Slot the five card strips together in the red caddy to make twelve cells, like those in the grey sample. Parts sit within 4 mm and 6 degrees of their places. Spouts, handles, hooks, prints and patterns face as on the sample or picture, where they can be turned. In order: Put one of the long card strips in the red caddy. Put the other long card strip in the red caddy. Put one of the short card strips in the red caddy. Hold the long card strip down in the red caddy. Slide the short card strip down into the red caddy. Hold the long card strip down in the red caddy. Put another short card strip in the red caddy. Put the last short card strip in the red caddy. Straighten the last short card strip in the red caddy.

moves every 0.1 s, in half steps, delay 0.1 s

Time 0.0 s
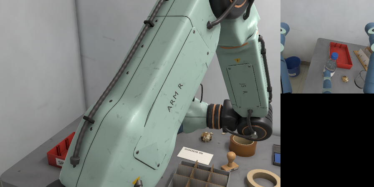C523 R503583406408509537538533586142t500418647i571541647m429541647e524506353

hold
B502502500
B506506498
B511511496
B517517495
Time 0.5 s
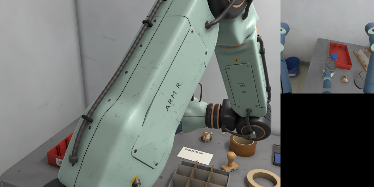C523 R503583408408509538538533586142t500418647i571541647m429541647e523506354

B523522493
B527526492
B531530490
B534533490
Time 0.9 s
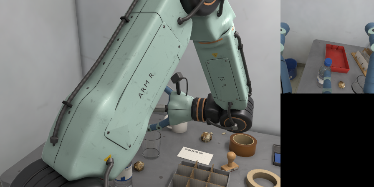C523 R495583419409509540540533585142t500418647i571541647m429541647e516506363

B536535489
B537536489
B537536489
B536535489
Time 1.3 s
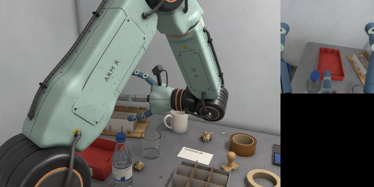C523 R485583435410509543543533584142t500418647i571541647m429541647e504506378

B534533489
B531530490
B527526492
B523522493
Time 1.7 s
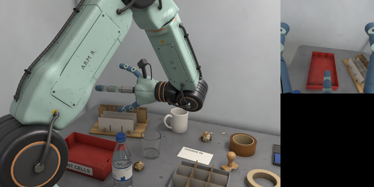C523 R476584451411509545546533583142t500418647i571541647m429541647e493506394

B518518495
B513513496
B507507498
hold
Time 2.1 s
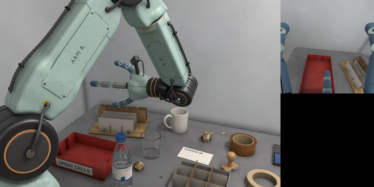C523 R472584459412509547547533582142t500418647i571541647m429541647e487506403

hold
hold
hold
hold
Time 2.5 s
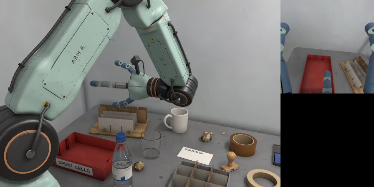C523 R472583458412509547547533582142t500418647i571541647m429541647e487506403

R500502504500498496500t500511500i491495500m509495500
R501506510501494492500t500512500i490494500m510494500
R500510520502488484500t500511500i491495500m509495500
R500512530503484475500t500507499i491495499m509495499
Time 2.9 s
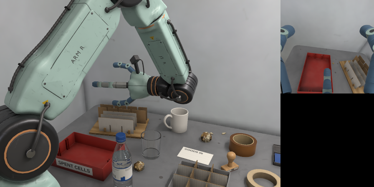C523 R472585460411512544546531584127t500429647i562536647m438536647e486506404

R498516536505482471500t500506500i491495500m509495500
R499518538504482469500t500505500i491495500m509495500
R499518540506482467500t500506500i490494500m510494500
R499518542506482467500t500507500i490494500m510494500
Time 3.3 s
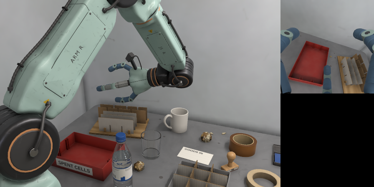C523 R472589468411531532539519590107t500436647i552530647m448530647e484507407

R499520544506482467500t500508500i490494500m510494500
R499520542506482467500t500508500i490494500m510494500
R497522545506482467500t500508500i490494500m510494500
R498522547506482467500t500508500i489494500m511494500
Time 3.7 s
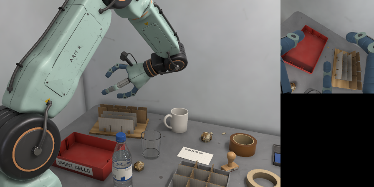C523 R472593477417551522528505596082t500446647i540523647m460523647e480508411

R498522547508482467500t500508500i489494500m511494500
R498524547508484467500t500511500i489494500m511494500
R498526549508484467500t500512500i489494500m511494500
R496526551510482467500t500512500i489494500m511494500
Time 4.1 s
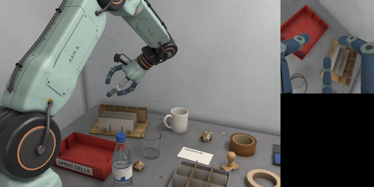C523 R471599486429569515515495599055t500457647i527516647m473516647e475510416

R496526553510482469500t500512500i490494500m510494500
R496526551510484469500t500513500i495497500m505497500
R496526553512484466500t500513500i496498500m504498500
R496526553512482468500t500504500i497498499m503498499
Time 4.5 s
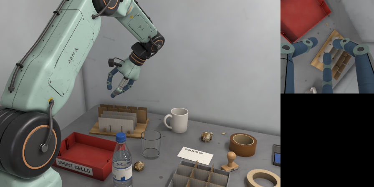C523 R471606498446583512499485599029t500473647i518510647m482510647e471513422

R496528555512482468500t500505497i490494495m510494495
R496530555512484468500t500505500i499500500m501500500
R495530557514484468500t500507498i495497497m505497497
R495532557515482470500t500511496i489494494m511494494
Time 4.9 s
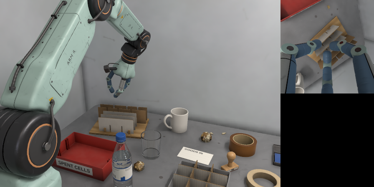C523 R471612510465593514482478596016t500480646i512507645m488507645e466516427

R497532557515482470500t500500501i504502501m497502501
R497534559515482470500
R495532559517482470500
R495534559517480470500i504502502
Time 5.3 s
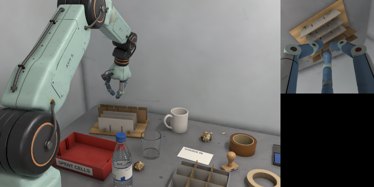C523 R471619523483596520463475589016t500482646i514508645m487508645e461522433

R495534559517480472500m498501501
R495536563519480472500
R497536561519480474500
R497536559519480474500
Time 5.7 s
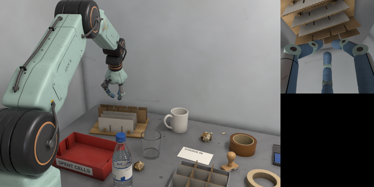C523 R470627537500595532444474579021t500482647i516509647m484509647e457530439

R496538555517480476500
R498540549515482478500
R500534532512486482500
R500526518509490489500
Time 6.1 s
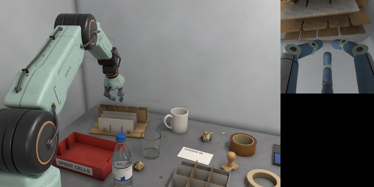C523 R470635548510590543430476567021t500482647i516509647m484509647e454539444

R501514508
R500506502
hold
hold
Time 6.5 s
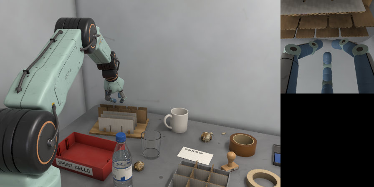C523 R470637550511588546427476564021t500482647i516509647m484509647e453542445

hold
hold
hold
R502500500
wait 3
R505508505496500500500
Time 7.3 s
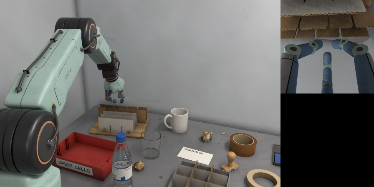C523 R470637550511588546427476564021t500482647i516509647m484509647e453542445

R510516513494500501500
R512518519492500501500
R512516519490500501500
R512524517492500503500
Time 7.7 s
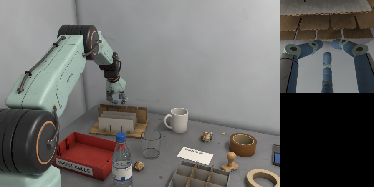C523 R472640552511590542427478565021t500482647i516509647m484509647e454549447

R508532513494500503500
R505538507
R500540502t500506500i496498500m504497500
R500530500
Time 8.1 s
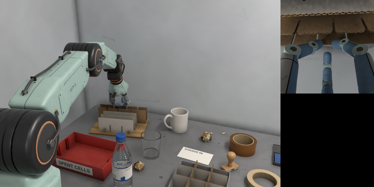C523 R473647555510592537427481566021t500482647i516509647m484509647e455562450

R500516500t500506500i495497500m504497500
R500506500t500506500i495497500m505497500
Rt500506500i495497500m505497500
Rt500506500i495497500m501500500
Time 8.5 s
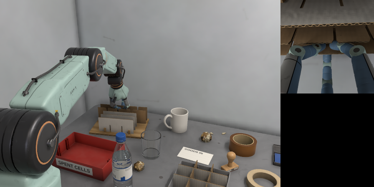C523 R473651555510592538427481566010t500489647i512506647m488507647e455565450

Rt500506499i494497499m500500499
Ri493497499
Rt500505497i493497496m510494496
Rt500509494i487494491m516490491
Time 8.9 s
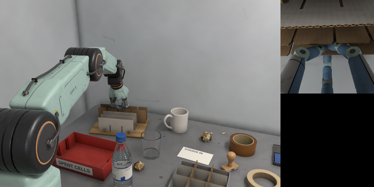C523 R473651554510592538427481566005t500494647i508504648m487508648e455565450

R500498502t500513491i482491487m521488487
R500488502t500513492i483492488m519489488
R500476500i484492489
R500458500t500509496i489495493m513491492
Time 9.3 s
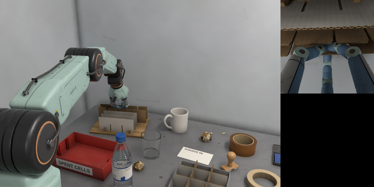C523 R473650555510592537427481566000t500495646i507503646m490506647e455564450

R500440502
R500426500t500510495i487494492m514490491
R500420500t500511493i485493490m516490490
R500434500t500513493i484492490m517489489
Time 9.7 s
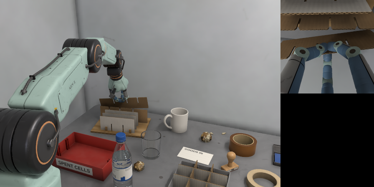C523 R473638555510592538427481566000t500494646i507503646m491506647e455556449

R500456500t500510494i486493491m514490491
R500480500t500508496i489494494m512491493
Ri489494493
hold
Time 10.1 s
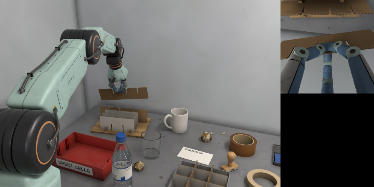C523 R473628555510592538427480566000t500495646i507503646m491506647e455550447

Rt500509495
R500500500
hold
hold
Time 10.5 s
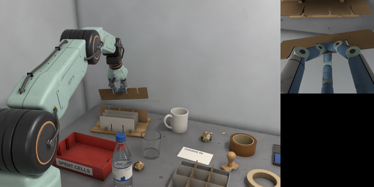C523 R473628555510592538427481566000t500494646i507503646m491506647e455551447

hold
hold
hold
hold
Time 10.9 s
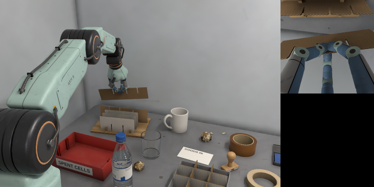C523 R473628555510592538427481566000t500494646i507503646m491506647e455551447

hold
hold
hold
hold
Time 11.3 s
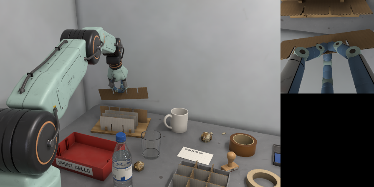C523 R473628555510592538427481566000t500494646i507503646m491506647e455551447

R500500500500502500500
R498498496500506502500
R497494490500510504500
R494490483501518508500
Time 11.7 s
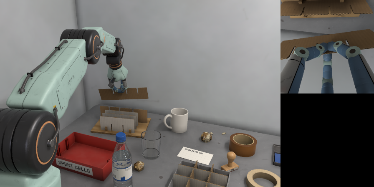C523 R473628554510592538429480567000t500494646i507503646m491506647e455550447

R491486477501526512500
R488484471502530514500
R488484469504532514500
R488484467508534515500
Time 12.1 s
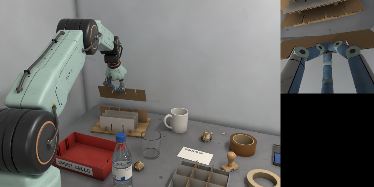C523 R471625550509592537443474578000t500494646i507503646m491506647e454541445

R488484467508534515500
R488486467508534515500
R488486467510532515500
R490486467510532517500
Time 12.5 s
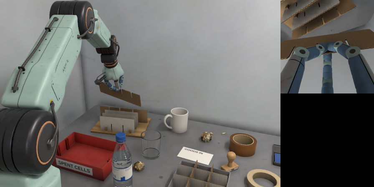C523 R469622543509591540469464588000t500494646i507503646m491506647e453529439

R490488467510532517500
R488490465510532517500
R486488467512530517500
R488488467512530517500
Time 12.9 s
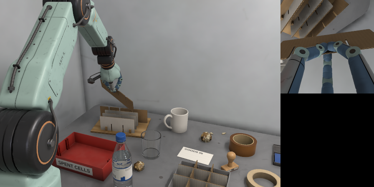C523 R466619535508589546496455589000t500494646i507503646m491506647e452519433

R488490465510532519500
R488492465510532519500
R488494465510530519500
R488494467509530521500
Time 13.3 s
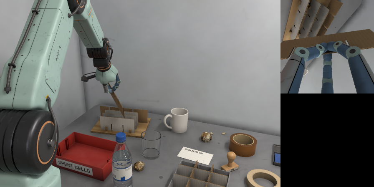C523 R464617528508585551523448582000t500494646i507503646m491506647e450511427

R488492467509530521500
R486494465507530521500
R486496465507530521500
R486496465505530522500
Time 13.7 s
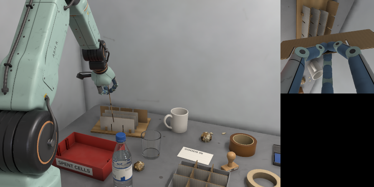C523 R461615521507583555549449571000t500494646i507503646m491506647e449506422

R486496463503530522500
R488498465503530522500
R488500465501530522500
R486498465499530522500
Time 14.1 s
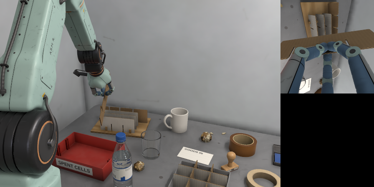C523 R458615513506583556571457555000t500494646i507503646m491506647e448501417

R486498465499530522500
R488500465497532523500
R488502465494532521500
R488502467494530519500
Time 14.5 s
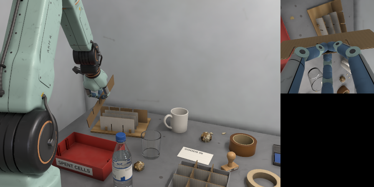C523 R456614505505584554588471537000t500494646i507503646m491506647e447498413

R486504467492530519500
R486504467490532519500
R488504467488532520500
R488506467488532520500
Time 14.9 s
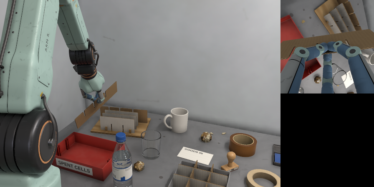C523 R453615498504588548598486516000t500494646i507503646m491506647e446496410

R488506469488530518500
R488506469486532516500
R488506469486532516500
R488508469486532514500
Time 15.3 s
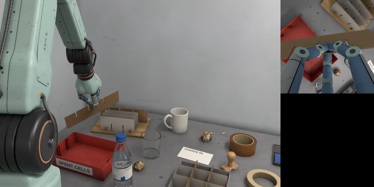C523 R451616491503592540600499496000t500494646i507503646m491506647e445495408

R488510469483532512500
R488510471483532512500
R488510471483532510500
R488510471481532510500
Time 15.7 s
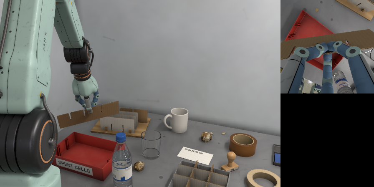C523 R448618483502596527595507468000t500494646i507503646m491506647e445494408

R488510471481532508500
R489512473483532506500
R491514473483532506500
R491514473482534504500
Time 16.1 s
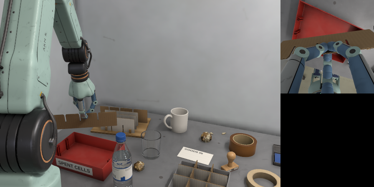C523 R445621477501599514583507445000t500494646i507503646m491506647e444495409

R491516477482534502500
R492520481482534502500
R492522485484534502500
R494524487486532500500
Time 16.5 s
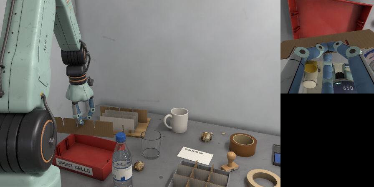C523 R443624471500600500566500425000t500494646i507503646m491506647e443498413

R497526492490530499500
R500528496492522499500
R500524498494512499500
R500516498
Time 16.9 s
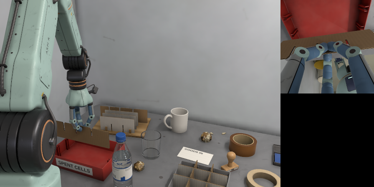C523 R442629469500600492550494414000t500494646i507503646m491506647e443502418

R500508500
hold
R500500500
hold
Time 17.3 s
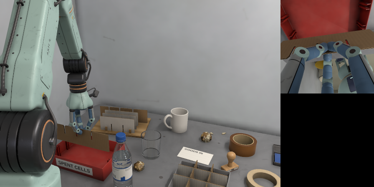C523 R442632469500600490547491412000t500494646i507503646m491506647e443503420

hold
hold
hold
hold
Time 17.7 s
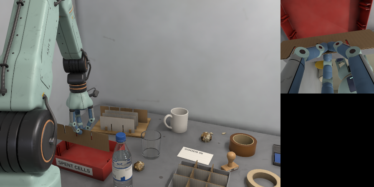C523 R442632469500600490547492412000t500494646i507503646m491506647e443503420

hold
hold
R498504496500500498500
R497508492500500496500
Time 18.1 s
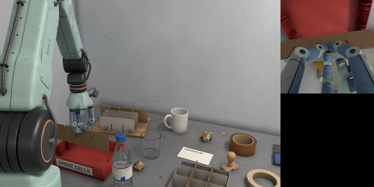C523 R442632469500600490547492412000t500494646i507503646m491506647e443503419

R497512492498500496500
R497516492498500496500
R498516496
R500514498
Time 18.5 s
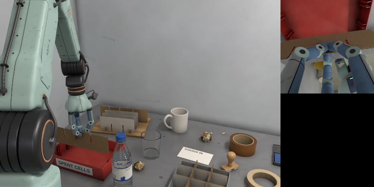C523 R442635467503599489547489413000t500494646i507503646m491506647e442504421

R500512500
R500512500
R498512500
R496512500500500502500
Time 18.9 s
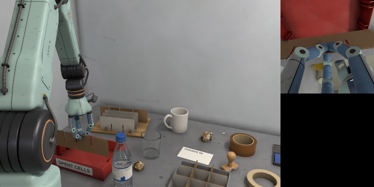C523 R442638467503599489547489413000t500494646i507503646m491506647e442506422

R498512500
R502514500502500504500
R504520500502500504500
R504526500502500504500
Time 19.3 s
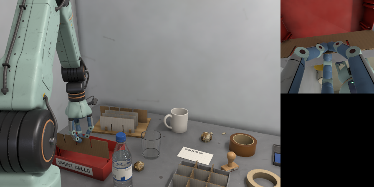C523 R442640467502599490547490412000t500494646i507503646m491506647e442507424

R502532500
R500532500
R500530500
R500526500t500510494i487493492m513490491
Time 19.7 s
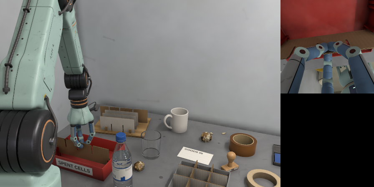C523 R442647467500600491547492412000t500495646i507503646m491506647e443511427

R498520500t500511494i485493491m515489490
R498512502t500509495i489494493m512491492
R500506500i488494493
Rt500510494i486493491m514489491
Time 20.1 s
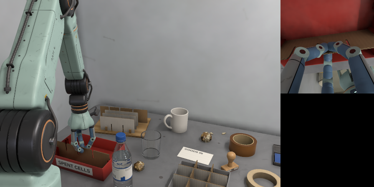C523 R442651467500600491547492412000t500495646i507503646m492507647e443514430

Rt500512493i485492490m516489489
R498500500t500508495i489494493m512491492
Rt500506497i491496495m509493495
Rt500502499i497498498m503498498
R500498500t500499500i501501500m499500500
R500496500t500497500i503502500m497501500
R500492500t500495500i504502500m496502500
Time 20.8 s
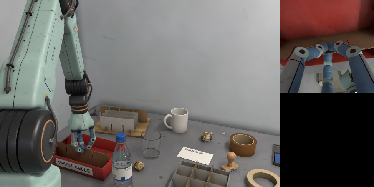C523 R442651467500600491547492412002t500494646i508504646m490507647e443514430

R500482500502500502500t500489500i507504500m492504499
R500472502504498502500t500490500i506504500m494502499
R503464508508490499500m497500499
R506466513508482499500m500499500
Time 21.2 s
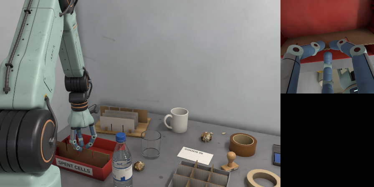C523 R442648467499600493548494412018t500484646i514507646m484510646e444511427

R508474519510474501500
R511484523512466501500
R511492523512464499500
R511496525512464499500
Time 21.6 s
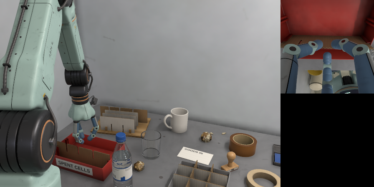C523 R444642471500600500564500423021t500481646i516509646m484509646e444507423

R513496529514464498500
R513498529516466496500
R513498527515468494500
R511498527515466494500
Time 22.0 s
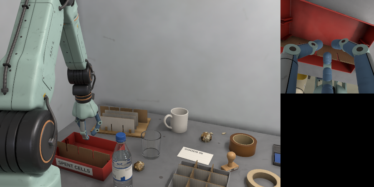C523 R447641477500599510582506443021t500481646i516509646m484509646e445507423

R511498527515466494500
R513498529517466492500
R513498529515468490500
R513500527515468488500
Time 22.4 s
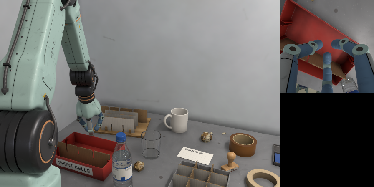C523 R449641484501597522594507466021t500481646i516509646m484509646e446507423

R513500527515466488500
R513500529515466488500
R513498529512468486500
R513498529512468484500
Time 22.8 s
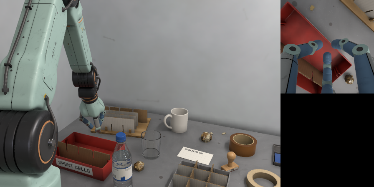C523 R452640490502594533600501491021t500481646i516509646m484509646e448508424

R512498529510466485500
R513498529510468485500
R516498530510468483500
R513500529508468483500
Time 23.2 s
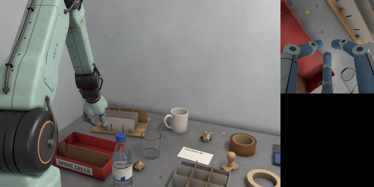C523 R455640497504591541598489515021t500481646i516509646m484509646e449509425

R513500529506468481500
R514498531504468481500
R514498531504468479500
R514498531504468479500
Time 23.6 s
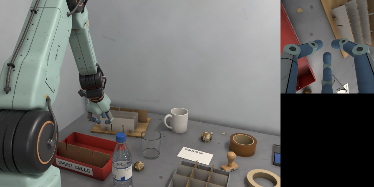C523 R458640503505588546589475538021t500481646i516509646m484509646e450512427

R514498531502468480500
R516498532500468480500
R516498530498470480500
R516498530498468480500
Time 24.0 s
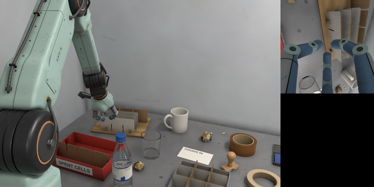C523 R461639510506587549573463558021t500481646i516509646m484509646e451514430

R514496533496468480500
R516498532494468483500
R514498533492466483500
R514498531492466483500
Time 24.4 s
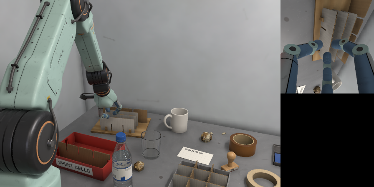C523 R464639517508588547551456574021t500481646i516509646m484509646e452518432

R514498531492466483500
R514496531490468483500
R514498531490468483500
R514498531490468485500
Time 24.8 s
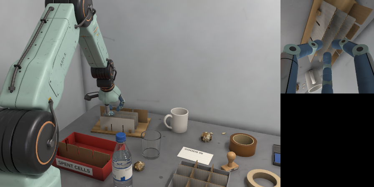C523 R467638523507590543525456586021t500481646i516509646m484509646e453522435

R514498531490466485500
R514498533488466485500
R514498533488468485500
R514498531490468487500
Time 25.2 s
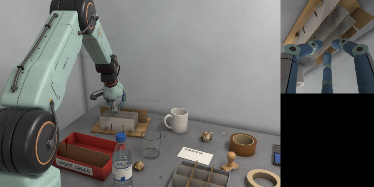C523 R469638530507592538498462593021t500481646i516509646m484509646e454528438

R513498529490466487500
R514500531490466487500
R514500533490466487500
R514500531492466487500
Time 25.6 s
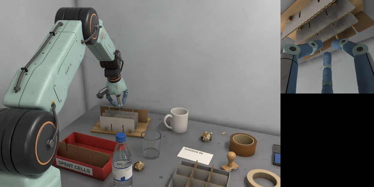C523 R472638537507594532471471591021t500481646i516509646m484509646e455536442

R513500529495464489500
R511502527493464489500
R509508521495466489500
R506510517497470490500
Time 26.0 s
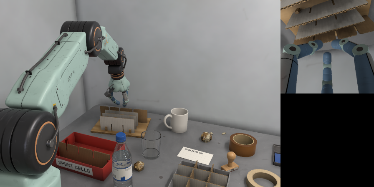C523 R475638543508596529445480581021t500481646i516509646m484509646e457546446

R506510513497478492500
R505508511500486496500
R503506506500492498500
hold
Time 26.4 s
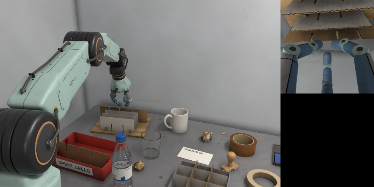C523 R476640546508596528431485571021t500481646i516509646m484509646e457553448

hold
hold
R501508506
R503516510
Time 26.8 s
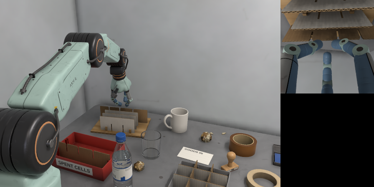C523 R476640546508596528430485570021t500481646i516509646m484509646e457553448

R503526508
R503532506502502500500
R500534502
R500530500t500504500i496498500m504498500
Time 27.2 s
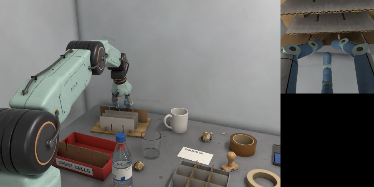C523 R477646548508596528430485570021t500481646i516509646m484509646e458559449

R500522500
R500514500t500504500i496498500m504498500
R500508500t500504500i496498500m504497500
Rt500504500i496498500m504497500
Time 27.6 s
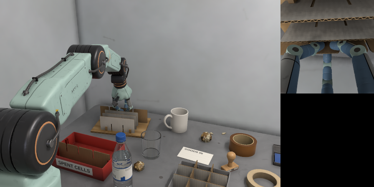C523 R477651548508596528430485570012t500486646i512507646m488507647e458562449

Rt500504500i496498500m504497500
Rt500504500i495498500m501500500
Rt500504500i494498499m500500499
Rt500501500i494497499
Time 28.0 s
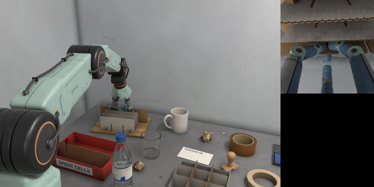C523 R477651548508596528430485570006t500490647i510505648m489506648e458563449

Rt500502499i495498497m506497497
R500498500t500506496i490495493m513493493
R500488500t500511493i484493489m518490489
R500476500t500512493i483493489m518490489
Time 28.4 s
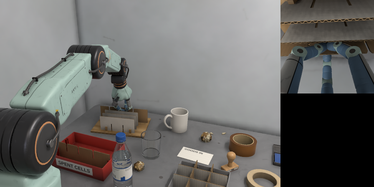C523 R477650548508596528430485570002t500492646i508502646m490505646e458563449

R500458500t500511494
R500440502i484493490
R500426500t500506497i489496494m511493494
R500424500
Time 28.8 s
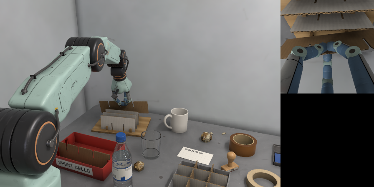C523 R477640548508595529430485570000t500493645i507502646m492505646e457556448

R500434500
R500456500
R500480500
hold
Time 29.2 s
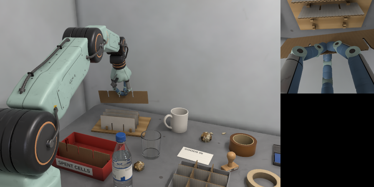C523 R477628548508595529430485570001t500492645i507502646m492505646e457549447

R500500500
hold
hold
hold
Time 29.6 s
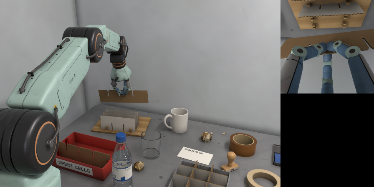C523 R477628548508596529430485570001t500492645i507502646m492505646e457549447

hold
hold
hold
hold
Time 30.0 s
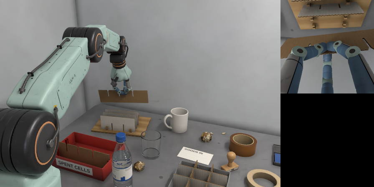C523 R477628548508596528430485570001t500492645i507502646m492505646e457549447

hold
hold
hold
R494500487
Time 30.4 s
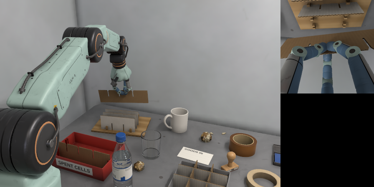C523 R477628548508596528430485570001t500492645i507502646m492505646e457549447

R488498471500502502500
R478496452506504501500t500508496i488495493m512492493
R470498433512506501500t500507496i489496493m511492493
R466498415522508501500t500508495i487495492m513492492
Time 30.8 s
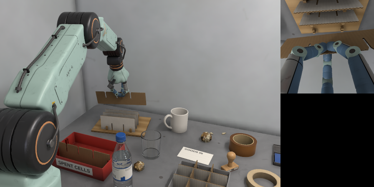C523 R474627540508595532432482571000t500492645i507502646m492505646e456538443

R462500402529508503500t500508496i488495493m512492493
R457500396529508505500t500507497i489496494m511493494
R455500393525506507500
R455500393513506510500t500507496m511493493
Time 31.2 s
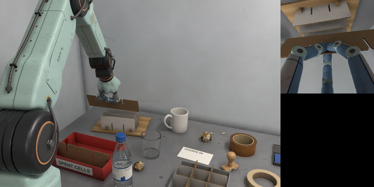C523 R465627520509586550437466570001t500492646i507502646m492505646e452514429

R457500394499508510500
R456500401485508510500t500508495i488495492m513492492
R456500405471508510500t500509495i486494491m514491491
R460500414463508508500t500511494i484493490m515490490
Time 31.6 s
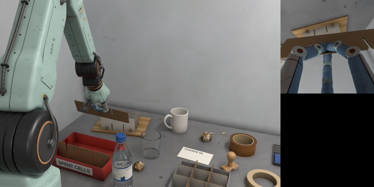C523 R458626500506586550443462572000t500492645i507502646m492505646e449502418

R464500422460506505500m516490490
R470512431460506505500
R475524447464506502500
R484532466472506501500
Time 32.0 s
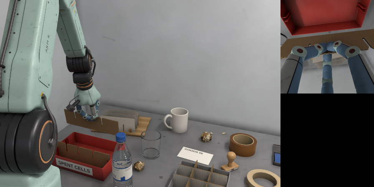C523 R450627482504597525448480583000t500492645i507501646m492505646e445498413

R492534485482504500500t500508496i488495493m512492493
R497526494492502501500t500507497i489496494m511493494
R500514498
Rt500507496m511493493
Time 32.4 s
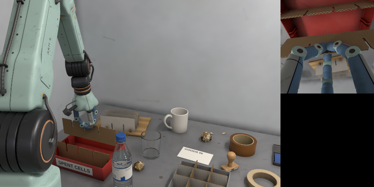C523 R448633477504599511451492587000t500492646i507501646m492505646e445502418

hold
hold
R502506502496500497500
R506512503493500493500
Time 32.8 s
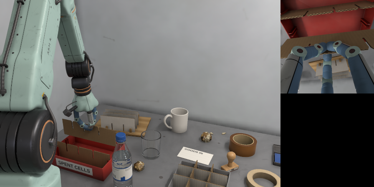C523 R448634477504599511451492587000t500492646i507501646m492505646e445502418

R504514503495500493500
R502514500
R500512500
R500512500
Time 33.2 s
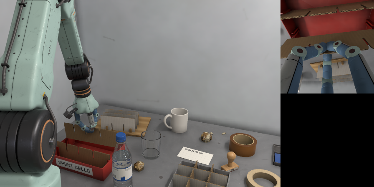C523 R449637477508599508451497587000t500492646i507501646m492505646e444504421

R498512500
R496512500500500502500
R498512500
R502514500502500504500
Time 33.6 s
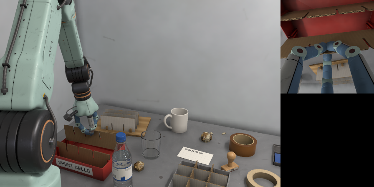C523 R448640477507599508451496587000t500492646i507501646m492505646e444506423

R504520500502500504500
R506526497502500504500
R504532498
R500532500500500502500
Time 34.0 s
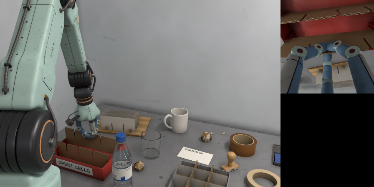C523 R449644477504599510451494587000t500492645i507502646m492505646e445508425

R500530500t500508496i488496493m512492493
R500526500t500507496i489496493m511493493
R500520500
R500514500
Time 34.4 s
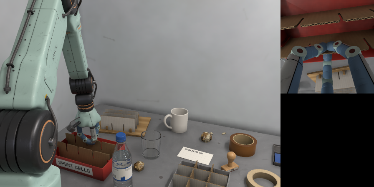C523 R449651477504599509451494587000t500492645i507501646m492505646e446512428

Ri489496494
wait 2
Rt500504498i494498497m506496497
R500498500t500501500i499500500m501500500
R500496500t500498500i502501500m498501500
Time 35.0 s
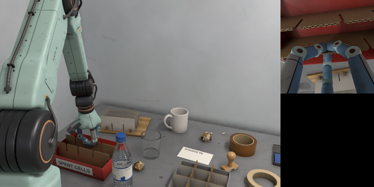C523 R449652477504599510451493587001t500492645i507502646m492505646e446513429

R500492500t500496500i504502500m497502500
R500482500502500500500t500493500i507505500m494503499
R502472504504500500500t500493500i507506500m493503499
R508460519512498499500t500494501m495502500
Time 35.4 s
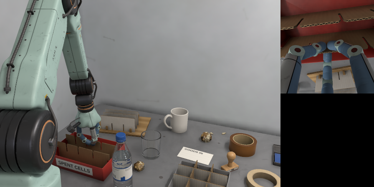C523 R449650477504599510451493587009t500488646i511504646m488507646e446512428

R517456538520496498500m498501501
R525468557526494499500i501502501
R531484571532492498500
R534492579536492496500
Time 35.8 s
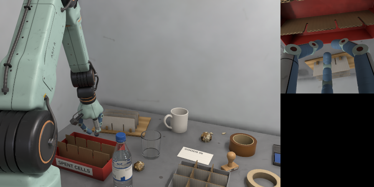C523 R451642483504598521449484585020t500482647i516508646m484509647e447508424

R534494583536492496500
R539494590525492493500
R542492596513492490500
R544492599497490490500
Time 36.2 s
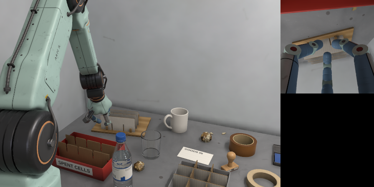C523 R459640504506589545443466575021t500482647i516509647m484509647e450512428

R544492599481490492500
R537492592471492495500
R532492583468492498500
R529494573472492499500
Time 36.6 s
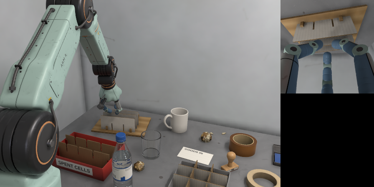C523 R468638525507593535436477573021t500482647i516509647m484509647e453525437

R526498565476494501500
R523502556482494502500
R517508542490494501500
R511510525496496500500
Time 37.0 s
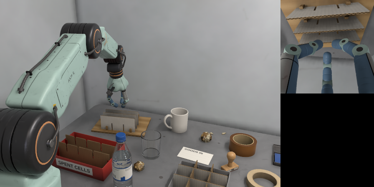C523 R473638538505599516432491573021t500482647i516509647m484509647e456549447

R505506511
hold
hold
hold
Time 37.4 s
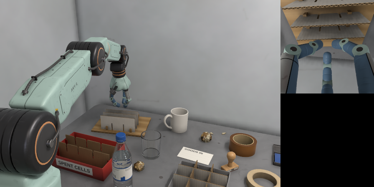C523 R475640542504599515431493572021t500482647i516509647m484509647e457560449

hold
hold
R498500502
hold
hold
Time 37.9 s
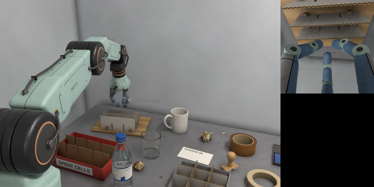C523 R475639542505599515431492572021t500482647i516509647m484509647e457560449

hold
R500506498502498500500
R500516496
R500526498502500500500
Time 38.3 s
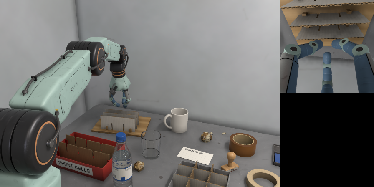C523 R475640542505599515430492571021t500482647i516509647m484509647e457559449

R500532500502500500500
R500534500
R500530500t500505500i495497500m505497500
R500522500
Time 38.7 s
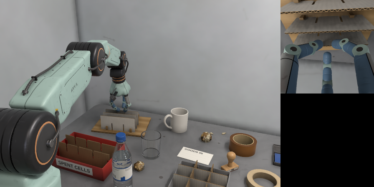C523 R475646542505599516430491571021t500482647i516509647m484509647e457561449

R500514498t500505500i495497500m505497500
R500506500t500505500i495497500m505497500
Rt500505500i495497500m505497500
R500502500t500505500i494497499m506497499
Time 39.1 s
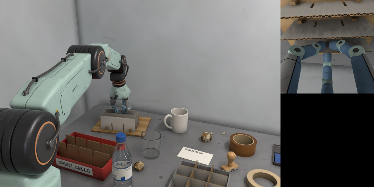C523 R475650541505599517430491571009t500488647i511506647m489506647e457563449

Rt500501500i494497499m501499499
Rt500504497i493497496m508495495
Rt500511493i485493490m517490488
R500500500t500518489i478489483m525485481
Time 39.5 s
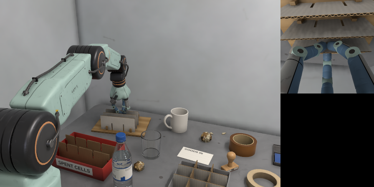C523 R475650541505599517430491571003t500491647i508503647m490506648e457563449

R500496500t500518489i477489483m526485480
R500488500i477489483m525486482
R500478502
R500458502
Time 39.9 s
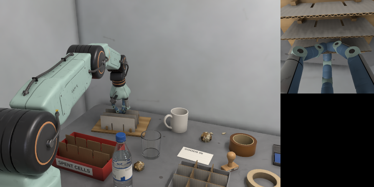C523 R475649541505599516430491571000t500493645i507502646m492505647e457562449

R500440500
R500424500
R500422500
R500436500
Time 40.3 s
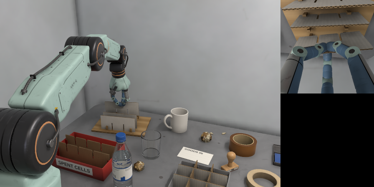C523 R475637542505598517430491571000t500493645i506501646m492505646e457555448

R500458500
R500478500
R500492500
hold
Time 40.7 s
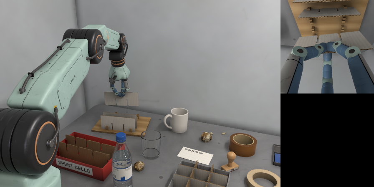C523 R475627541505598517430491571000t500493645i506501646m492505646e457550447

hold
hold
hold
R499498492500496500500
R498496480500490500500
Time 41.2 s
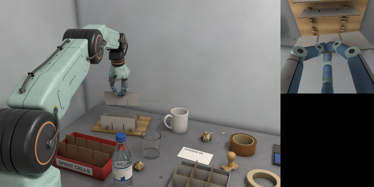C523 R475627542505599517430491571000t500493645i506501646m492505646e457550447

R496490464502482498500
R494488450504474498500
R491486441509470495500
R488488437517468492500
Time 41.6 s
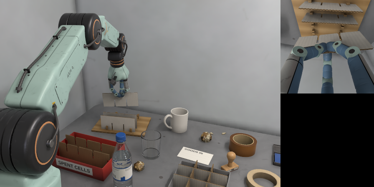C523 R474625535503598519421491561000t500493645i506501646m492505646e457536442

R488488435519470490500
R490492435519472488500
R490494435518472486500m523485482
R490494433516472484500
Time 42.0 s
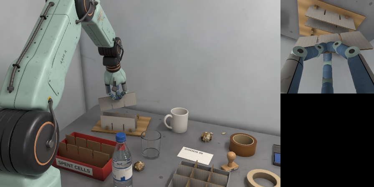C523 R472622521505594534409490540000t500493645i506501646m492505646e455515430

R490494431514470482500
R489496429508470483500
R489500427502470484500
R489500427494468485500
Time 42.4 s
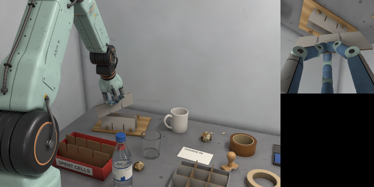C523 R470621507508589545402499519000t500493645i506501646m492505646e453504419

R489500429486468488500
R490502431483468490500
R490506437479470494500
R491506441475472497500
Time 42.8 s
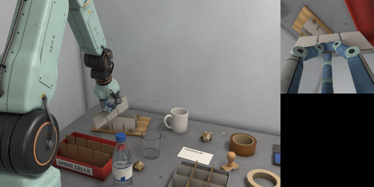C523 R467621491506591541401510494000t500493645i506501646m492505646e452497411

R491506445472474499500
R494506446472474503500
R494508448472474505500
R494512450475472507500
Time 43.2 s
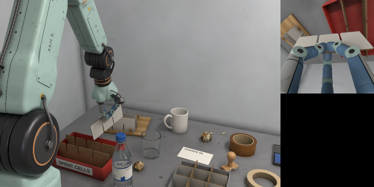C523 R465623478500597524404507472000t500493645i506501646m492505646e452496409

R495518456477472507500
R494524464481476506500
R497524476487482506500
R499522488492488503500
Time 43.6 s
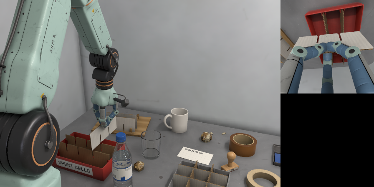C523 R464626468492600506412496453000t500493645i506501646m492505646e454497410

R499514494
R500506500
R500502500
hold
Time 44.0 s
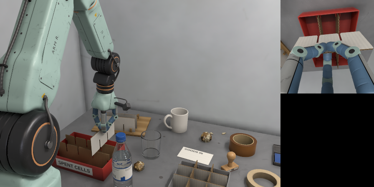C523 R463630466491600502414493449000t500493645i506501646m492505646e455499413

hold
R486502502504500500500
R470504506510502497500
R468506506509502495500
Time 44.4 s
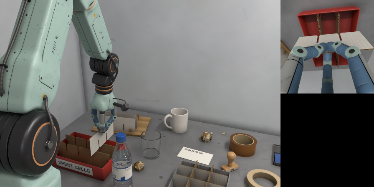C523 R462630466491600504414494449000t500493645i506501646m492505646e454499413

R474508503508502497500
R484512500508500497500
R494516499508500497500
R498520498
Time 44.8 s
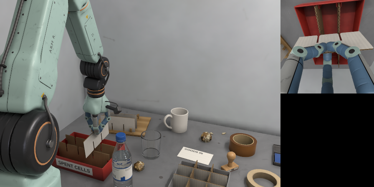C523 R457632467494599511414501450000t500493645i506501646m492505646e451498412

R500520500
R500520500
R500520500
R502520502494500503500
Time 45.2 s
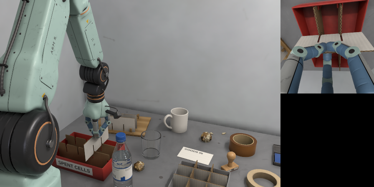C523 R457636467495599512413501450000t500493645i506501646m492505646e452500415

R503518506489500505500
R499518506489500505500
R495516507492500503500
hold
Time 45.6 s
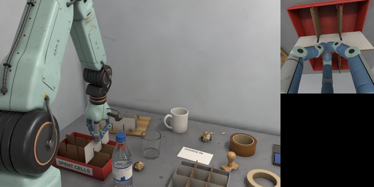C523 R457640468492600505414495450000t500493645i506501646m492505646e453504419

hold
R498502500
hold
hold
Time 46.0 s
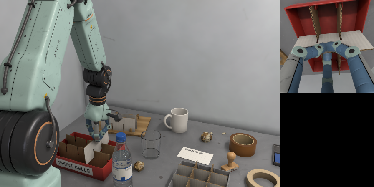C523 R456641468492600505414495450000t500493645i506501646m492505646e453505420

R498506502498500498500
R496512502498500496500
R498516502
R500520502498500500500
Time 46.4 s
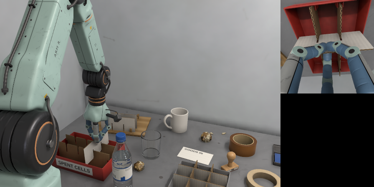C523 R456642468493600503413496450000t500493645i506501646m492505646e452506421

R500524502498500500500
R500528500
R500530498
R498536496m524486483
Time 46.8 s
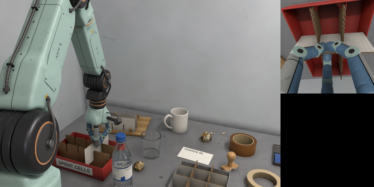C523 R456645469493600503413496450000t500493645i506501645m493505646e453508424

R498536496
R500530498
R498526498
R498524498
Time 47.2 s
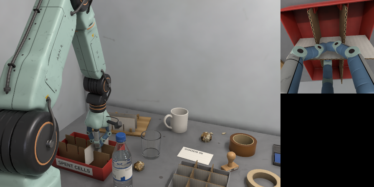C523 R456649469493600503413496450000t500493645i506501645m493505646e453511426

R500520498
hold
Rm523485482
hold
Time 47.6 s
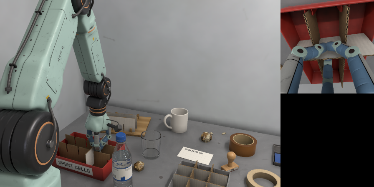C523 R456652469493600503413495450000t500493645i506501646m493506646e454513428

R500500500t500513493i483492488m518488488
R500496500t500504498i494497497m506496497
R500492500t500499500i501501500m499500500
R500492500500498500500t500497500i503502500m498502500
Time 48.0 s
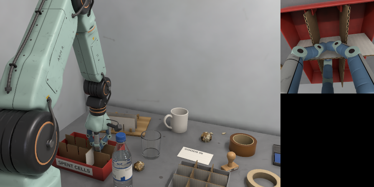C523 R456651469493600503413495450001t500492646i507501646m493506647e454512427

R500494500498496500500t500496499i504503499m496502499
R500494502498494500500t500493500i507506500m493503499
R500492502498492502500t500492501m493502500
R500490502498490502500i505505501m495501500
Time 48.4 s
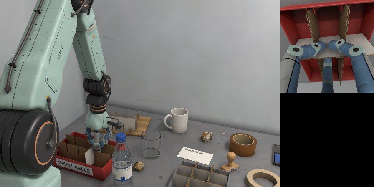C523 R456650469493600502415495448009t500488645i511504645m489508646e453511427

R500490502498490502500t500495502
R500492502498492502500t500496501
Rt500495501
R500498504500498500500t500495501
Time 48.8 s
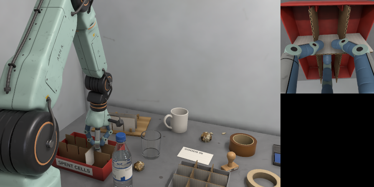C523 R456648469491600499419492442020t500483646i516509646m484509646e454511426

hold
Rt500502501i496498500m503498500
hold
Rt500503501i496498500m503498500
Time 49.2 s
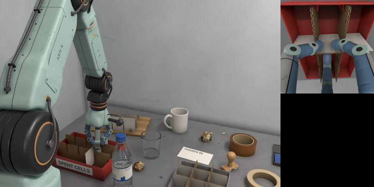C523 R456647469491600499419492442018t500484646i515508647m485509646e454511426

Rt500504500i496498500m504498500
Rt500504500i496498500
Rt500505500i495498500m504498500
Rt500504500i495498500m504498500
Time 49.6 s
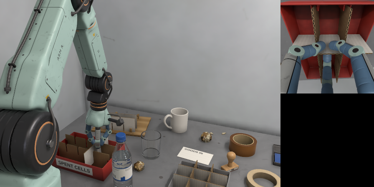C523 R456648469491600499419492442008t500488646i510506647m489506646e454511426

Rt500505500i495497500m504498500
Rt500505500i495497500m499500500
Ri497498499m501499500
Rt500507495i489495493m510494494
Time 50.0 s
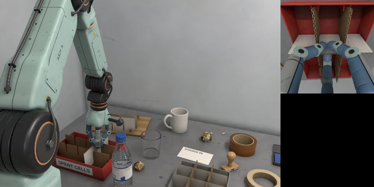C523 R456648469491600499419492442004t500491648i508504648m489506647e454511426

Rt500514491i481490486m520488488
Rt500516489i479488483m522487484
Rt500513493i483491488m517490489
Rt500512493m517490489
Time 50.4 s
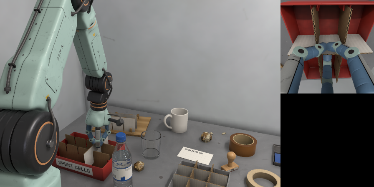C523 R456648469491600499419492442000t500493646i506502646m491505646e454511426

hold
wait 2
R500510500502506498500
R502520500503510496500
R502522498t500513492i482491487m518489488
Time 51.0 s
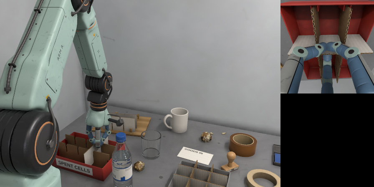C523 R456648469492600500418493443000t500493646i506502646m491505646e454511426

R502518498500502498500t500515491i480490485m520488486
R500514500t500513492i482491487m518489487
Rm518489488
R500506500t500515491i480490485m520488486
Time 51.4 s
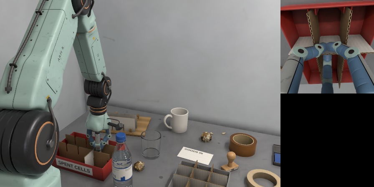C523 R456652469493600501416495445000t500493646i506502646m492505646e453513428

Rt500516490i478488483m522487484
R500506502500500500500t500517489i477488482m523486483
hold
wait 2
R498508502500498502500
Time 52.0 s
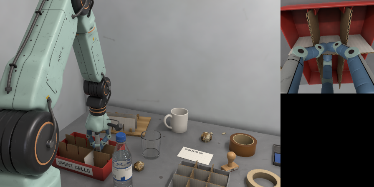C523 R456652469494600501416496446000t500494645i506502646m492505646e453513428

R498510502
R498510502
Rt500516490
hold
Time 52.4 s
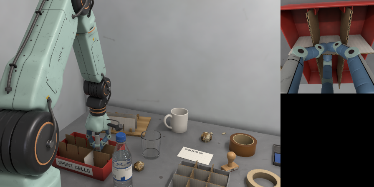C523 R456652469494600502417496445000t500494645i506502646m492505646e453513428

hold
R498508502t500508495i488493492m512492492
R498506502t500499500i499500500m501500500
R498502502t500498500i502501500m498501500
R500496502t500496500i503502500m497502500
R500484504502498500500t500491500i508506499m493504499
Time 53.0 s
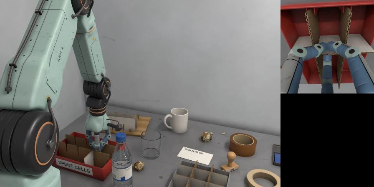C523 R456652469494600502417496445002t500492646i507503647m490506647e453513428

R501472506504500500500t500489501i508506500m492504500
R503454510508508499500t500488501i507506500m496502500
R506442517512514499500t500490502i503503501
R507446525516522498500t500497501
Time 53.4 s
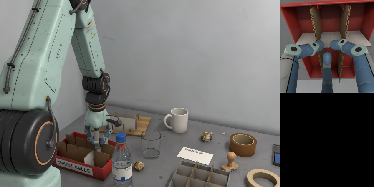C523 R456646470494600506415498447020t500482646i515508646m483510646e453508424

R508454533520528496500t500502500
R508460537522528497500t500504500
R509462539524528499500
R511466543524528499500
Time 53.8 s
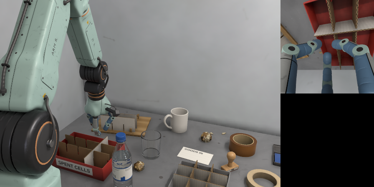C523 R458635477499598520407506464022t500480646i516510647m484509646e451502417

R511468545524528501500
R514470547525528503500
R514472551523528505500
R515476557519530508500
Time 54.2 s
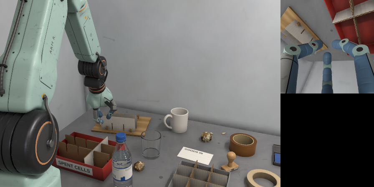C523 R461628487504593537402510486021t500482647i516510647m484509646e450499414

R516480563515532510500
R518486566510532513500
R518492568504532516500
R518500568498532516500
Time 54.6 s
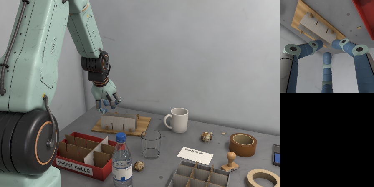C523 R464623501507589546401502510021t500482647i516510647m484509646e451502417

R518506568492530517500
R518514564486530516500
R515518559484528514500
R515522555482528514500
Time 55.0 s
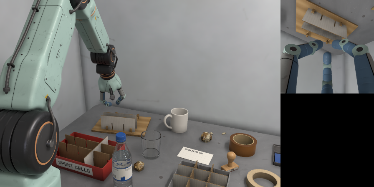C523 R468624515506592538406492533021t500482647i516510647m484509646e453511426

R515526555481528512500
R514530553481528510500
R512534551481528508500
R511538545483530506500
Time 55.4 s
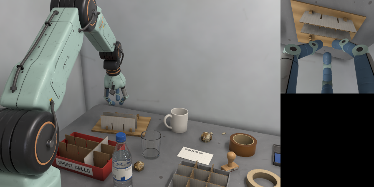C523 R471630527503597523416490553021t500482647i516510647m484509646e456527438

R508538537488528503500
R505532526492520503500
R504522516496512502500
R503512506500506500500
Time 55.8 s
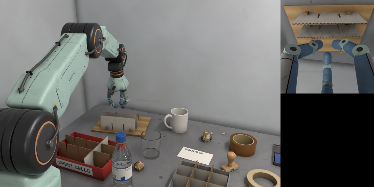C523 R473638534503599512428494570021t500482647i516510647m484509646e457547446

hold
R500500500
hold
hold
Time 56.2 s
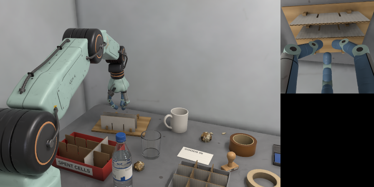C523 R473640535503599511430494571021t500482647i516510647m484509646e457550447

R500508496
R497516492
R497526494
R498534496
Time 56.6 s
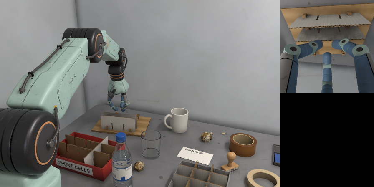C523 R473642534503599512430494571021t500482647i516510647m484509646e457549447

R500536498
R500530500t500505500i496497500m503498500
R500522500
R500514500t500505500i495497500m503498500
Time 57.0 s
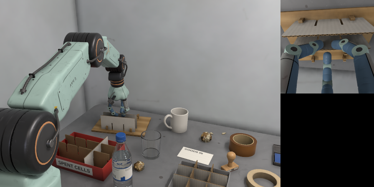C523 R473649534503599512430494571017t500484647i514509647m485509646e457553448

Rt500505500i495497500m504498500
R500502500t500505500i495497500m504498500
Rt500505500i495497499m504498500
Rt500505500i495497499m504498500
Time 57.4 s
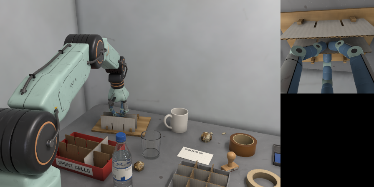C523 R473650534503599512430494571006t500490647i509505647m489507647e457554448

Rt500505500i495497500m499500500
Rt500506496i491495494m509495494
Rt500513491i482490487m518489487
R500498500t500518487i477487480m524486482
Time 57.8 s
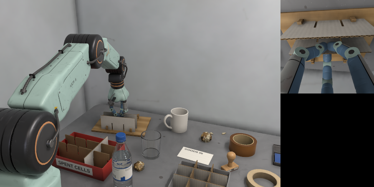C523 R473650534503599512430494571001t500493647i507503647m490506646e457554448

R500488500t500517489i477488482m523487484
R500476500
R500458500
R500440500
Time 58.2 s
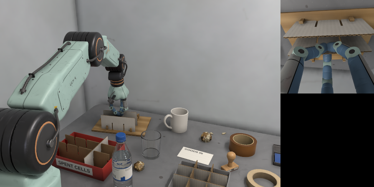C523 R473647534503599511430494571000t500494645i506503646m491505645e457552447

R500426500
R500422500
R500436500
R500456500
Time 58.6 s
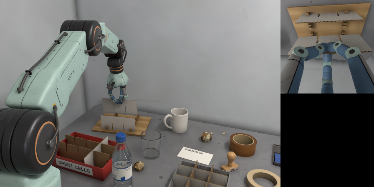C523 R473631534503599512430494571000t500494645i506503646m491505645e456544445

R500480500500500500500
hold
hold
hold
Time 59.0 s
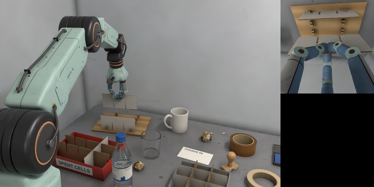C523 R473627534503599512430494571000t500494645i506503646m491505645e456541444

hold
R497500492500496500500
R494498485500490500500
R487496471502482498500
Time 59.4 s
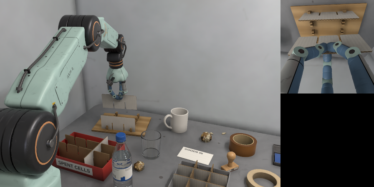C523 R472627533503599512429494570000t500494645i506503646m491505645e456540444

R481500460506474497500
R478498452511470495500
R478498448515470494500
R477498446517470492500
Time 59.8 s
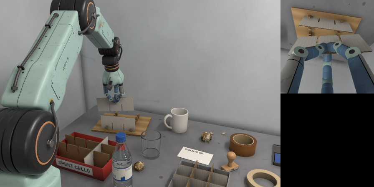C523 R468627524503598519416492554000t500494645i506503646m491505645e454527438

R477498446517470492500
R477498446517470490500
R477500446515470488500
R475500445513468488500
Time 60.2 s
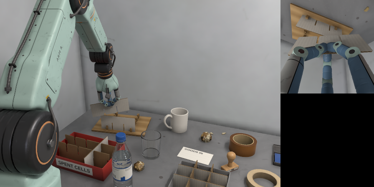C523 R464626513504594533406493533000t500494645i506503646m491505645e452512428

R473500443509468489500
R475498441503466488500
R475498443497466488500
R475498445491466489500
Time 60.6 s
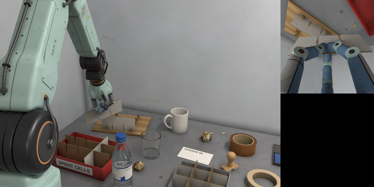C523 R458626500503592539400500508000t500494645i506503646m491505645e449504420

R475500447485468492500
R478498450481470494500
R478498454479470496500
R481498456477470497500
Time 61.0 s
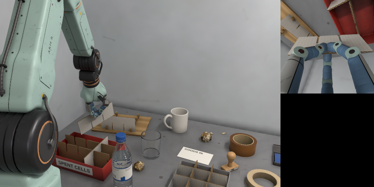C523 R453626488501596530401506484000t500494645i506503646m491505645e448500415

R481500458478472499500
R481500458478470501500
R481502462478470501500
R484510468480472500500
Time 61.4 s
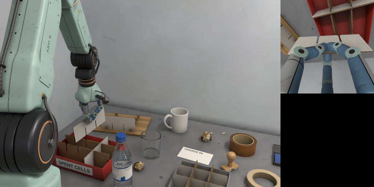C523 R449626479497599513408502461000t500494645i506503646m491505645e447498413

R489516473484476502500
R492518483488482501500
R495518491492488501500
R498512496
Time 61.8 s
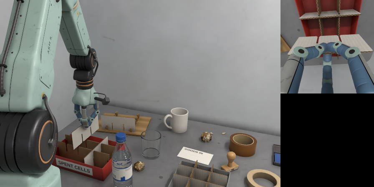C523 R446629473495600502415497447000t500494645i506503646m491505645e446500416

R500506498
hold
hold
hold
R490502503504498498500
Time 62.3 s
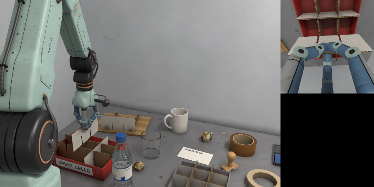C523 R446630473495600501416496446000t500494645i506503646m491505645e446501417

R480504502507498495500
R476506501507500495500
R480510502508500497500
R490514501508500497500
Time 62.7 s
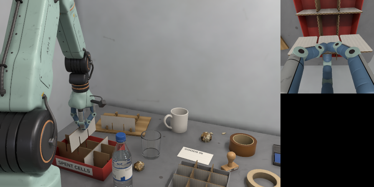C523 R443631473497600505416501445000t500494645i506503646m491505645e444501416

R494516497506500497500
R498518496504500498500
R500520498
R502520500
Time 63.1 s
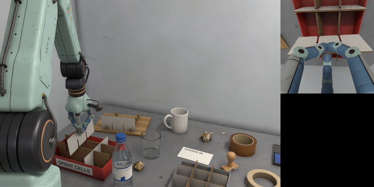C523 R441634473499600509416505445000t500494645i506503646m491505645e443501417

R502520502i478488483
R502520504494500503500
R502520504489500505500
R499518506489500505500
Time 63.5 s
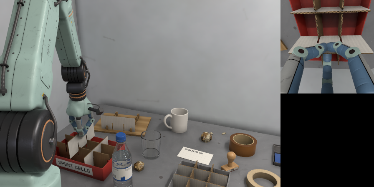C523 R442638474499600508416503445000t500494645i506503646m491505645e443504420

R493516507
R495510505498500500500
hold
hold
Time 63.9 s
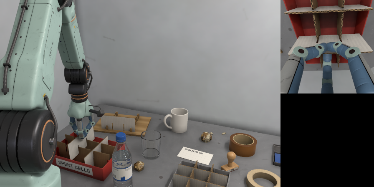C523 R441641475497600503416499445000t500494645i506503646m491505645e444507424

hold
hold
R500504500498500498500
R500510502496500497500
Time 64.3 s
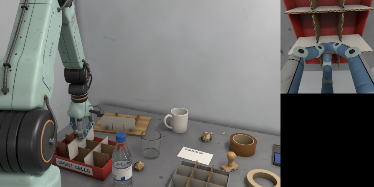C523 R441641475497600503416499445000t500494645i506503646m491505645e444507424

R500516502
R502520500
R502524500
R500528500
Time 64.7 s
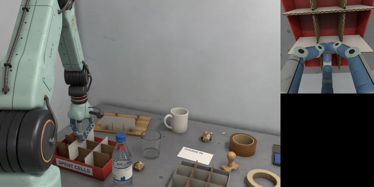C523 R441644475498600501416499445000t500494645i506503646m491505645e443510426

R500528500
R500526500
R500522500
R500518500
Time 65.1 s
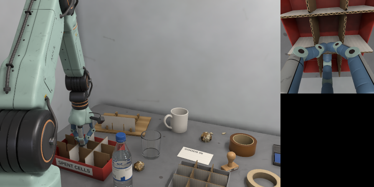C523 R441649475498600501416499445000t500494645i506503646m491505645e443513429

R500512500
R500508500
hold
hold
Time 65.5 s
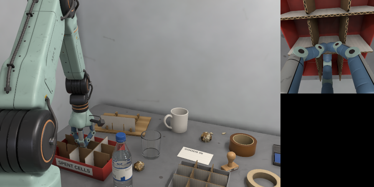C523 R441652475498600501416499445000t500494645i506503646m491505645e443515431

Rt500509495i488493492m511493493
R500500500t500499500i499500500m501500500
R500496500t500498500i502501500m498501500
R500492502t500496500i503502500m497502500
R502482502t500492500i508505500m493504500
R502472502504502500500t500492500i507505500m492505500
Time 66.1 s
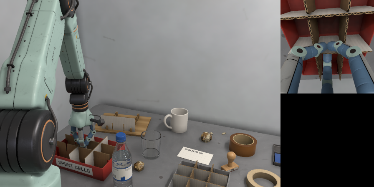C523 R441651475498600501416499445005t500491646i508504646m489507646e443514430

R505462507508508499500t500493501m495503501
R510458515512516501500m500500501
R515466522516522502500
R517480528520526502500i501501500
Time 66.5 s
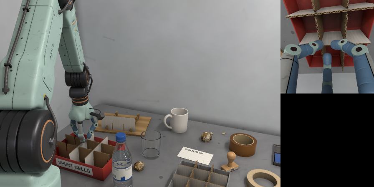C523 R442643477498600506413502450020t500483646i515508646m483510646e444509425

R520486532524528501500
R520490532525528503500
R520492534525528505500
R520494536525528505500
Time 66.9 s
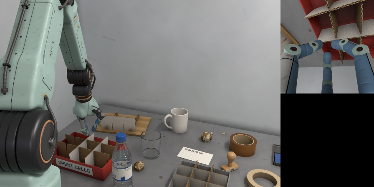C523 R446640484500597523405507470020t500482647i516509646m485509647e445506423

R520494536525526505500
R523494538525528505500
R527494541521530508500
R527496543517530510500
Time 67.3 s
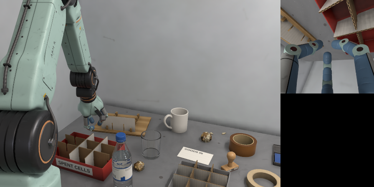C523 R451638492502592540401506491020t500482647i516509646m485509647e447507423

R528496547512532513500
R530496551506532515500
R532494553500532514500
R530496549492532515500
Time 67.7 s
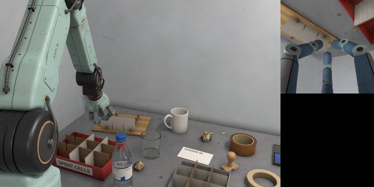C523 R457637503505588547401497516020t500482647i516509646m485509647e449510426

R526498549486530514500
R526500545483528512500
R525500543481528512500
R525498543479528511500
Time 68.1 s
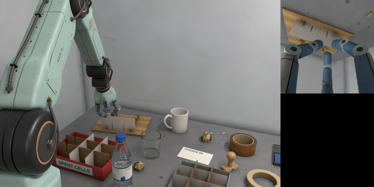C523 R463637513505593537408490538020t500482647i516509646m485509647e452516431

R525500543477528509500
R523504542479528509500
R521510538483528508500
R518512532485528506500
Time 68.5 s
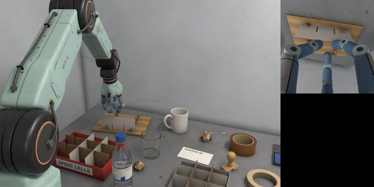C523 R468637522504598520419491558020t500482647i516509646m485509647e454527438

R513514523490520503500
R508512513496512502500
R505506505
hold
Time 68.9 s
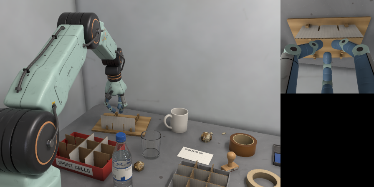C523 R471640527503599512429494571020t500482647i516509646m485509647e456539443

hold
hold
R498508496
R497518492500502500500
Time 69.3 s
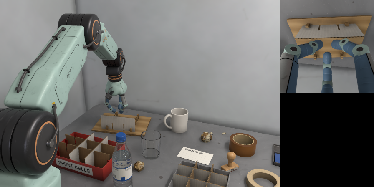C523 R471640527503599512430494571020t500482647i516509646m485509647e456539443

R497526492
R499532494
R500534498
R500530500t500505500i496498500m504497500
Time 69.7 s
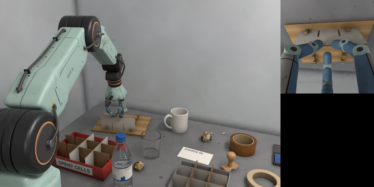C523 R471646526503599512430494572020t500482647i516509646m485509647e456540444

R500522500
R500514500t500505500m504497500
R500506500t500505500i496498500m505497500
Rt500505500i496498500m505498500
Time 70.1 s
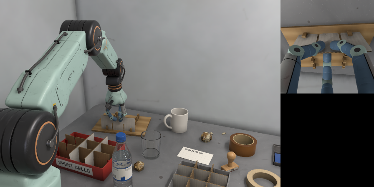C523 R471650526503599512430494572011t500487647i512507646m488506647e456544445

Rt500505500i496498500m505497500
Rt500501500i496497500m501500500
Ri495497500m500500499
Ri495497499
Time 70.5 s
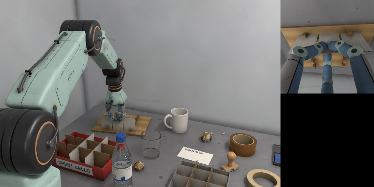C523 R471650526503599512430494572005t500490647i509505647m490506648e456543445

Rt500503499i498500499m504497498
R500498500t500510495i490495493m513492493
R500490500t500516491i482490486m522488486
R500478500t500519488i476487481m526485481
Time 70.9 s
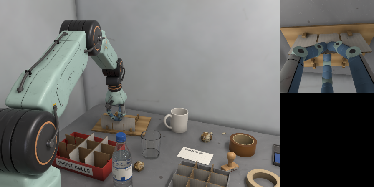C523 R471650526503599512430494572001t500492646i507503646m491505647e456543445

R500458500i478488483
R500440500
R500426500
R500422500
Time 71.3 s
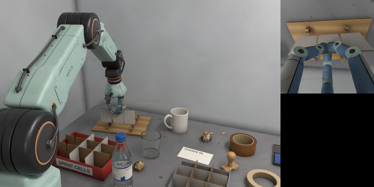C523 R471640526503599512430494572000t500493646i506502645m492505647e456538443

R500436500
R500456500
R500478500
hold
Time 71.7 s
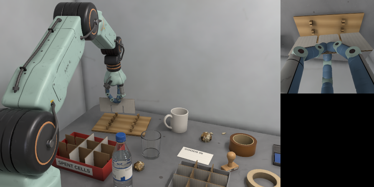C523 R471627526503599512430494572000t500493646i506502645m492505647e455531440

hold
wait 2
R495500495500496500500
R488500487502490500500m523485483
R479498478506482497500
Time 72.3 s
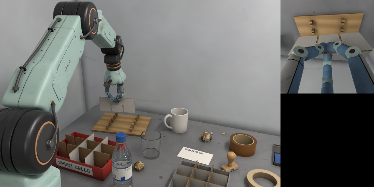C523 R470627525503599512430494571000t500493646i506502645m492505647e455530439

R474498469512476497500
R469498461517472494500m523485482
R467498460519470494500
R467498460521470491500
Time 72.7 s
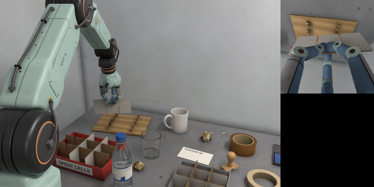C523 R466627520503598519420491560000t500493646i506502645m492505647e453520433

R467498462523472491500
R465498460521472489500
R465500458519472490500
R463500456517468488500
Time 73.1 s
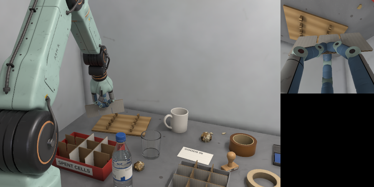C523 R458626511504593537408489537000t500493646i506502645m492505647e449509425

R463498456510468487500
R463498456503468488500
R460498454497466488500
R461500456491466489500
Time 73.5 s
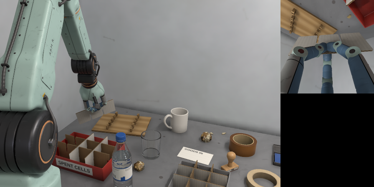C523 R451626503502589546401494516000t500493646i506502645m492505647e446503419

R463498460485466492500
R465498462479468492500
R468498466477470495500
R470498469475470497500
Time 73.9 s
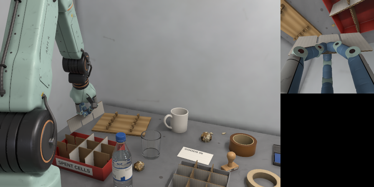C523 R442626492498593537401503488000t500493646i506502645m492505647e444500415

R470500469476472499500
R472500471476472499500
R475504473476470499500
R477510477478472501500
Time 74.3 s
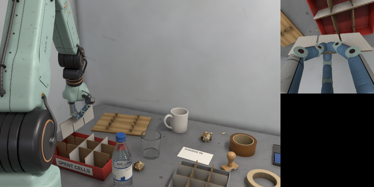C523 R436626485494598519406500466000t500493646i506502645m492505647e442500415

R482516480480474502500
R488518487486482502500
R493516493492488501500
R496512497
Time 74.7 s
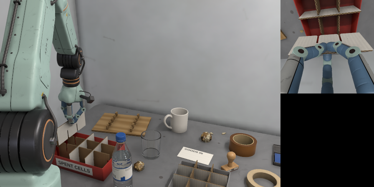C523 R432629480491600504414494450000t500493646i506502645m492505647e441503419

hold
R500502500
hold
hold
R496502498504500498500
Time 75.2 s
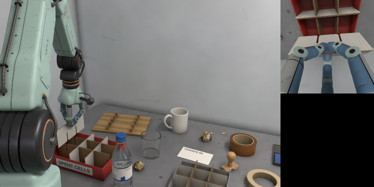C523 R431630479491600502415493448000t500493646i506502645m492505647e441504420

R492504497507500495500
R492506497509500495500
R494508497507500495500
R496512497507500495500
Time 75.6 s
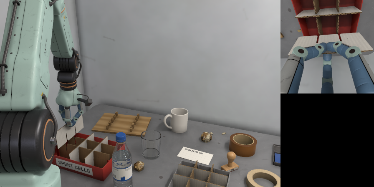C523 R430631479493600507415498447000t500493646i506502645m492505647e439503419

R496516497506500497500
R498520498504500500500
R500520500
R500520500
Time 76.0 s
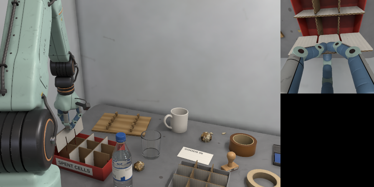C523 R429634479495599511415502447000t500493646i506502645m492505647e438503420

R500520500
R502520502492500501500
R502518504488500503500
R499518506491500505500
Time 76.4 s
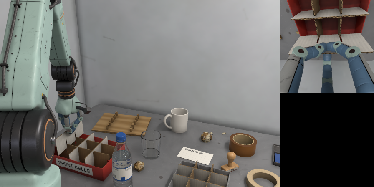C523 R429638479495599509415501447000t500493646i506502645m492505646e438506423

R495516507492500503500
R494510503
hold
hold
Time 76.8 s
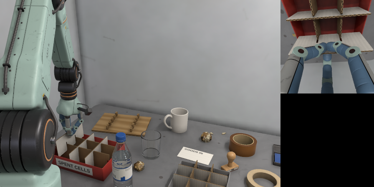C523 R429641480493600504415496447000t500493646i506502645m492505646e439509426

R500502500
hold
R500506500498500498500
R500510500498500496500
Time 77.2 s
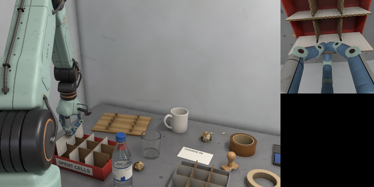C523 R429641480493600504415496447000t500493646i506502645m492505646e439510426

R500516502498500498500
R500520502498500500500
R500524500
R500528500
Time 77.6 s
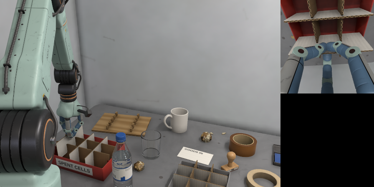C523 R429644480494600502415496448000t500493646i506502645m492505646e438512428

R500528500
R500528500m523485483
R500524500
R500518500
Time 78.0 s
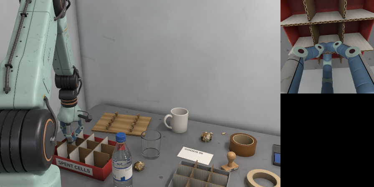C523 R429649480494600502415496448000t500493646i506502645m492505646e438515431

R500512500
R500508500
R500506500
hold
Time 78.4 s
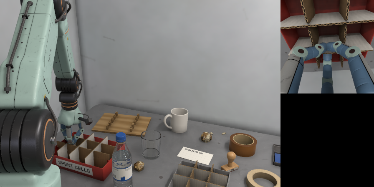C523 R429652480494600502415496448000t500493646i506502645m492505646e438517432

hold
R500506502494498497500
R500506504489496493500
R501506506489496493500
R501506506491498495500
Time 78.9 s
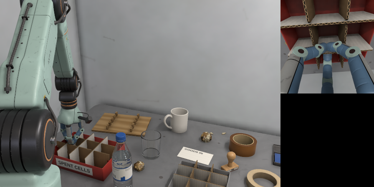C523 R429652481497600497416496446000t500494646i506502645m492505646e437518433

R501510506
R500512504m522484483
R500514504
R500516504
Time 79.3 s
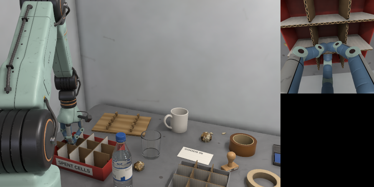C523 R429652481499600494416496446000t500494645i506502645m492505646e436520434

Rm524485483
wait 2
R500510504t500509496i488494493m513492493
R500504504t500499500i499500500m500499500
R500500504498500500500t500498500i502501500m498501500
R500494504t500496500i503502500m497502500
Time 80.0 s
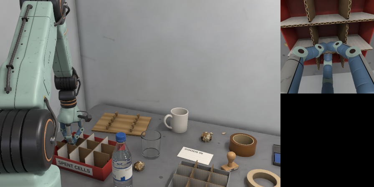C523 R429652481499600494416496446001t500493646i507503646m491506647e436519434

R500486504t500490500i507504500m493503499
R502476502502500500500t500496500i501501500m499500499
R506460497504500500500t500484501i511507501m490505500
R513444490504498502500t500476501i519512501m481510501
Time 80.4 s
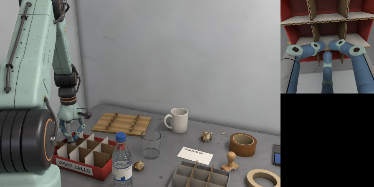C523 R429648481499600494416496446012t500486645i512505646m487508646e437517433

R526432481t500474501i523514501m478512501
R539430469498500500500i517511500m484509500
R546430464496500498500
R548432462496500498500
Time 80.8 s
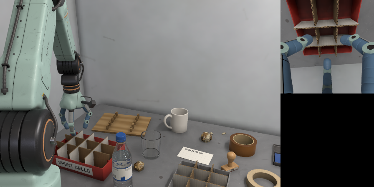C523 R435633476498600495416496446062t500460647i533519647m467520647e440507424

R542438465
R539446469m499500500
R528464479
R517478488
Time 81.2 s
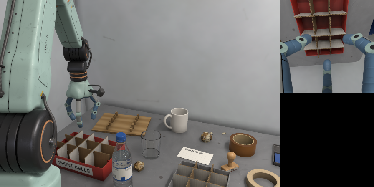C523 R444621469499600495416496445066t500459647i536521647m465521647e444497412

R507488495
R502496498498502500500
hold
hold
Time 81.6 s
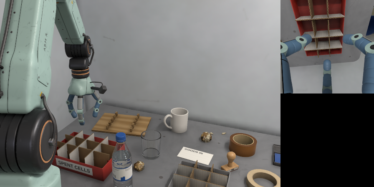C523 R446618468499600494416495446066t500459647i536521647m464520647e445496409

R498504502t500505500i496497500m505498500
R496506502500498500500
R493510505t500505500i496497500m504497500
R489514507t500505500i495498500m504497500
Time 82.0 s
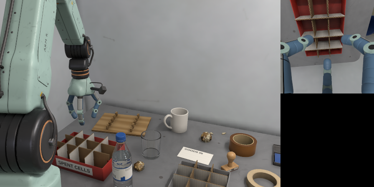C523 R445619468498600494416495446059t500463647i533519647m468519647e444496410

R485518510502498498500t500505500i495498500m504497500
R481522512t500505500i495498500m505498500
R478526515502498500500t500505500i496497500m505498500
R476532517502496500500t500505500i496497500m505497500
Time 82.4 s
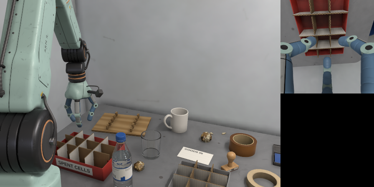C523 R442624470500600494417496445047t500469647i527516647m473516647e443498413

R472534519504496500500t500505500i496497500m504497500
R470536520504496500500t500505500i495497500m504497500
R470538520504498500500t500505500i495498500m505497500
R470536520504498502500t500505500i495498500
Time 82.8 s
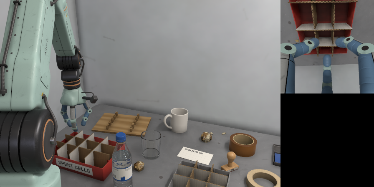C523 R436631475500600496418498442035t500475647i522513647m478513647e440503419

R474536517506498501500t500505500i495497500m505497500
R476538515t500505500i496497500m505497500
R479534513504498500500t500505500i496497500m505497500
R485532510t500505500i495497500m505497500
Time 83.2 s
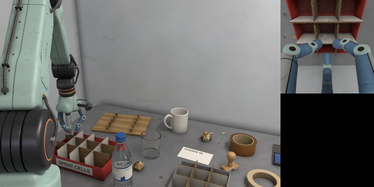C523 R430639478500600499419500441023t500481647i517510647m483510647e438508425

R491528505t500505500i495497500m505497500
R495522505t500505500i495497500m505497500
R498516502500502500500t500505500i495497500m505497500
R500510500t500505500i495497500m505497500
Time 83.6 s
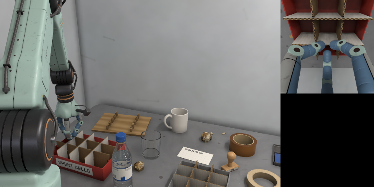C523 R428645480500600500419500441010t500487647i512507647m489506647e436512428

R500508500500500500500t500505500i495497500m505497500
R500510500t500505500i495497500m505497500
R500510500t500501500i498499499m503499499
R500510500t500507496i491495494m510495494
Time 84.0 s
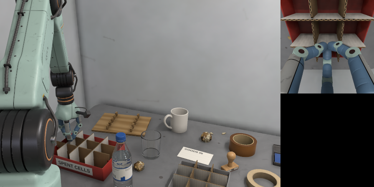C523 R428647480500600500419500441000t500492647i507504648m493504648e436514430

R500508500t500505497i493496496m507496496
R500506500t500507497i491495495m509495495
Rt500507497
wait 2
R500502500t500505497i492496496m507496496
R500496500t500499499i499500498m500500498
R500490500t500491499i506504499m493504499
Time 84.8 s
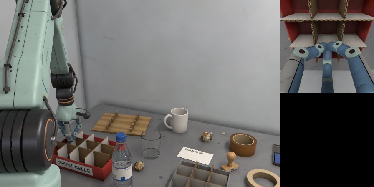C523 R428647480500600500419500441000t500493647i507503647m494504647e436514430

R500484500t500489500i509506500m490505500
R500476498502500500500
R502466498m494503501
R513444490504500500500t500486500i513507500m487508500
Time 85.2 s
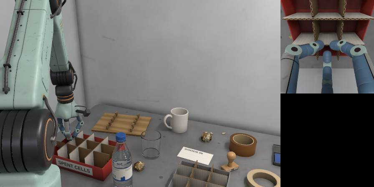C523 R428644480500600501419501441017t500483646i514508646m486508646e436512428

R526426483502498500500t500478500i521512500m480512500
R541418471t500480500
R552418464496500500500t500488500i512507500
R556422459
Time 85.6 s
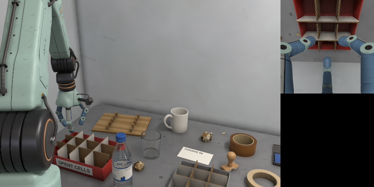C523 R433630476500600502420502440056t500463647i531518647m469518647e439502418

R552430462496502500500m498501500
R541446471
R524466483
R511484493498500498500
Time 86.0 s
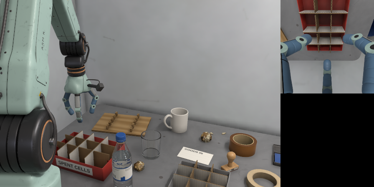C523 R444615468500600501419500441066t500459647i536521647m465520647e444493405

hold
hold
hold
hold
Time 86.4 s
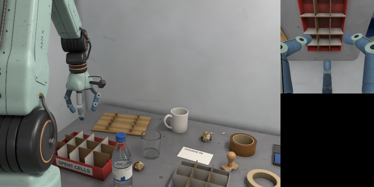C523 R445613467500600500419500441066t500459647i536521647m465520647e444492403

hold
hold
hold
hold
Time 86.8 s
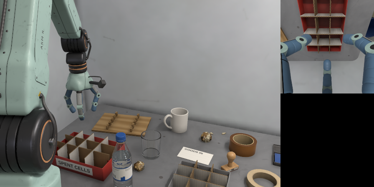C523 R445613467500600500419500441066t500459647i536521647m465520647e444492403

hold
hold
hold
hold
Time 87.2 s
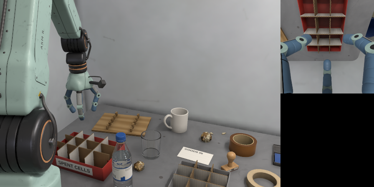C523 R445613467500600500419500441066t500459647i536521647m465520647e444492403

done
